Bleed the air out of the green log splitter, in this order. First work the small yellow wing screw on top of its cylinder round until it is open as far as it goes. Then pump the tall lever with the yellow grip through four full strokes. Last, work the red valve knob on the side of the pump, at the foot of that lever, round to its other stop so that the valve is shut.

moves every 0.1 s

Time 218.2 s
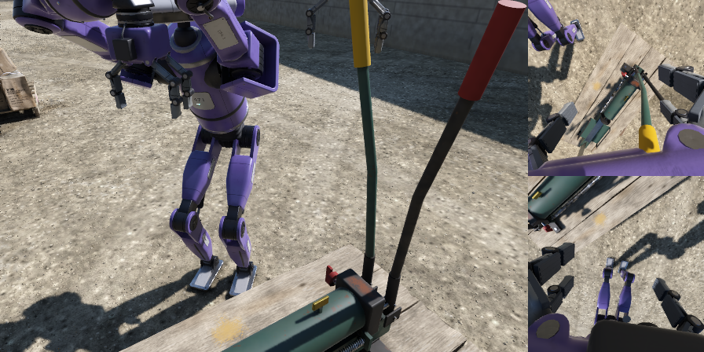C530 R441562428500600500403500524128e372517473 L543537452500600500597500477128e465505458

L500500500500500500462
R492500503 L498504507500503500500
R480500508 L494510518500509500460
R467499513 L489516527499515499500
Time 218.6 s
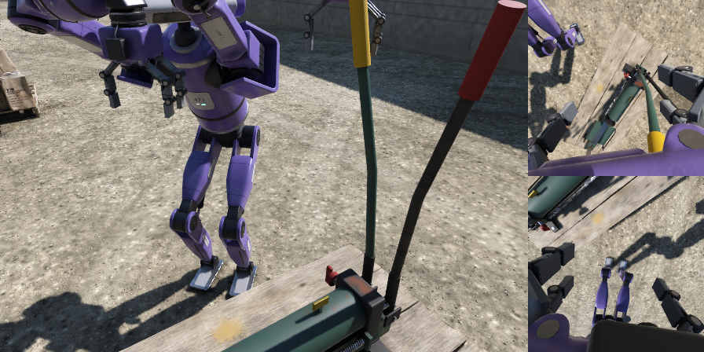C530 R435562430500600500403500524128e367517475 L542540457500600500595500467123e462505459

R459499516 L486521531498520498500
R457500516e460501519 L486524527499522498460e478501509
R457501516e462501522 L488524519499523499460e483510499
R458500516e464503523 L489524510499524499460e486513496
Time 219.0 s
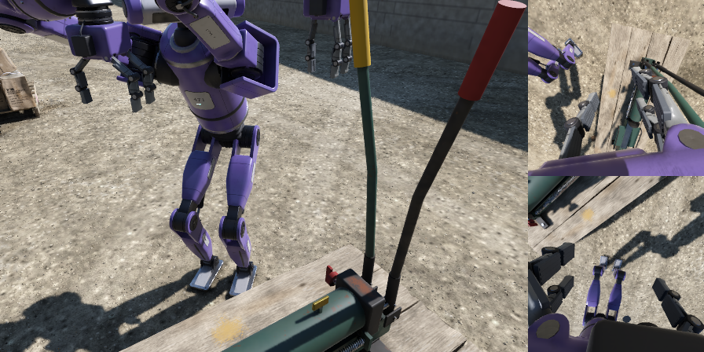C530 R416562437500600499403500524128e350518483 L536551468501600496578496438052e453505463

R457500516e465505523 L490525506500524498474e488516494
R457499516e467505525 L490524502499524498500e488514496
R457500516e469506526 L490524499499523499500e489511498
R461500515e473506525 L491524496499523499500e491514495
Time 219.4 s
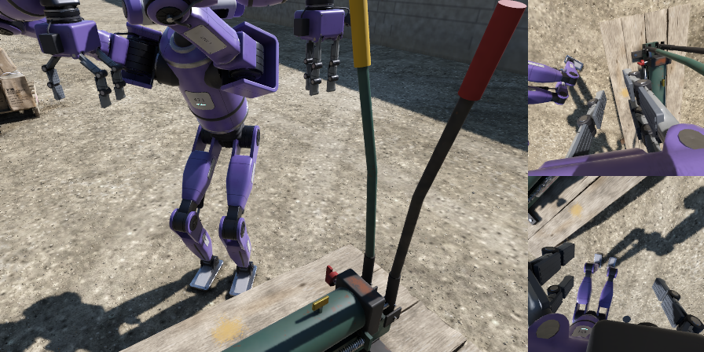C530 R397562445500600499403500524128e335521494 L531562468502600494551494414036e448511461

R466500513e478505523 L492524494499524499500e491513495
R474500509 L492524491500524499500
R482500507 L492523489500524499500e492514496
R490500504 L493524488499523499500e493518493
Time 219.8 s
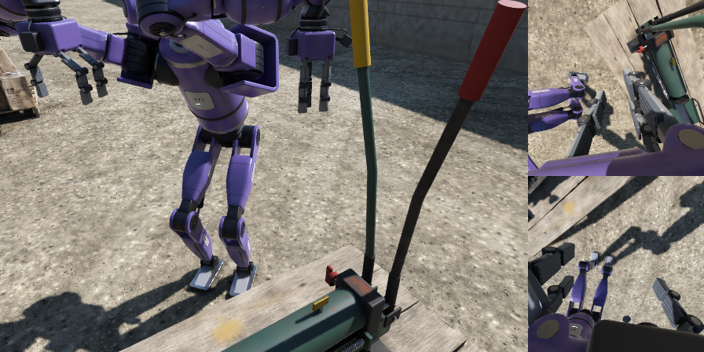C530 R387562449500600500403500523128e327523503 L528572464501600493516493402036e444517459

L494525486499523499500
L494524485500524499500
L494523485500524499500
L494524484499524499500
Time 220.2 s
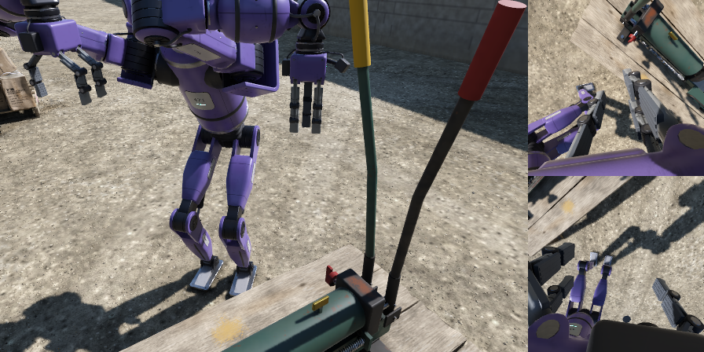C530 R387562449500600500403500524128e326523503 L525583458499600492479492402036e442522458

R500500500 L494524482499523499500
L495524480500523499500
L496524479500524499500
L496524479499524499500e498507497
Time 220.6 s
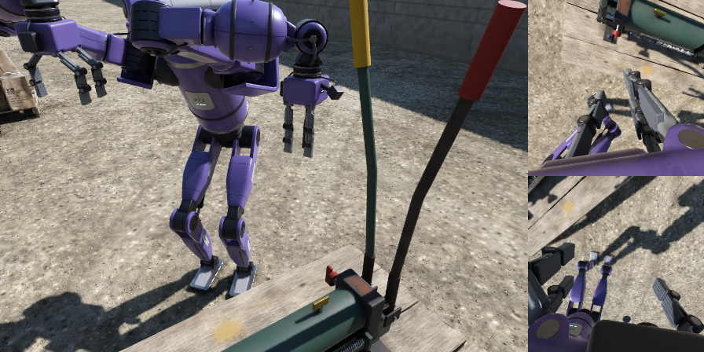C530 R387562449500600500403500524128e326523503 L523594449498600493446493416036e440526457

L496524479499523499500e500506497
L497523477500523499500e501509495
L497524476500523499500e502511494
L497524476500524499500
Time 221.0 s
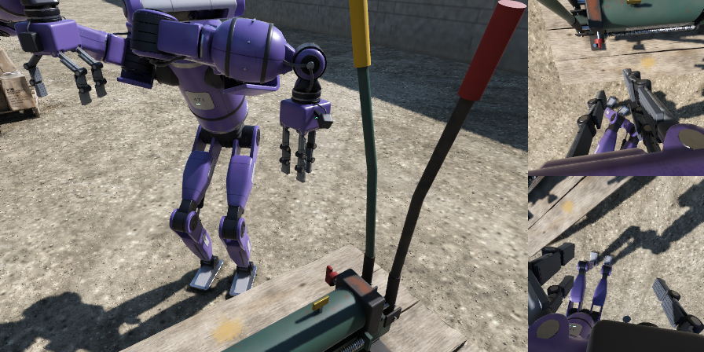C530 R387562449500600500403500524128e326523503 L521605439497600494420494441036e441530455

L499524475499524499500
L499524474499523499500
L499524474500523498500
L500523473500524498500
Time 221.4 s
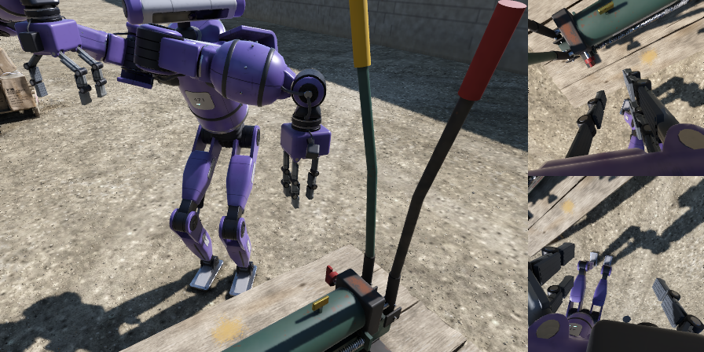C530 R387562449500600500403500524128e326523503 L521616427497600496404496474036e443536451

L501523472500524499500
L501524471500523499500e511513491
L502524471500523499500
L503523471500524499500
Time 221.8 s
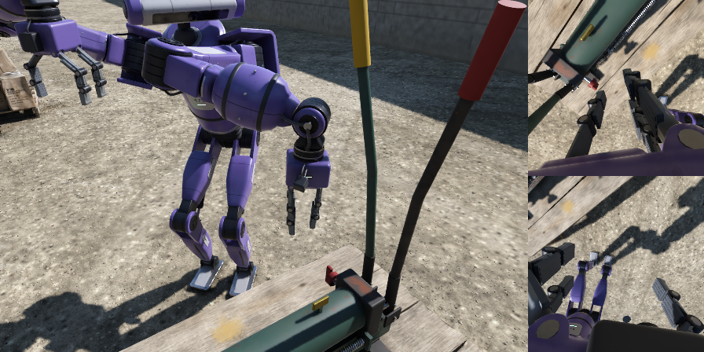C530 R387562449500600500403500524128e326523503 L522626414497600498401497510036e447543447

L504522470499524499500
L504523469499523499500
L505523469500523498500
L506522469500523498500
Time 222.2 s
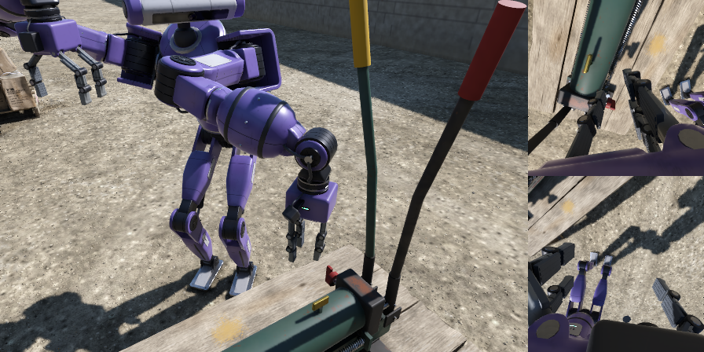C530 R387562449500600500403500524128e326523503 L524637401499600500411499545036e453552443

L506521469499524499500
L508520470499524499500
L509519472500523499500
L508517477500521499500
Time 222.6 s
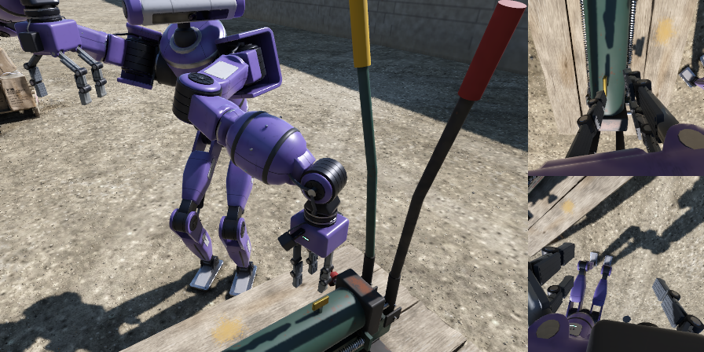C530 R387562449500600500403500524128e326523503 L527645388500600501432499573036e463560439

L507513483499518499500
L505508489499514499500
L502504495499509500500
L501502498499505500500
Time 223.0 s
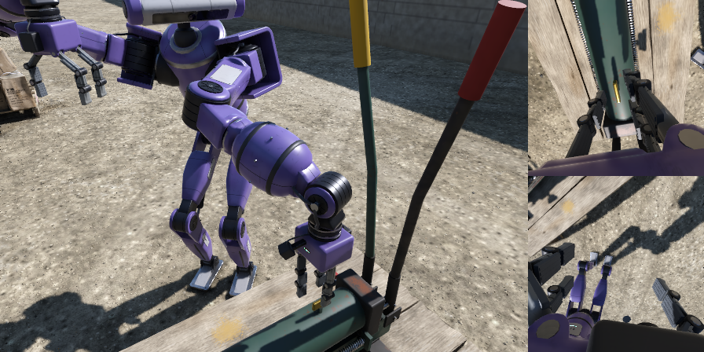C530 R387562449500600500403500524128e326523503 L529649384500600500447500585036e468564438

hold
hold
L501502501500500500495
L502514502
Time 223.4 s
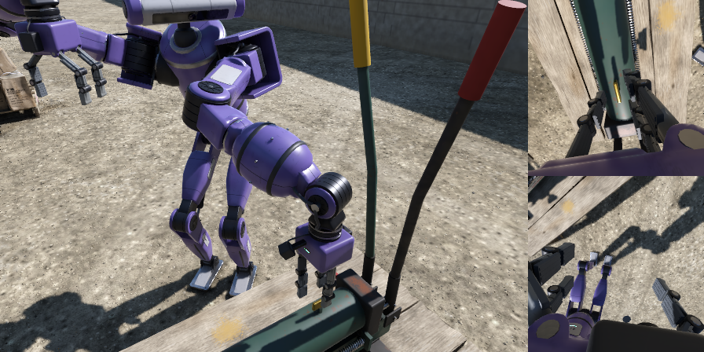C530 R387562449500600500403500524128e326523503 L529650384501600500448501585036e468564438

L504525503500500500487
L504525502
L503517501
L501508501
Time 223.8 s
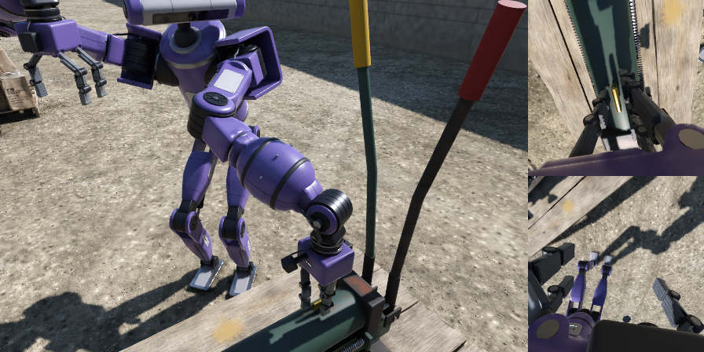C530 R387562449500600500403500524128e326523503 L530659385501600500448500585023e470570438

L500503501
hold
L500500500500500500477
hold
hold
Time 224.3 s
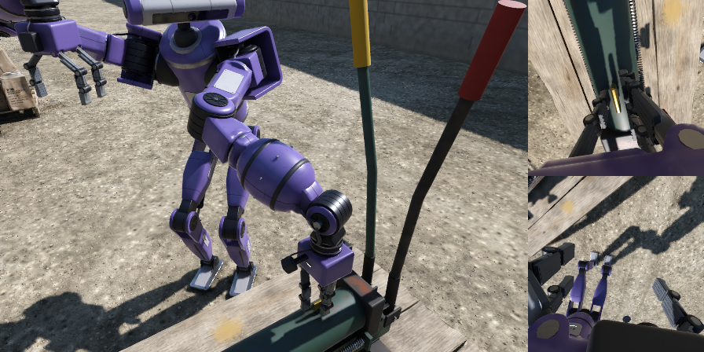C530 R387562449500600500403500524128e326523503 L530660385501600500448500585023e470571438

hold
hold
hold
L499500500500498500500
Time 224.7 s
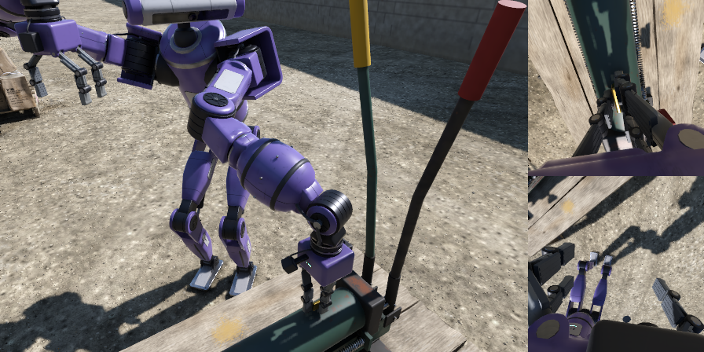C530 R387562449500600500403500524128e326523503 L530659385501600500448501585010e470571438

L499500500500488500500
L499500500500475500500e501498500
L499500500500463500500
L499500500500456500500
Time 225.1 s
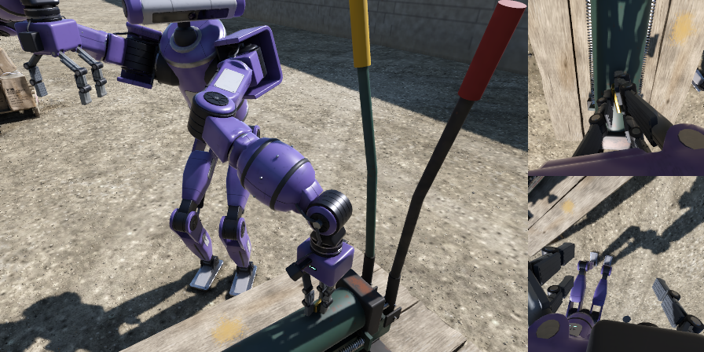C530 R387562449500600500403500524128e326522503 L530659385501600500422501562010e470570438

L499500500500453501500
L499500500500452501500
L499500500499453500500
L498500500499453500500
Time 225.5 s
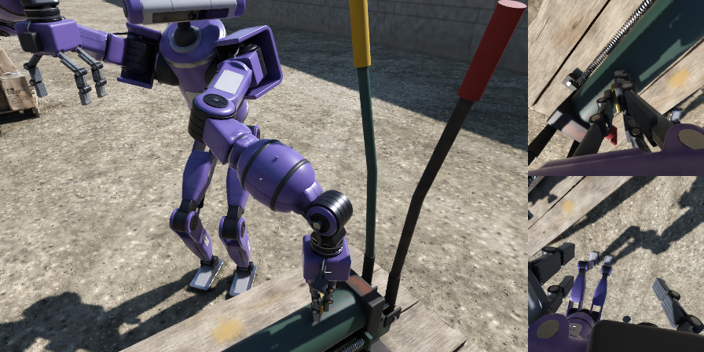C530 R387562449500600500403500524128e326523503 L531659385501600500400501496010e470572438

L498500500499452501500
L498500500499452501500
L498500500499453501500
L498500499498453501500e499497500
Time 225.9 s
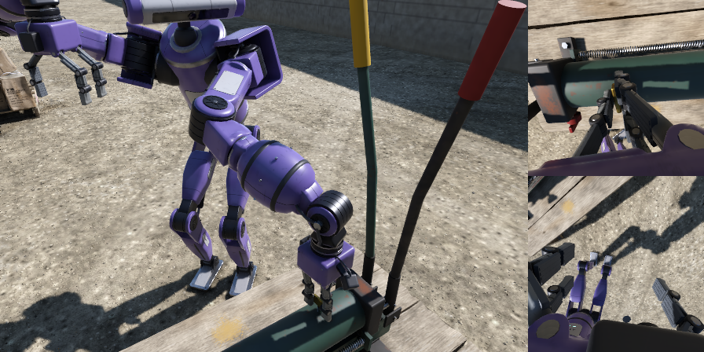C530 R387562449500600500403500524128e326523503 L531659385501600501428501431010e470573438

L498500499498453500500
L498500499499453500500
L498500499499452500500
L498500499499453500500
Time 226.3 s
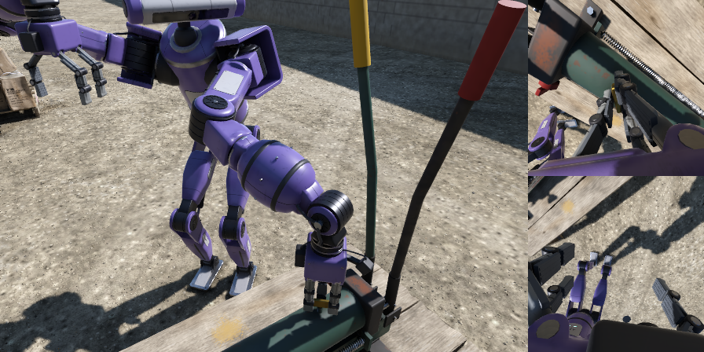C530 R387562449500600500403500524128e326523503 L531659385501600501492501400010e470573438

L498500498499460500500
L498500498499468500500
L498500498499475500500
L499500498499480499500
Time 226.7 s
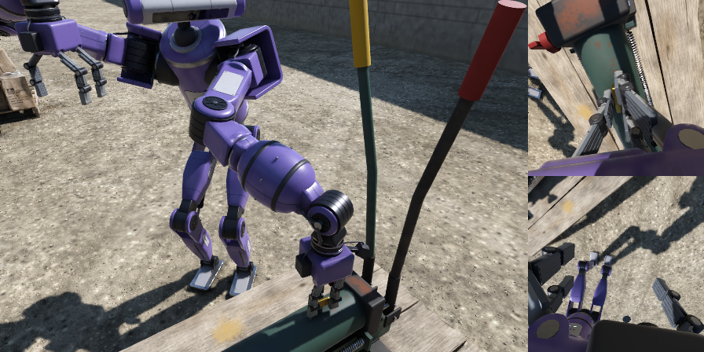C530 R387562449500600500403500524128e326523503 L531659385500600501542501409010e470573438

L499500498499485499500
L499500498499489499500
L499500498499494500500
hold
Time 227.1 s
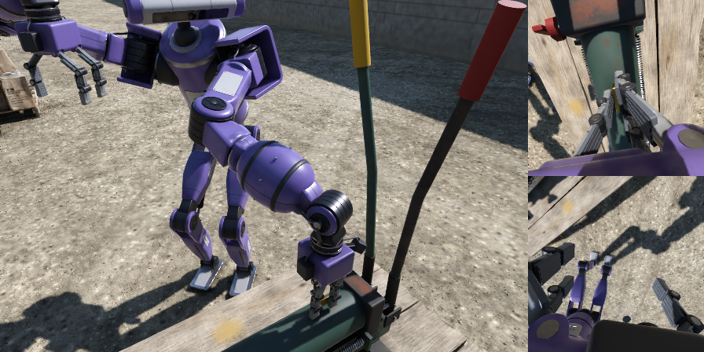C530 R387562449500600500403500524128e326523503 L531659385501600501555500416010e470573438

hold
L500500500500500500500
hold
hold
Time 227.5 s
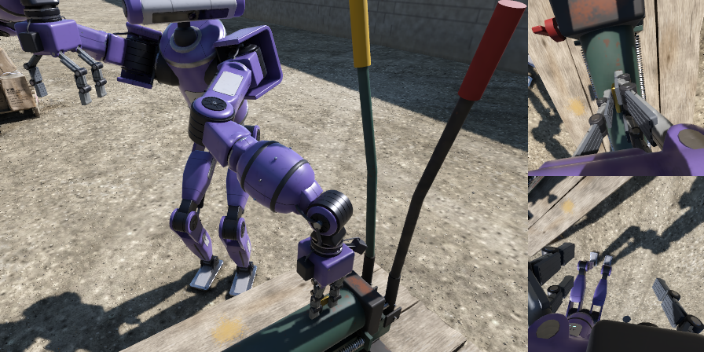C530 R387562449500600500403500524128e326523503 L530659385501600501553500415010e470573438

hold
L500500500500498500516
hold
hold
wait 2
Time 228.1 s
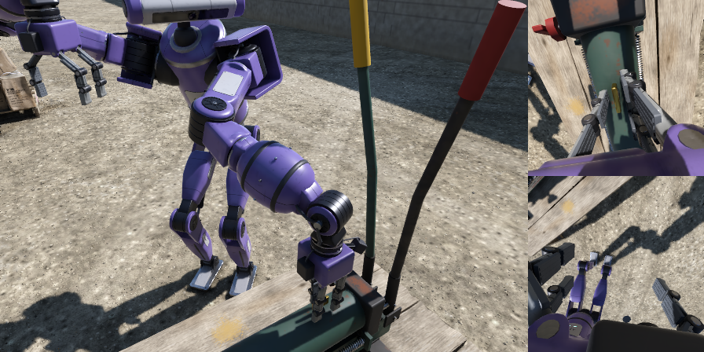C530 R387562449500600500403500524128e326523503 L531659385501600501554500416026e470573438

hold
L500496499499499500513
L499485499499497500500
L500472500500498498524
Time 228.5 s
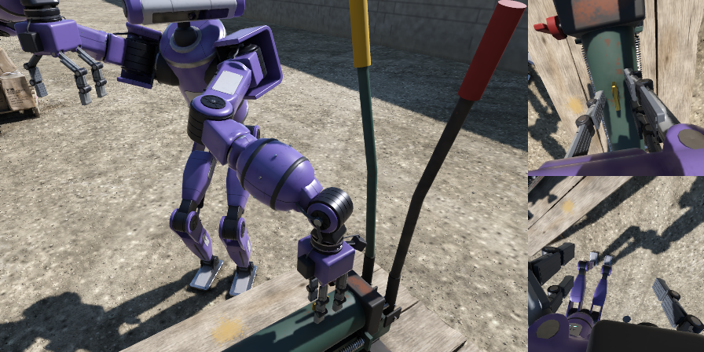C530 R387562449500600500403500524128e326523503 L530657385501600500556500417039e469571438

L503461502502500493500
L507454506505502488528
L511451510506503485500
L514451513506503484500
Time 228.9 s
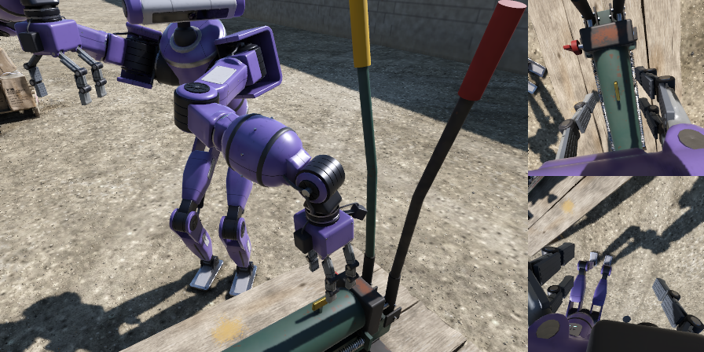C530 R387562449500600500403500524128e326523503 L533637388516599505554495416075e461565440

L514451514507503483500
L514451515507503482500e481494506
L513451515507503483500e480494508
L511451515507502483500e483498507
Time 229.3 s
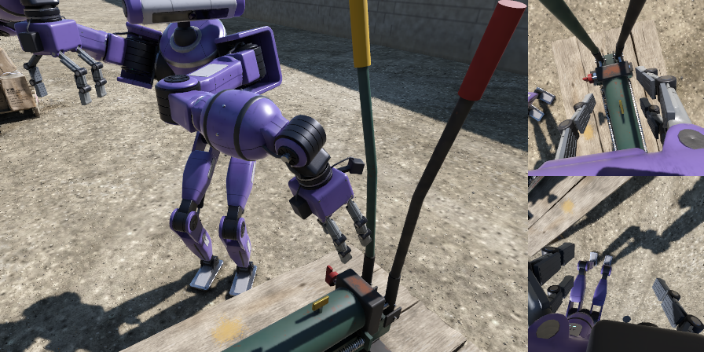C530 R387562449500600500403500524128e326523503 L539615394541590512548490413074e452562443

L509452515507502482500e483501507
L507451515507503482500
L505451516507502483500
L503450515507502483500
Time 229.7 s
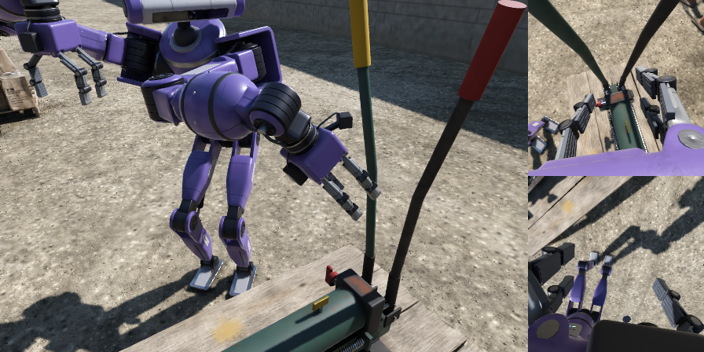C530 R387562449500600500403500524128e326522503 L542594401563575518542486410074e443562447

L501451515507502482500
L499451516506501482500
L497451516506501482500e484507510
L496450517507501482500
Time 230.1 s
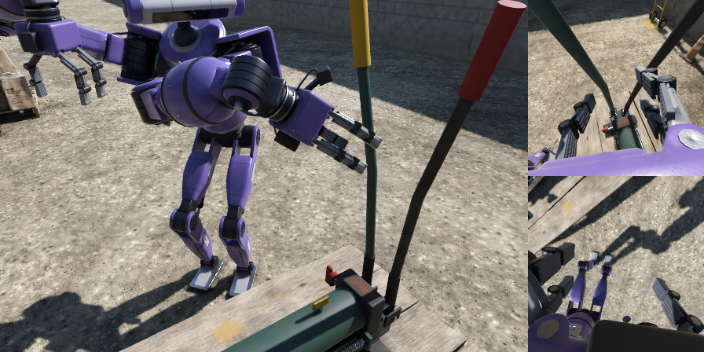C530 R387562449500600500403500524128e326523503 L542572407581554522536484408074e436565451

L493450518507501482500e490519508
L491451518506500482500e495528506
L490452519506500482500e498530505
L488453519506500482500
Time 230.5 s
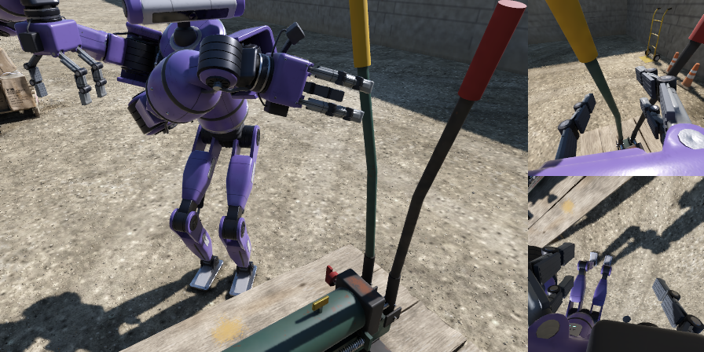C530 R387562449500600500403500524128e326523503 L538549416592529524530483406074e433574455

L487454520506500482500e496522507
L489458521506500482500e502527505
L494466519506500483500
L505476516505500486490
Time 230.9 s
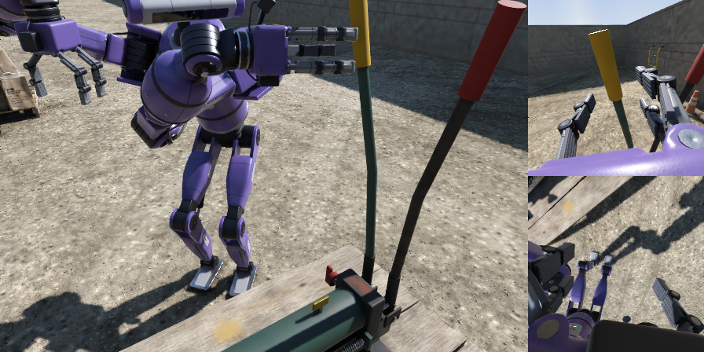C530 R387562449500600500403500524128e326522503 L533531425597503525525483405074e432584458

L521488512503499492500
L529496509501499497477
L526500506
L516500504
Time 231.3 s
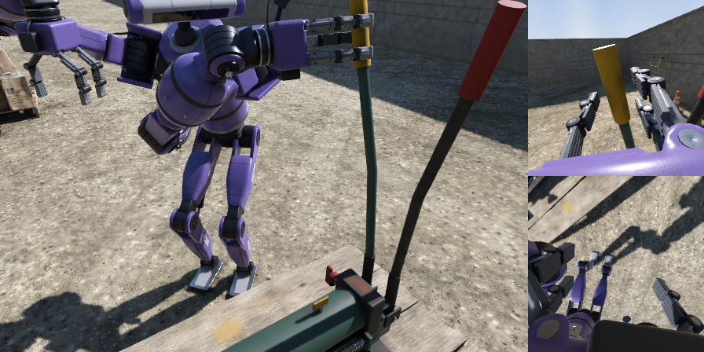C530 R387562449500600500403500524128e326523503 L543528429597495525524484404051e436586455

L506500502
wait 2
L500500500500500500460
L500500500500500500460
L500500500500500500460
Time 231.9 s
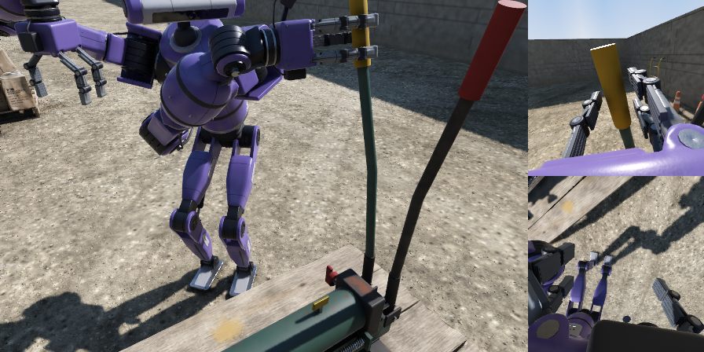C530 R387562449500600500403500524128e326523503 L545528429597495525524484404051e437586454

hold
hold
L500500500500500500460
L500500500500500500467
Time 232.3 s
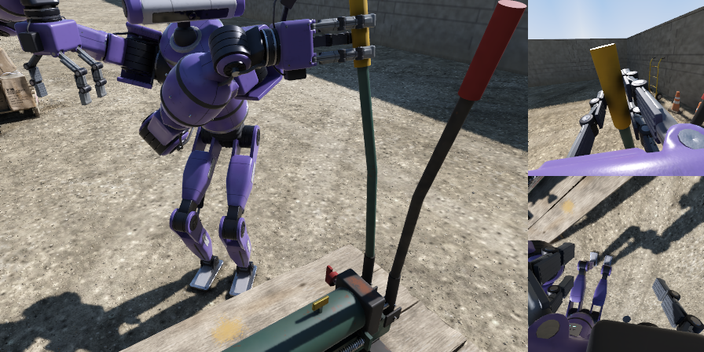C530 R387562449500600500403500524128e326523503 L545528429597495525524484404031e437586454

hold
hold
hold
L510499507499500502500
L522498514497500504500
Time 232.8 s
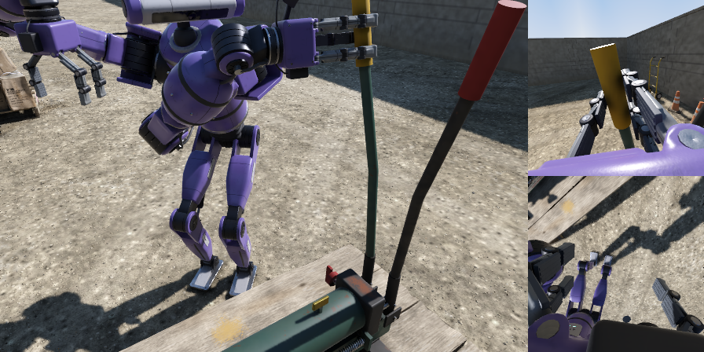C530 R386562449500600500403500524128e326523503 L547527431597497525524483405030e437585454

L536498522496500506500
L545499528495500508500
L549501530495500508500e512463486
L548503529495500508500
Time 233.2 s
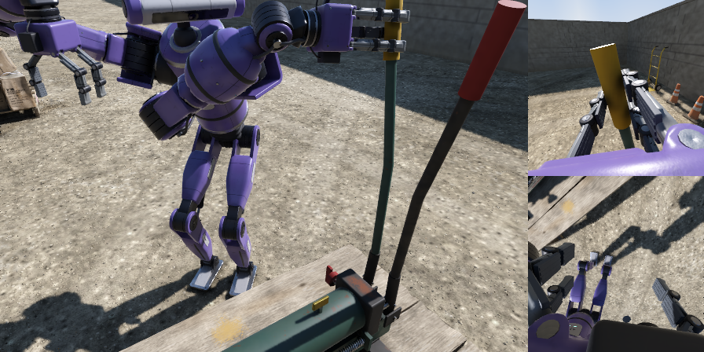C530 R386562449500600500403500524128e326523503 L566527442596510525526479406030e441573449

L547505529495500508500
L548507529495500509500
L548509529495499509500
L547511528495499509500
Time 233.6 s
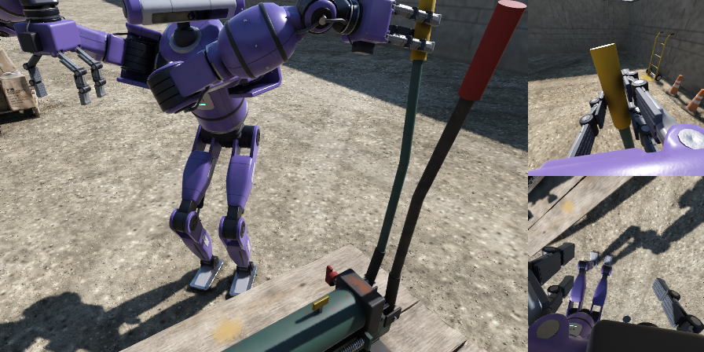C530 R386562449500600500403500524128e326523503 L586530454594523523529476407030e451555444

L547514528495499509500
L547515528495499509500
L546518528495499509500
L546519527495499509500e542453505
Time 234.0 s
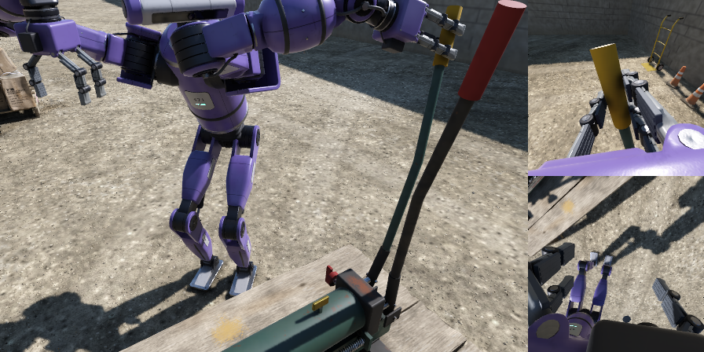C530 R386562449500600500403500524128e326523503 L606537466591536521532472409030e466535443

L545522527495499509500e546455509
L544523526495499509500e549462511
L540523523496499508500e547472511
L533521519496499507500e541479511
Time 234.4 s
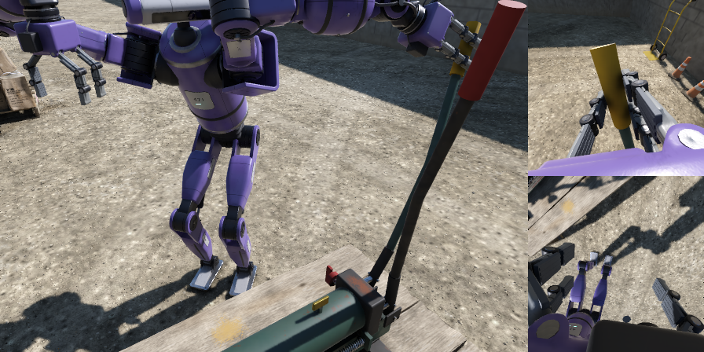C530 R386562449500600500403500524128e326523503 L623546477586548518535470411030e485517448

L524516514497499505500
L516511508499499504500
L504503501500499501500
L495497496501499499500
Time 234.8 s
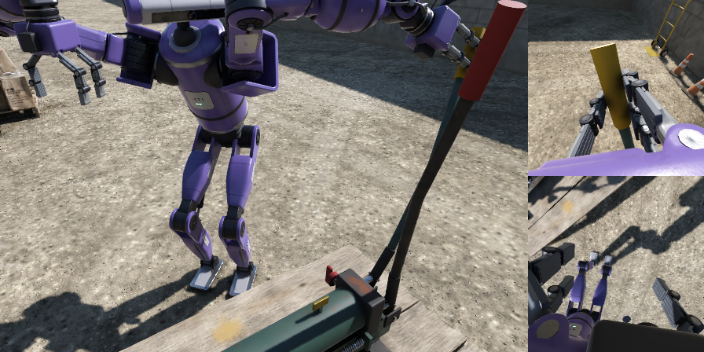C530 R386562449500600500403500524128e326523503 L626548479585550517536470412030e493513450

L483490489503499497500
L472483482504499495500
L464480477505499493500
L461479476505499493500
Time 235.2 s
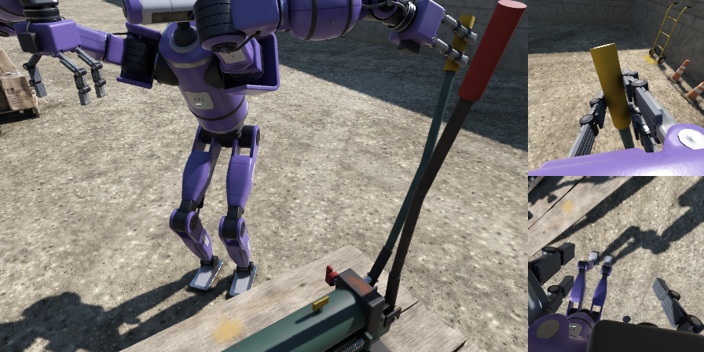C530 R386562449500600500403500524128e326523503 L612540470589541520533471410030e478523445

L460481475505499493500
L459482475505499492500
L458484474505499492500
L457485474505499492500
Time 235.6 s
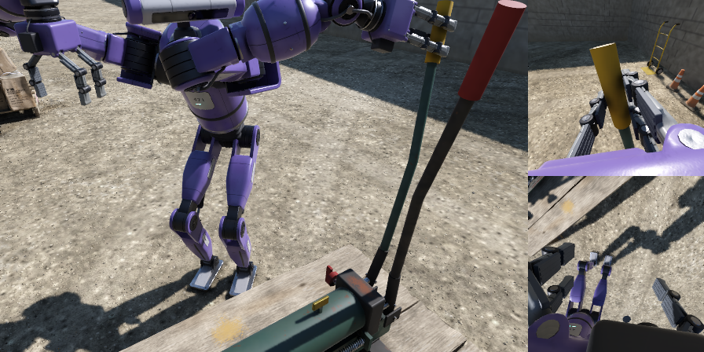C530 R387562449500600500403500524128e326523503 L593533459593529523530474408030e459542443

L457487473505499492500
L456489473505500492500
L456491473505500492500
L455493473505500492500e478540511
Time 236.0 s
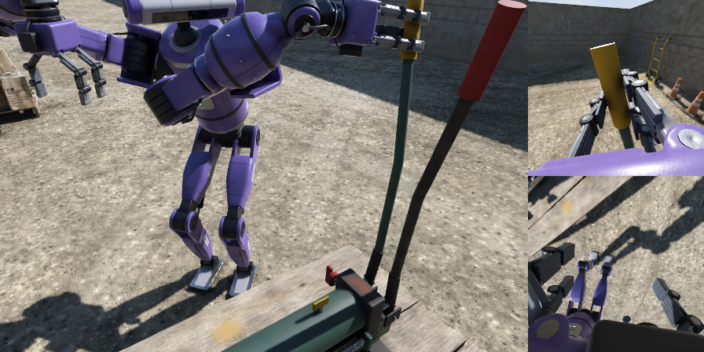C530 R387562449500600500403500524128e326523503 L574528447596515524527478406030e447563445

L455495472505500492500e479538513
L455496473505500492500e482536514
L457498474505500492500e487532513
L461500477505500493500e490527512
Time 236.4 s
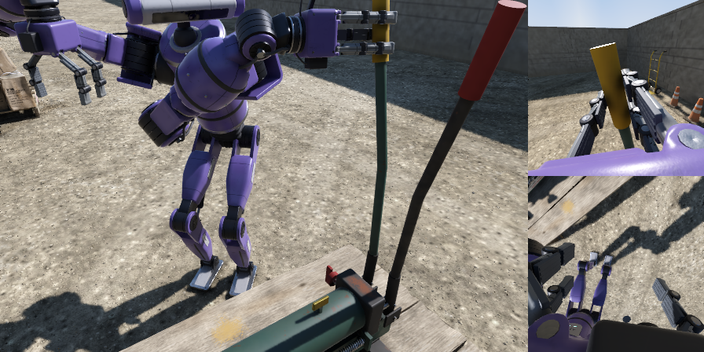C530 R387562449500600500403500524128e326523503 L554527435597502525525481405030e439579451

L469500481504500494500e492521510
L477501486503500496500
L485500492502500497500
L492500496
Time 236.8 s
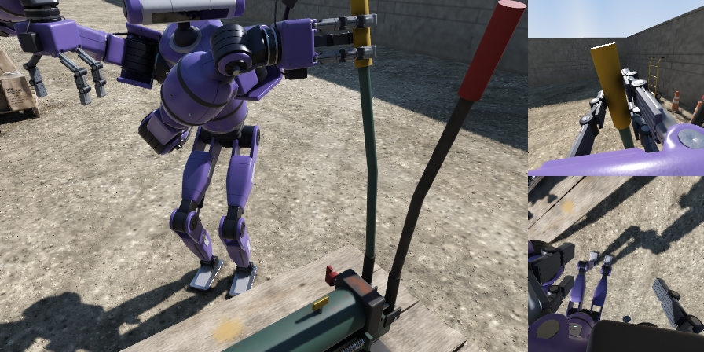C530 R387562449500600500403500524128e326523503 L545528429597496525524483404030e437585454

L496499498
hold
hold
hold
L509498506499500501500
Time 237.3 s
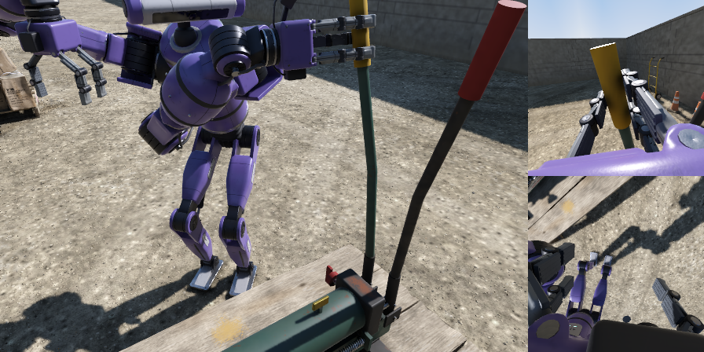C530 R387562449500600500403500524128e326523503 L545528429597496525524483404030e436586455

L522497514498500503500
L536497523496499506500
L545498528495499507500
L548500530495499508500
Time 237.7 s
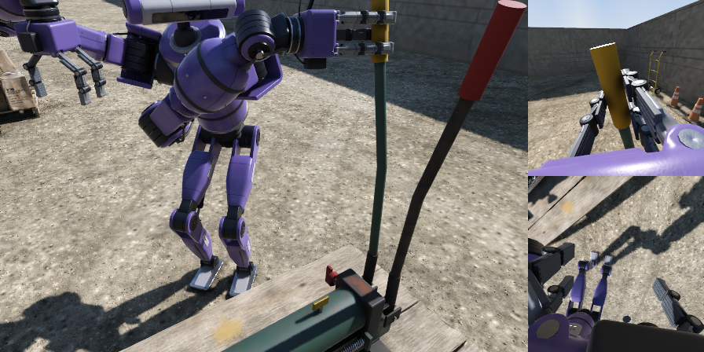C530 R387562449500600500403500524128e326523503 L559527437597505525525481405030e440577450

L547502529495499508500e517461486
L547505529495499508500
L547507529495499508500
L547509529495499508500
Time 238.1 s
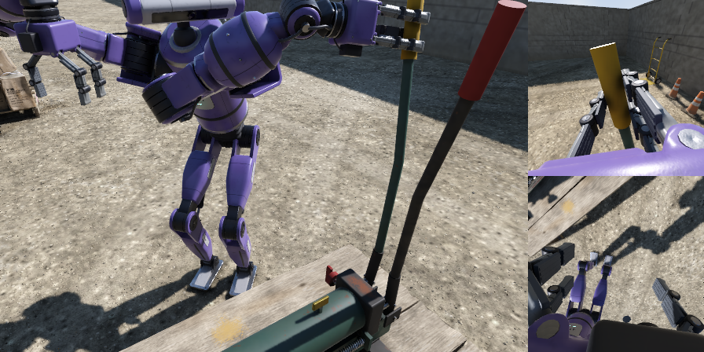C530 R386562449500600500403500524128e326523503 L579529450595519524528477407030e448560445

L547511528495499508500
L547513528495499508500
L546515528495499508500
L546517528495499508500e540452502
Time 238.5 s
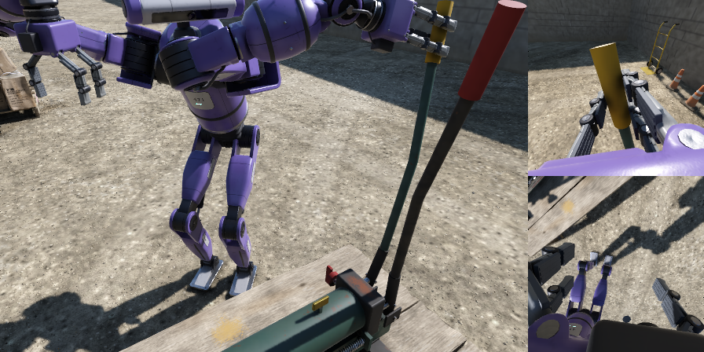C530 R386562449500600500403500524128e326523503 L598534462592532522531474409030e461540443

L546519528495499509500e544454505
L546521527495499509500e548460507
L544522526495499509500e549464510
L539522523496499508500e546472511
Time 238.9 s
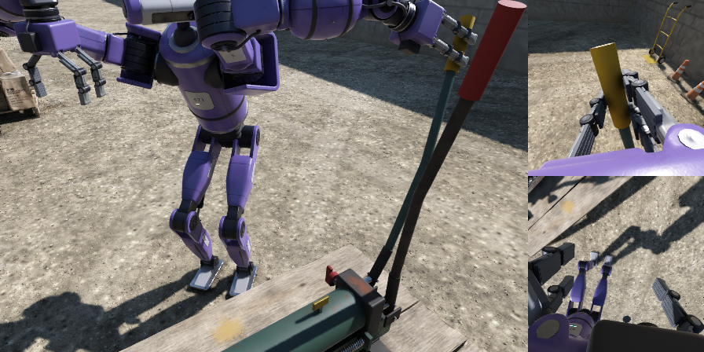C530 R386562449500600500403500524128e326523503 L617543473588544519534471411030e481520446

R501500500 L533520520497499507500e541479511
L525515514498499505500
L516510509499499503500
L504502501
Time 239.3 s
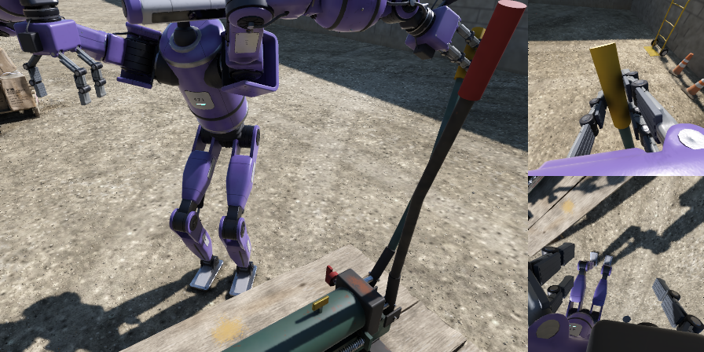C530 R386562449500600500403500524128e326523503 L627549479584551517536469412031e493512451

L495496496501499499500
L483489489503499497500
L472483483504499494500
L464479478505499493500
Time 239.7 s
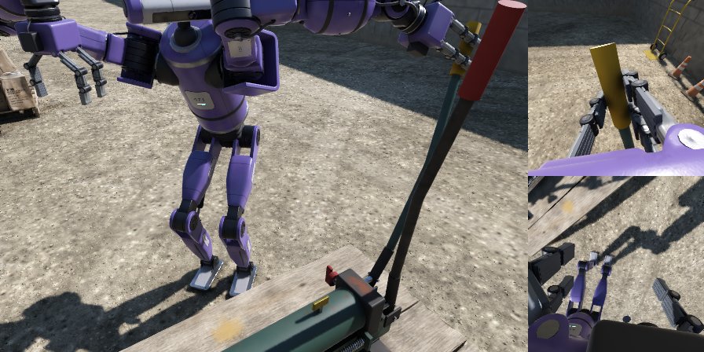C530 R387562449500600500403500524128e326523503 L619544475587546518535470411030e483518447

L461479476505499492500
L460480475505499492500
L459482475505499492500
L458483474505499492500
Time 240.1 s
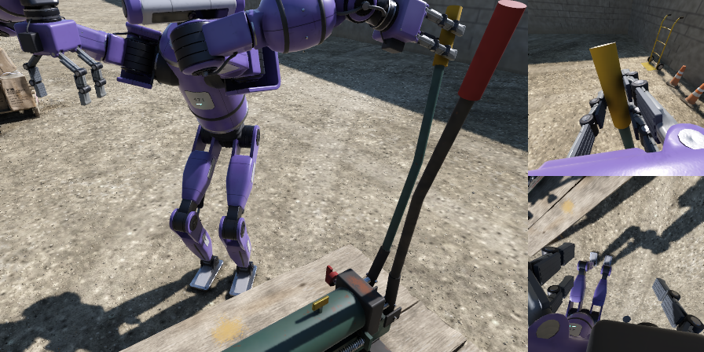C530 R387562449500600500403500524128e326523503 L601535463592534521531473409030e463537443

L457485474505499492500
L456487473505499492500
L456488473505499492500
L456490473505499492500e475543509
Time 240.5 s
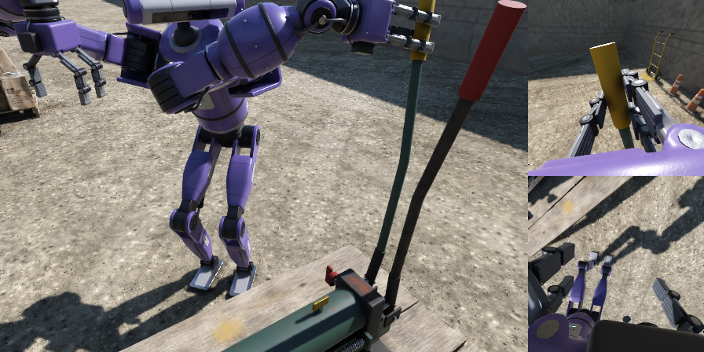C530 R387562449500600500403500524128e326523503 L581530451595520524528476407030e449558444

L455492473505499492500
L455494473506500491500
L455496473505500492500
L457498474505500492500
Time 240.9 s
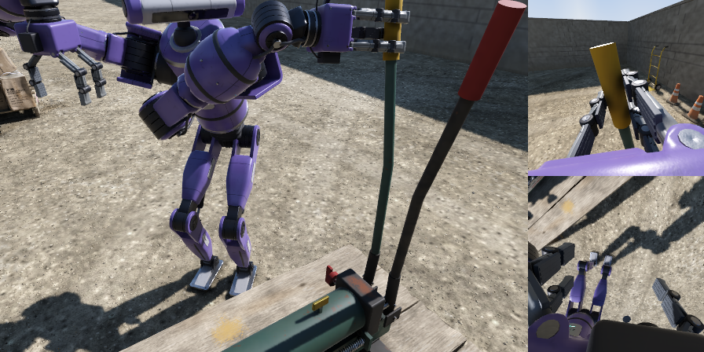C530 R387562449500600500403500524128e326523503 L561527439597507525526480405030e440575450

L461499477505500492500
L469500482504500494500
L476500486503500495500
L485500492
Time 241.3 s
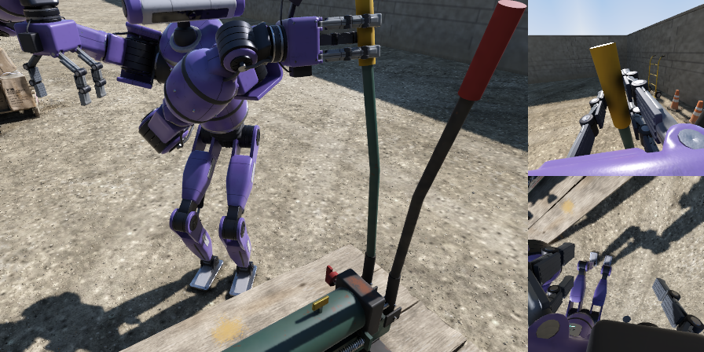C530 R387562449500600500403500524128e326523503 L547528430597497525524483404030e437585454

L491499496501500498500
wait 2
L498498500
hold
L500498501
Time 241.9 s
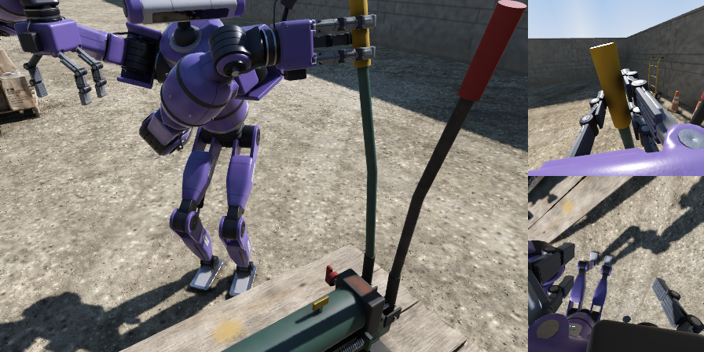C530 R387562449500600500403500524128e326523503 L545528429597496525524483404030e437586455

L509498506499499501500
L521497514498499503500e503485493
L536497523496499506500
L545498528495499507500
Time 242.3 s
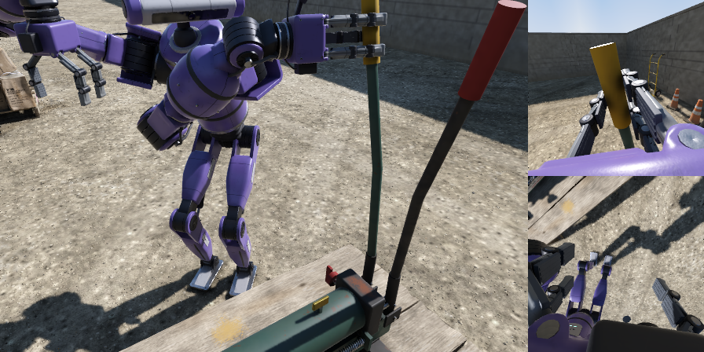C530 R386562449500600500403500524128e326523503 L553527434597501525525482405030e438580452

L548500530495499508500
L547502529495499508500
L547504529495499508500
L547506529495499508500
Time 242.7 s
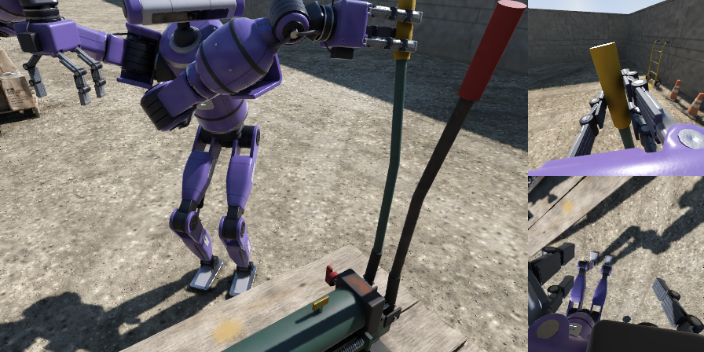C530 R386562449500600500403500524128e326523503 L574528447596515524527478406030e445564446

L547508529495499508500e526456490
L547510529495499508500e530454492
L547512529495499508500e534455494
L547514528495499508500e537453498
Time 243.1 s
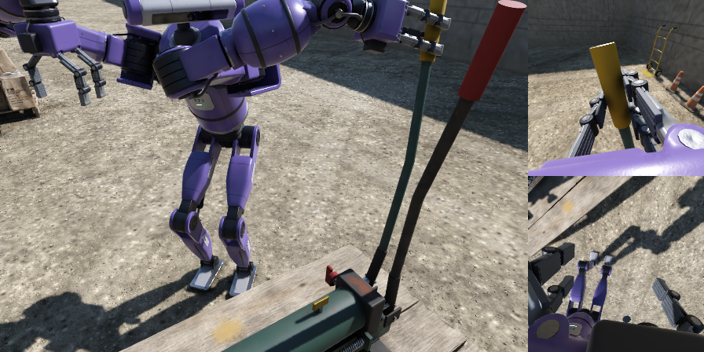C530 R386562449500600500403500524128e326523503 L594533459593529522530474408030e457544443

L546516528495499508500e540454501
L546518528495499508500
L546521527495499509500
L544522527495499508500
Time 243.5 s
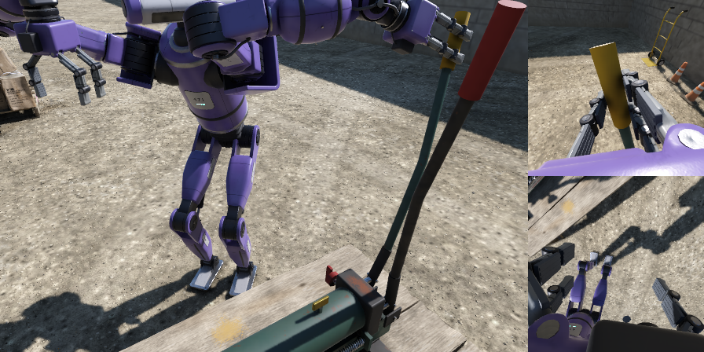C530 R386562449500600500403500524128e326523503 L613541471589542519533471410030e475524445

L539521523496499508500
L533519520497499507500
L524515514498499505500
L516510509499499503500
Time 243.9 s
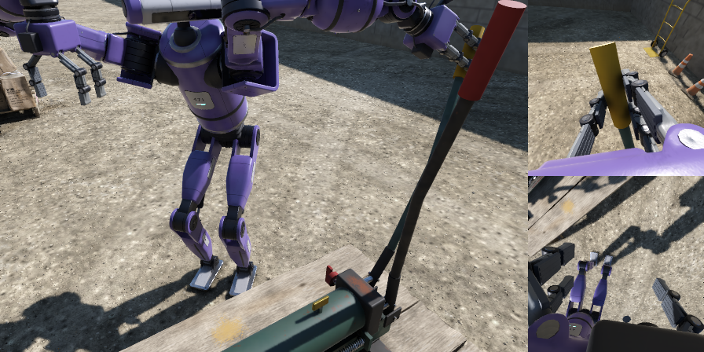C530 R386562449500600500403500524128e326523503 L626548479585551517536469412030e492513450

L504502502500499501500
L495495496502499499500
L483488489503499496500
L473482483504499494500
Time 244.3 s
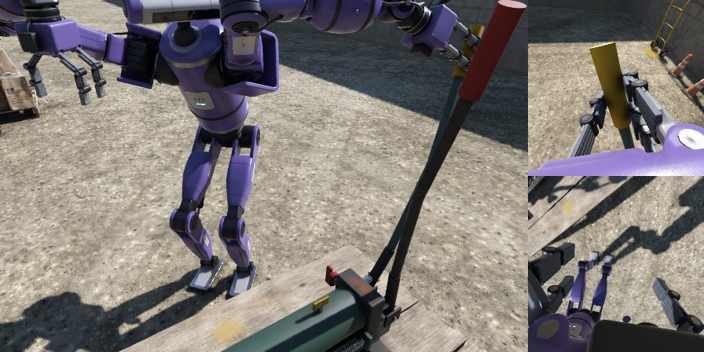C530 R387562449500600500403500524128e326523503 L623546477586549517535470411030e488515449

L465479478505499493500
L461478476505499492500
L460480475505499492500
L459481475505499492500
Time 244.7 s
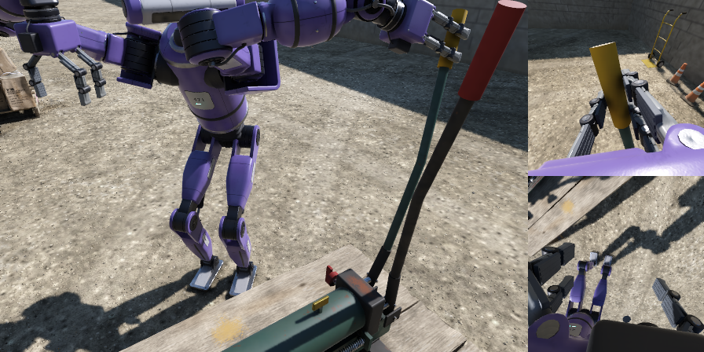C530 R387562449500600500403500524128e326523503 L606537466591537521532472409030e468532443

L458483474506499492500
L457484474506499492500e464546501
L457486474506499492500e468545504
L456488474505499492500
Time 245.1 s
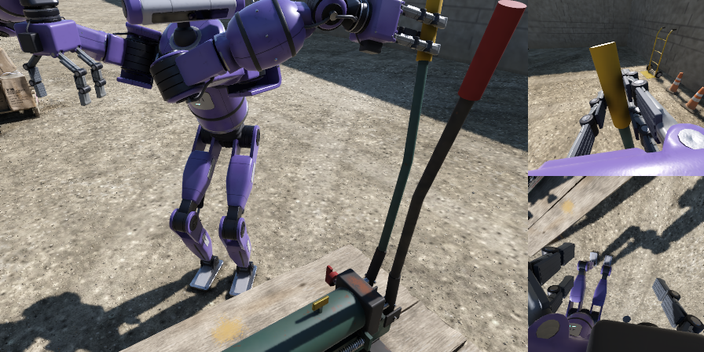C530 R386562449500600500403500524128e326523503 L586531454594524523529475407030e452552444

L456490473505499491500
L455491473506499491500
L455493473506499491500
L455495473505500491500
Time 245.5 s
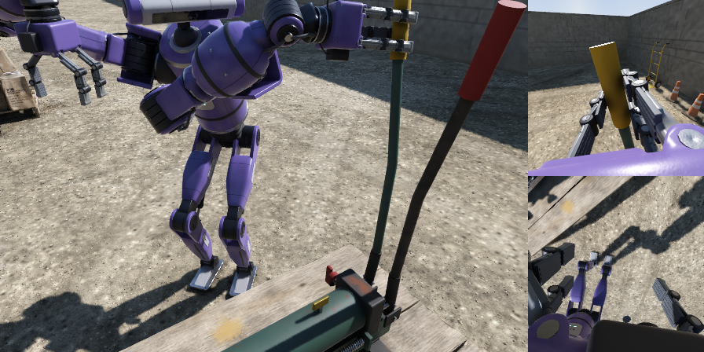C530 R387562448500600500403500524128e326523503 L566528442596510525526479406030e442571448

L457497474505500492500
L461498477505500492500
L468499482504500494500
L476499487503500495500
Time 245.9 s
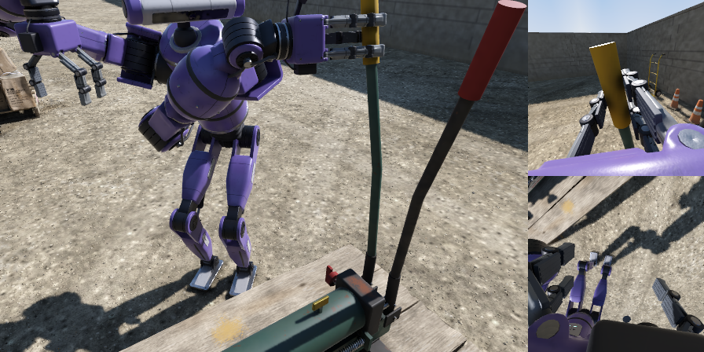C530 R387562448500600500403500524128e326523503 L549528432597499525524482405030e437584453

L485499492502500497500e496507505
L491499496501500498500e497503503
Le499501501
L498498500
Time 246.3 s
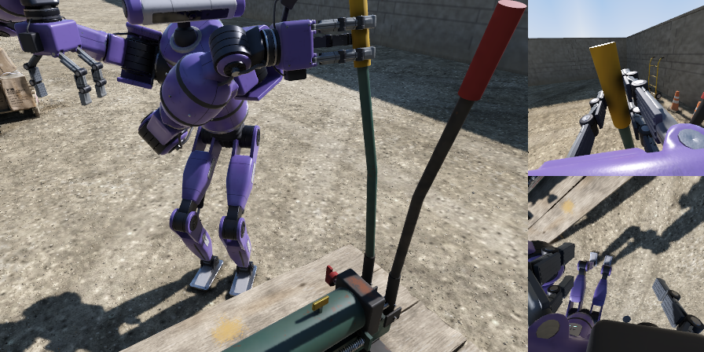C530 R387562449500600500403500524128e326523503 L545528429597496525524483404030e436586455

hold
hold
L509497506499499501500
L521496514498499503500
L535496523497499506500
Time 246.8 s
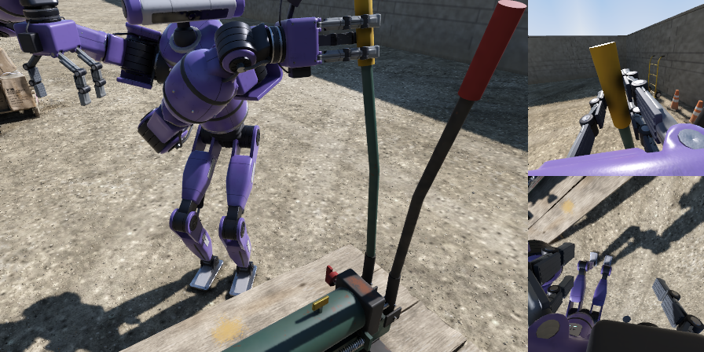C530 R386562448500600500403500524128e326523503 L549528432597499525524483405030e437583453

L544495528496499507500
L548497530495499508500e514464485
L547499529495499508500e516461486
L546502529495499508500e519460487
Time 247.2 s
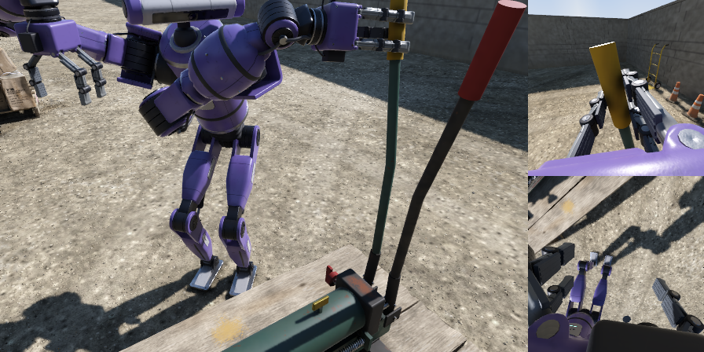C530 R387562449500600500403500524128e326523503 L569528444596512524526479406030e443568448

L546503529495499508500e522459488
L547505529495499508500e527458489
L547507529495499508500e531456491
L546509529495499508500e534455494
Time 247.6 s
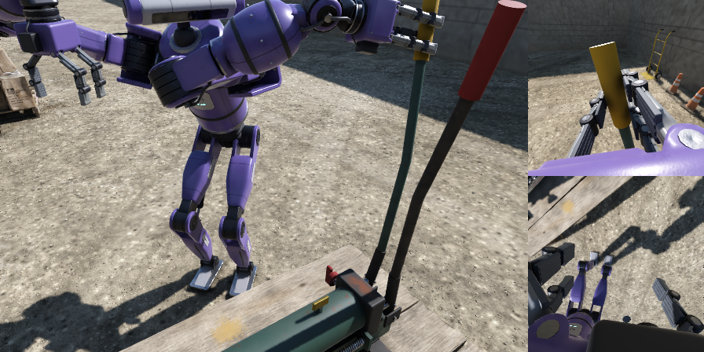C530 R387562448500600500403500524128e326523503 L589532456594526523529475408030e453549443

L546511528495499508500e536453498
L546513528495499508500
L546515528495499508500
L546518528495499508500
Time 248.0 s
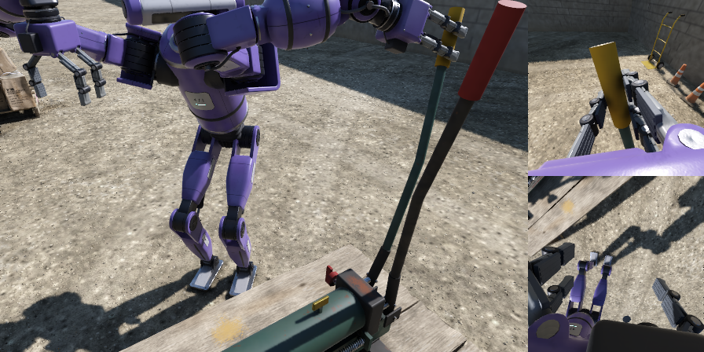C530 R386562449500600500403500524128e326523503 L608538467590538520532472410030e470529444

L545519527495499508500
L540519524496499508500
L534516521497499506500
L525512515498499505500
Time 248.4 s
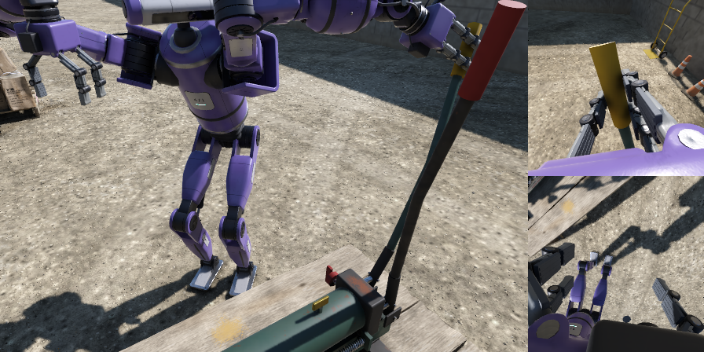C530 R386562449500600500403500524128e326523503 L624547477585549517536470412030e489514449

L516507510499499503500
L504499502
L494492496501499498500
L483485490503499496500
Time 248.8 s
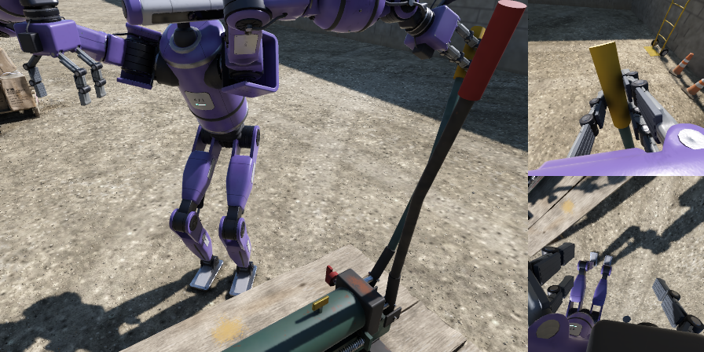C530 R387562449500600500403500524128e326523503 L625548478585550517536470412030e491514450

L473480484504499494500
L466477479505499493500
L462476477505499492500
L460477476505499492500
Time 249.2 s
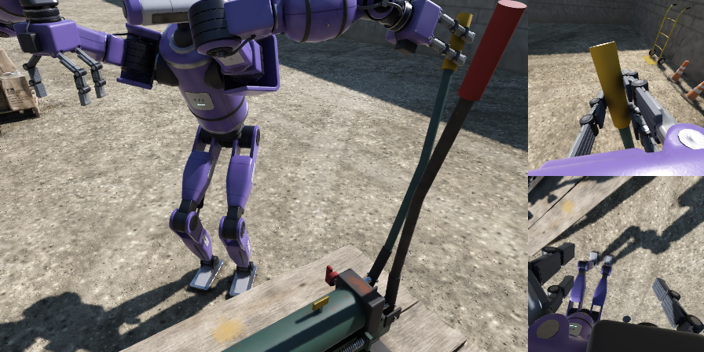C530 R386562448500600500403500524128e326523503 L610540469589540520533472410030e473527444

L459478475505499492500
L458480475505499491500e462546497
L457482474506499491500
L457483474506500491500
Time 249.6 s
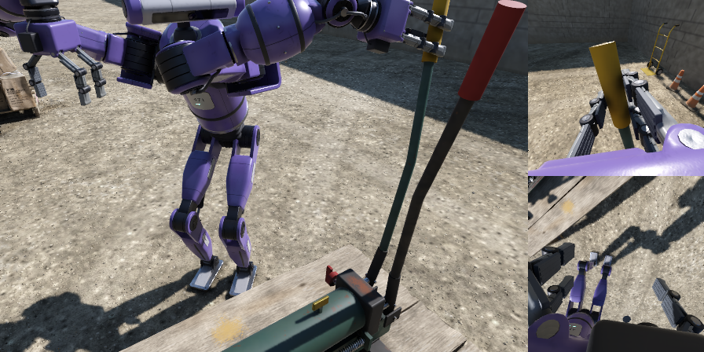C530 R387562448500600500403500524128e326523503 L591532457593527523530475408030e455547443

L457485474505500491500
L456487474505500491500
L455488473506500491500
L455490473506500491500
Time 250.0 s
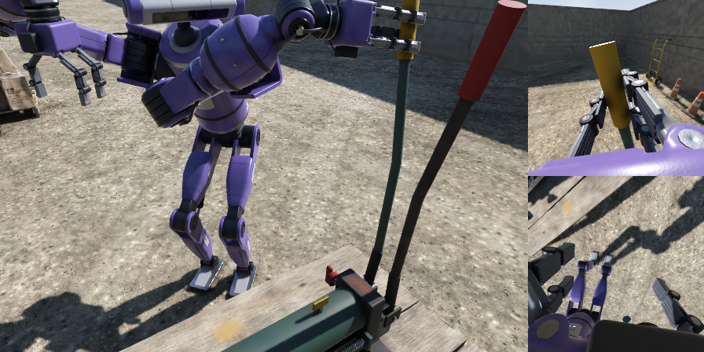C530 R387562448500600500403500524128e326523503 L571528445596514525527478406030e444567447

L455492473506500491500
L457494474505500491500e486532513
L460495477505500492500e489527512
L468496482504500493500e492521510
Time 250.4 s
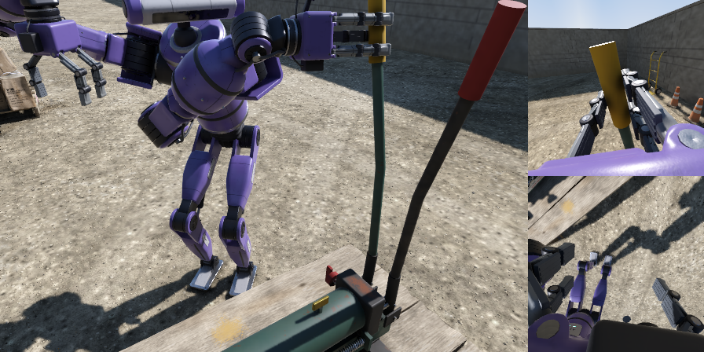C530 R387562448500600500403500524128e326523503 L552528434597501525525482405030e438581452

L476496487503500495500e495515507
L485496492502500496500e497510505
L491496495e498505503
L495495498501500498500e499503501
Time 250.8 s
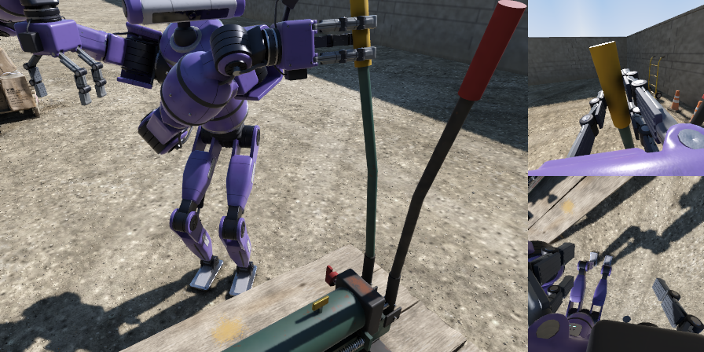C530 R387562448500600500403500524128e326523503 L545528429597496525524483404030e436585455

Le500502500
hold
hold
L498497500501500499518
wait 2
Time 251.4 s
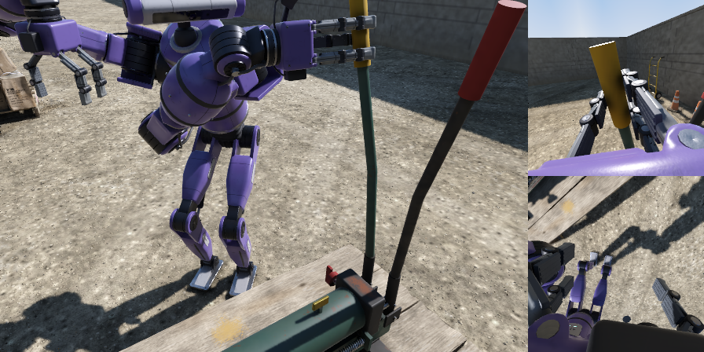C530 R387562449500600500403500524128e326523503 L545528429597496525524483404030e436586455

hold
hold
L499502500
hold
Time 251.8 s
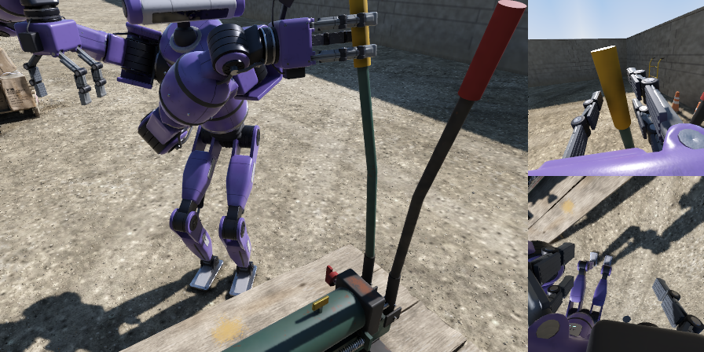C530 R387562449500600500403500524128e326523503 L545527429597495525524484404049e436585455

hold
L498501500500500500515
L490501498
L480502495
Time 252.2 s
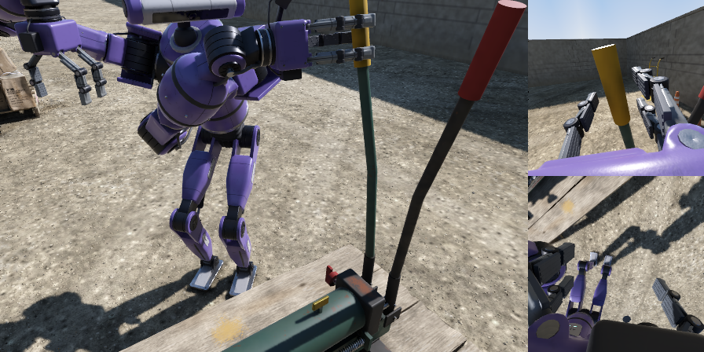C530 R387562449500600500403500524128e326523503 L542528428597495525524484404064e436586455

L466504493500502499500
L455508494499506499500
L455518502497509498500e483535530
L461529510496511497500e495555534
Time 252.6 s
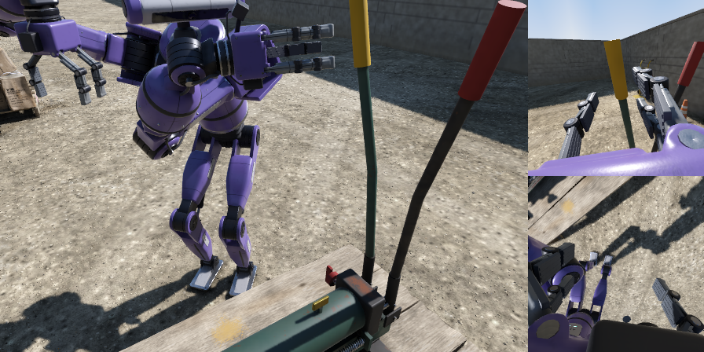C530 R386562449500600500403500524128e326523503 L523534428599493515513481403064e428594465

L468538513495511496500e504564538
L472542513494510496500e512564540
L475545511494510496500e522563540
L479547509494510496500e531561540
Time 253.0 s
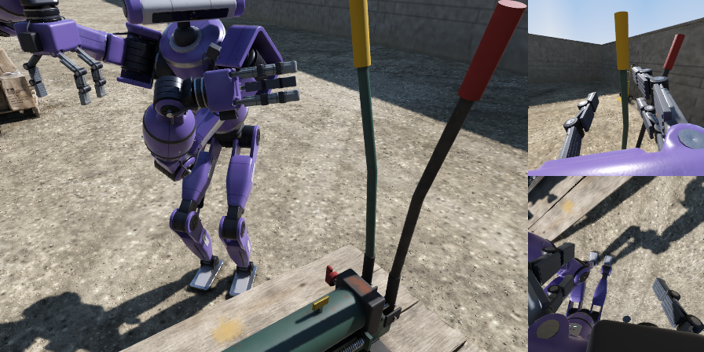C530 R387562449500600500403500524128e326523503 L511552433599487498495472404064e432622483

L483549506494509495500e541558539
L486551503494509496500e550553537
L490552499494510496500e548544538
L494552496495510496500e537533541
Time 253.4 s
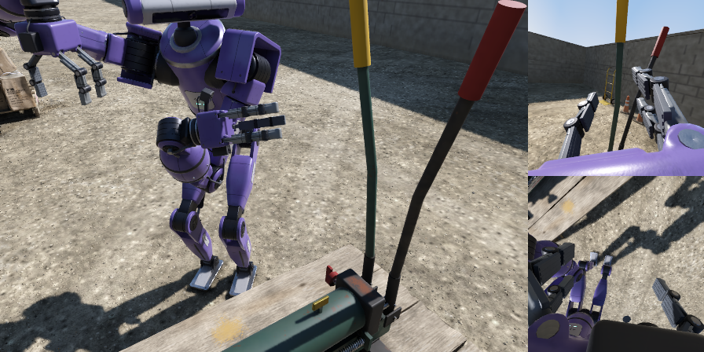C530 R387562449500600500403500524128e326523503 L505574434597480484478465409064e451645500

L497552493496510497500e530525541
L499552491497510497500
L503552489497509497500
L506551487498509497500
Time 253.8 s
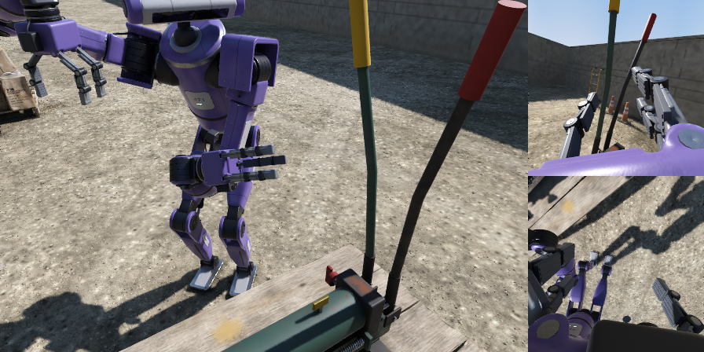C530 R387562449500600500403500524128e326523503 L505597430592474471463462416064e465654517

L508550485500510498500
L511550485501510499500
L513548485502510498500e522505521
L515548486503510498500e520504520
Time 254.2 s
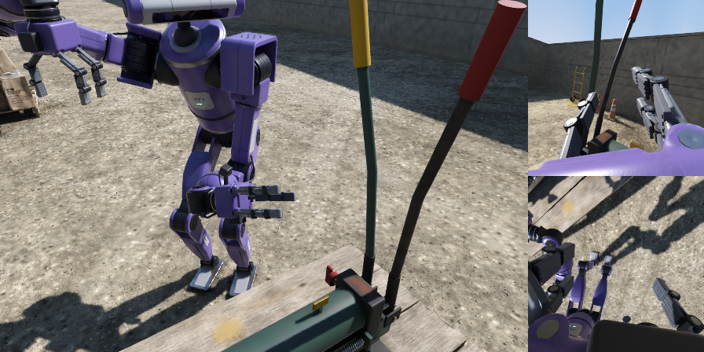C530 R387562449500600500403500524128e326523503 L510619423586471457449465422064e476658528

L516548487504510499500e524503518
L518548489505510499500
L520548492506510499500
L521548495508510499500
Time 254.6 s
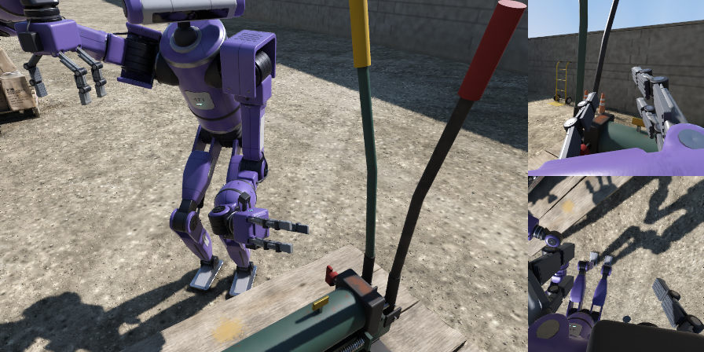C530 R387562449500600500403500524128e326523503 L518641419577473443437472428064e488659535

L521548500510510499500
L521547505511510499490
L520546513512510500500
L519545519513510500480
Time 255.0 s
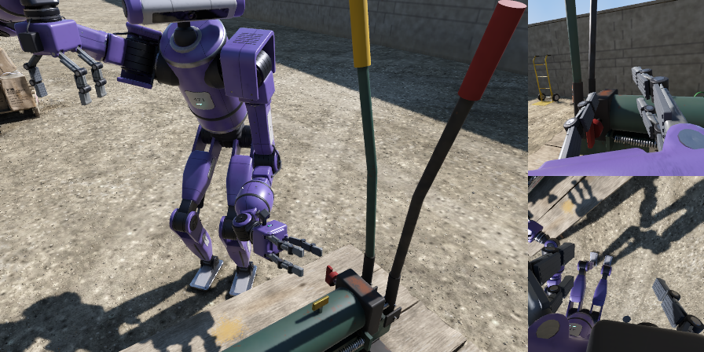C530 R387562449500600500403500524128e326523503 L527661423567483428426484435063e500657546

L516542526513510499500
L514538531513509499478
L510530531512508499500e523485535
L506522526509507499500
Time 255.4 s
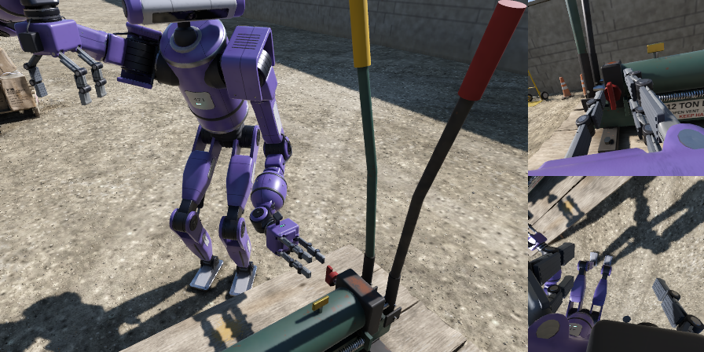C530 R387562449500600500403500524128e326523503 L533676436557496418418497443039e511651563

L504514517506506500500
L503509510504505500500
L502504504
hold
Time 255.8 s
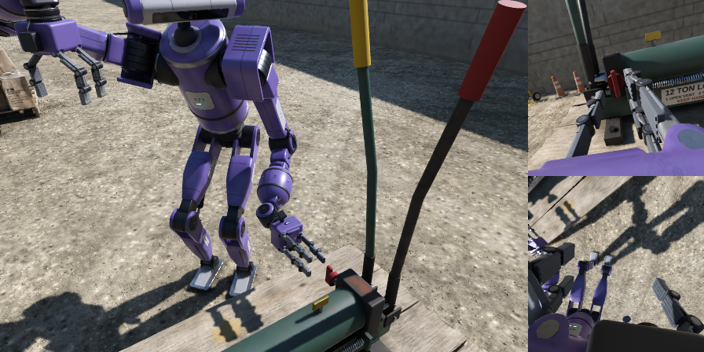C530 R387562449500600500403500524128e326523503 L534680439552500414414500448039e516647569

hold
L509500485500500500492
L519501471500500500484
L519501471
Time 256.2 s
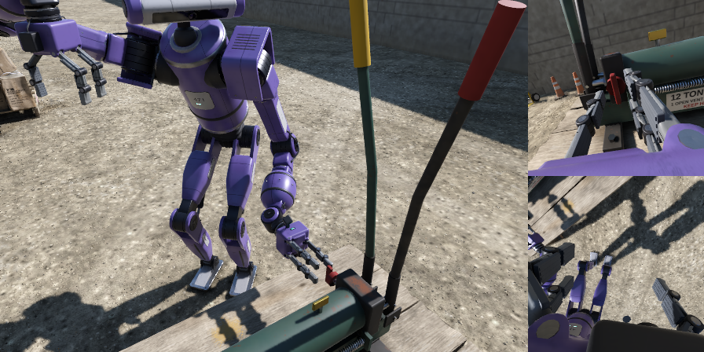C530 R387562449500600500403500524128e326523503 L539680431552500414414500448039e518649563

L512501481
L506500491
hold
hold
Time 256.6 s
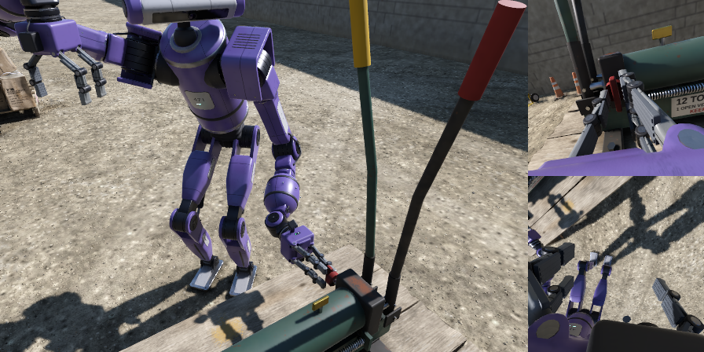C530 R387562449500600500403500524128e326523503 L541680428552500414414500448023e519650558

L500500501500500500477
hold
L500500500
hold
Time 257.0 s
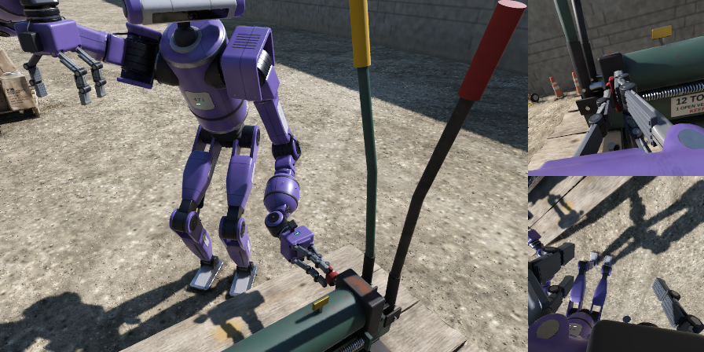C530 R387562449500600500403500524128e326523503 L541680428552500414414500448010e519650559

L500500500501500498500
L500500500507500489500
L500500500513500479500
L500500500518500470500
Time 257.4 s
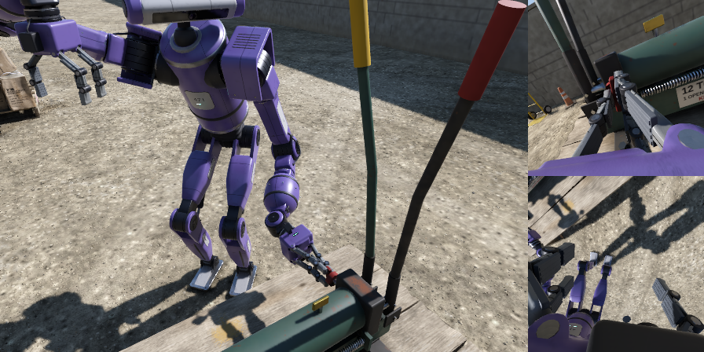C530 R387562449500600500403500524128e326523503 L541680428552500414417525450010e519650559

L500500500521500465500
L500500500522500464500e500500500
L500500500522500463500
L500500500522500463500
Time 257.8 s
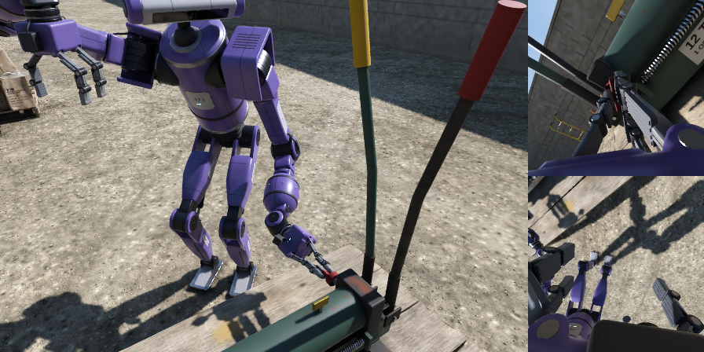C530 R387562449500600500403500524128e326523503 L541680428552500414445577467010e519650559

L500500500522500464500
L500500500519500467500
L500501500517500472500
L500501500514500477500
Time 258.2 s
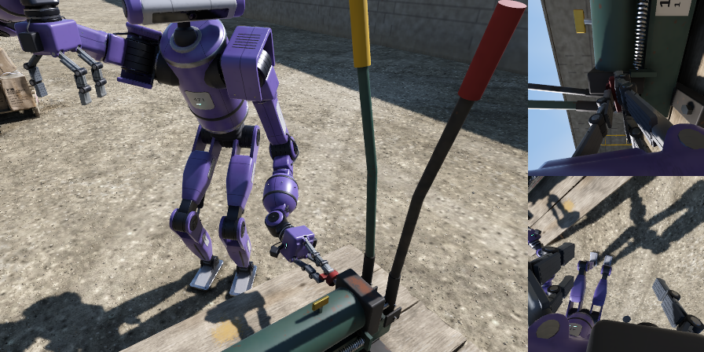C530 R387562449500600500403500524128e326523503 L541680428552500415486599492010e517651559

L500501500511500482500
L500501500508500486500
L500501500506500490500
L500501500503500494500
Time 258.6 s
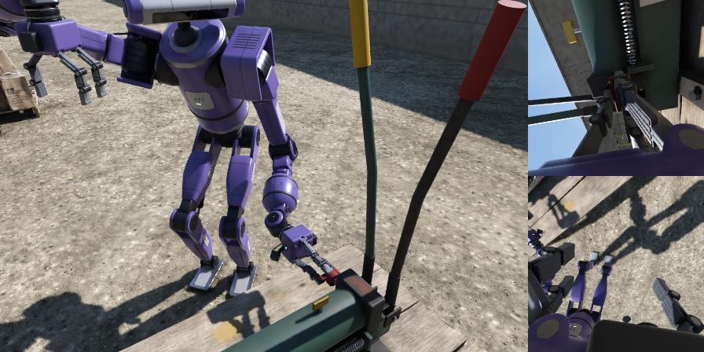C530 R387562449500600500403500524128e326523503 L541680428552500415501600500010e516651559

hold
hold
L500501500503500495516
hold
hold
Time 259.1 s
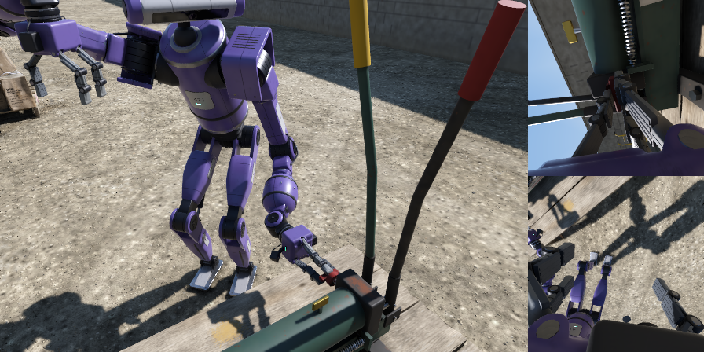C530 R387562449500600500403500524128e326523503 L541680428552500415502600501012e516651559

L500500500
hold
L500499500501500499500
L499500501501500500519e503498501
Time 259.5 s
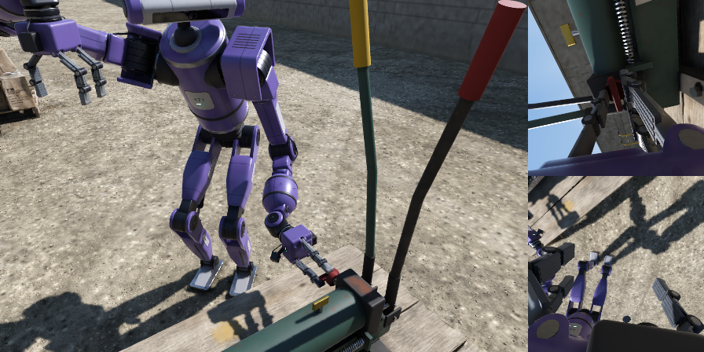C530 R387562449500600500403500524128e326523503 L541680428552500415505600503026e516651559

L495500509
L489499519500500500540
L481497532500500500531
L475492540500500500540
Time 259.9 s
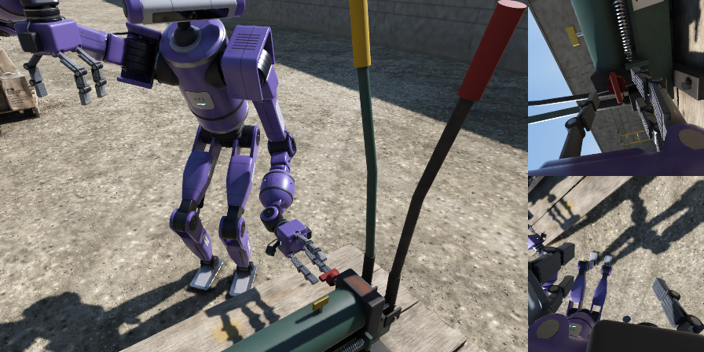C530 R387562449500600500403500524128e326523503 L536679436552501415505600504070e515649567

L474488542499500500540
L476486540499500499539
L481487531
L487490521
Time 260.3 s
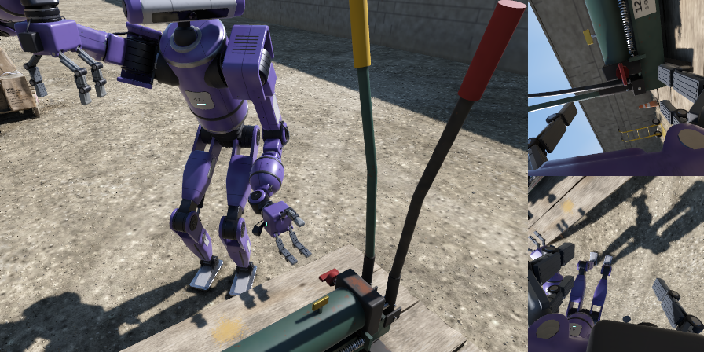C530 R387562449500600500403500524128e326523503 L526674453552501415505600504128e509642582

L493494511
hold
hold
hold
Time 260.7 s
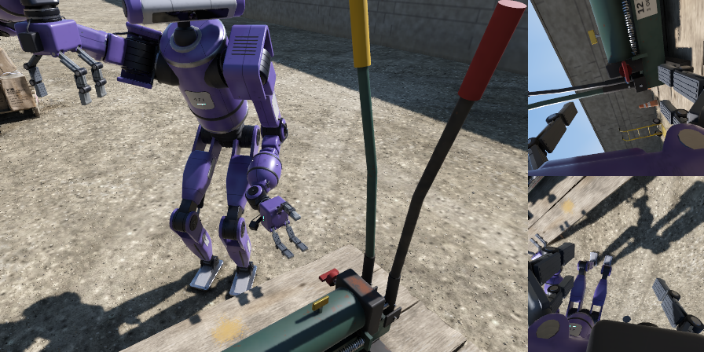C530 R387562449500600500403500524128e326523503 L524673456552500415505600503128e508641585

hold
hold
hold
hold
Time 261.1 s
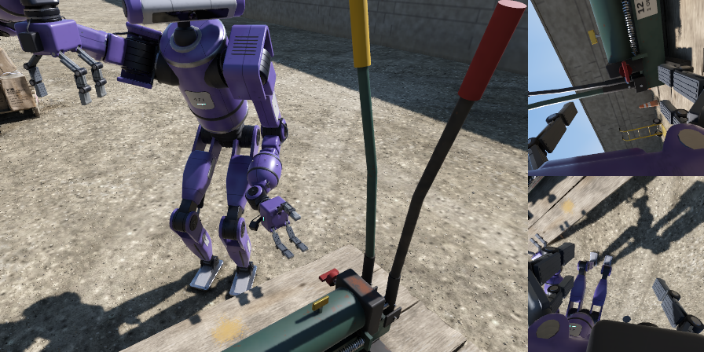C530 R387562449500600500403500524128e326523503 L524673456552500415505600503128e508641585

hold
hold
hold
hold
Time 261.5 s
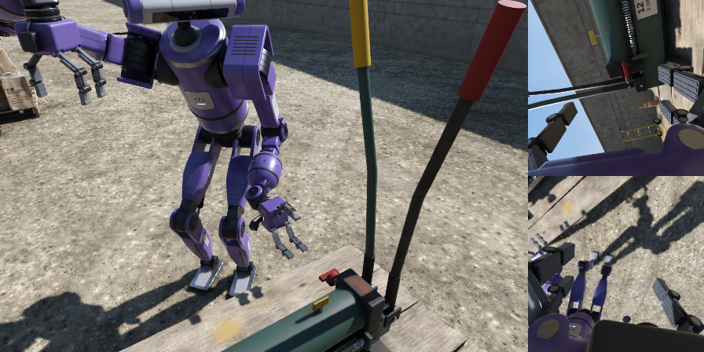C530 R387562449500600500403500524128e326523503 L524673456552500415505600503128e508641585

done
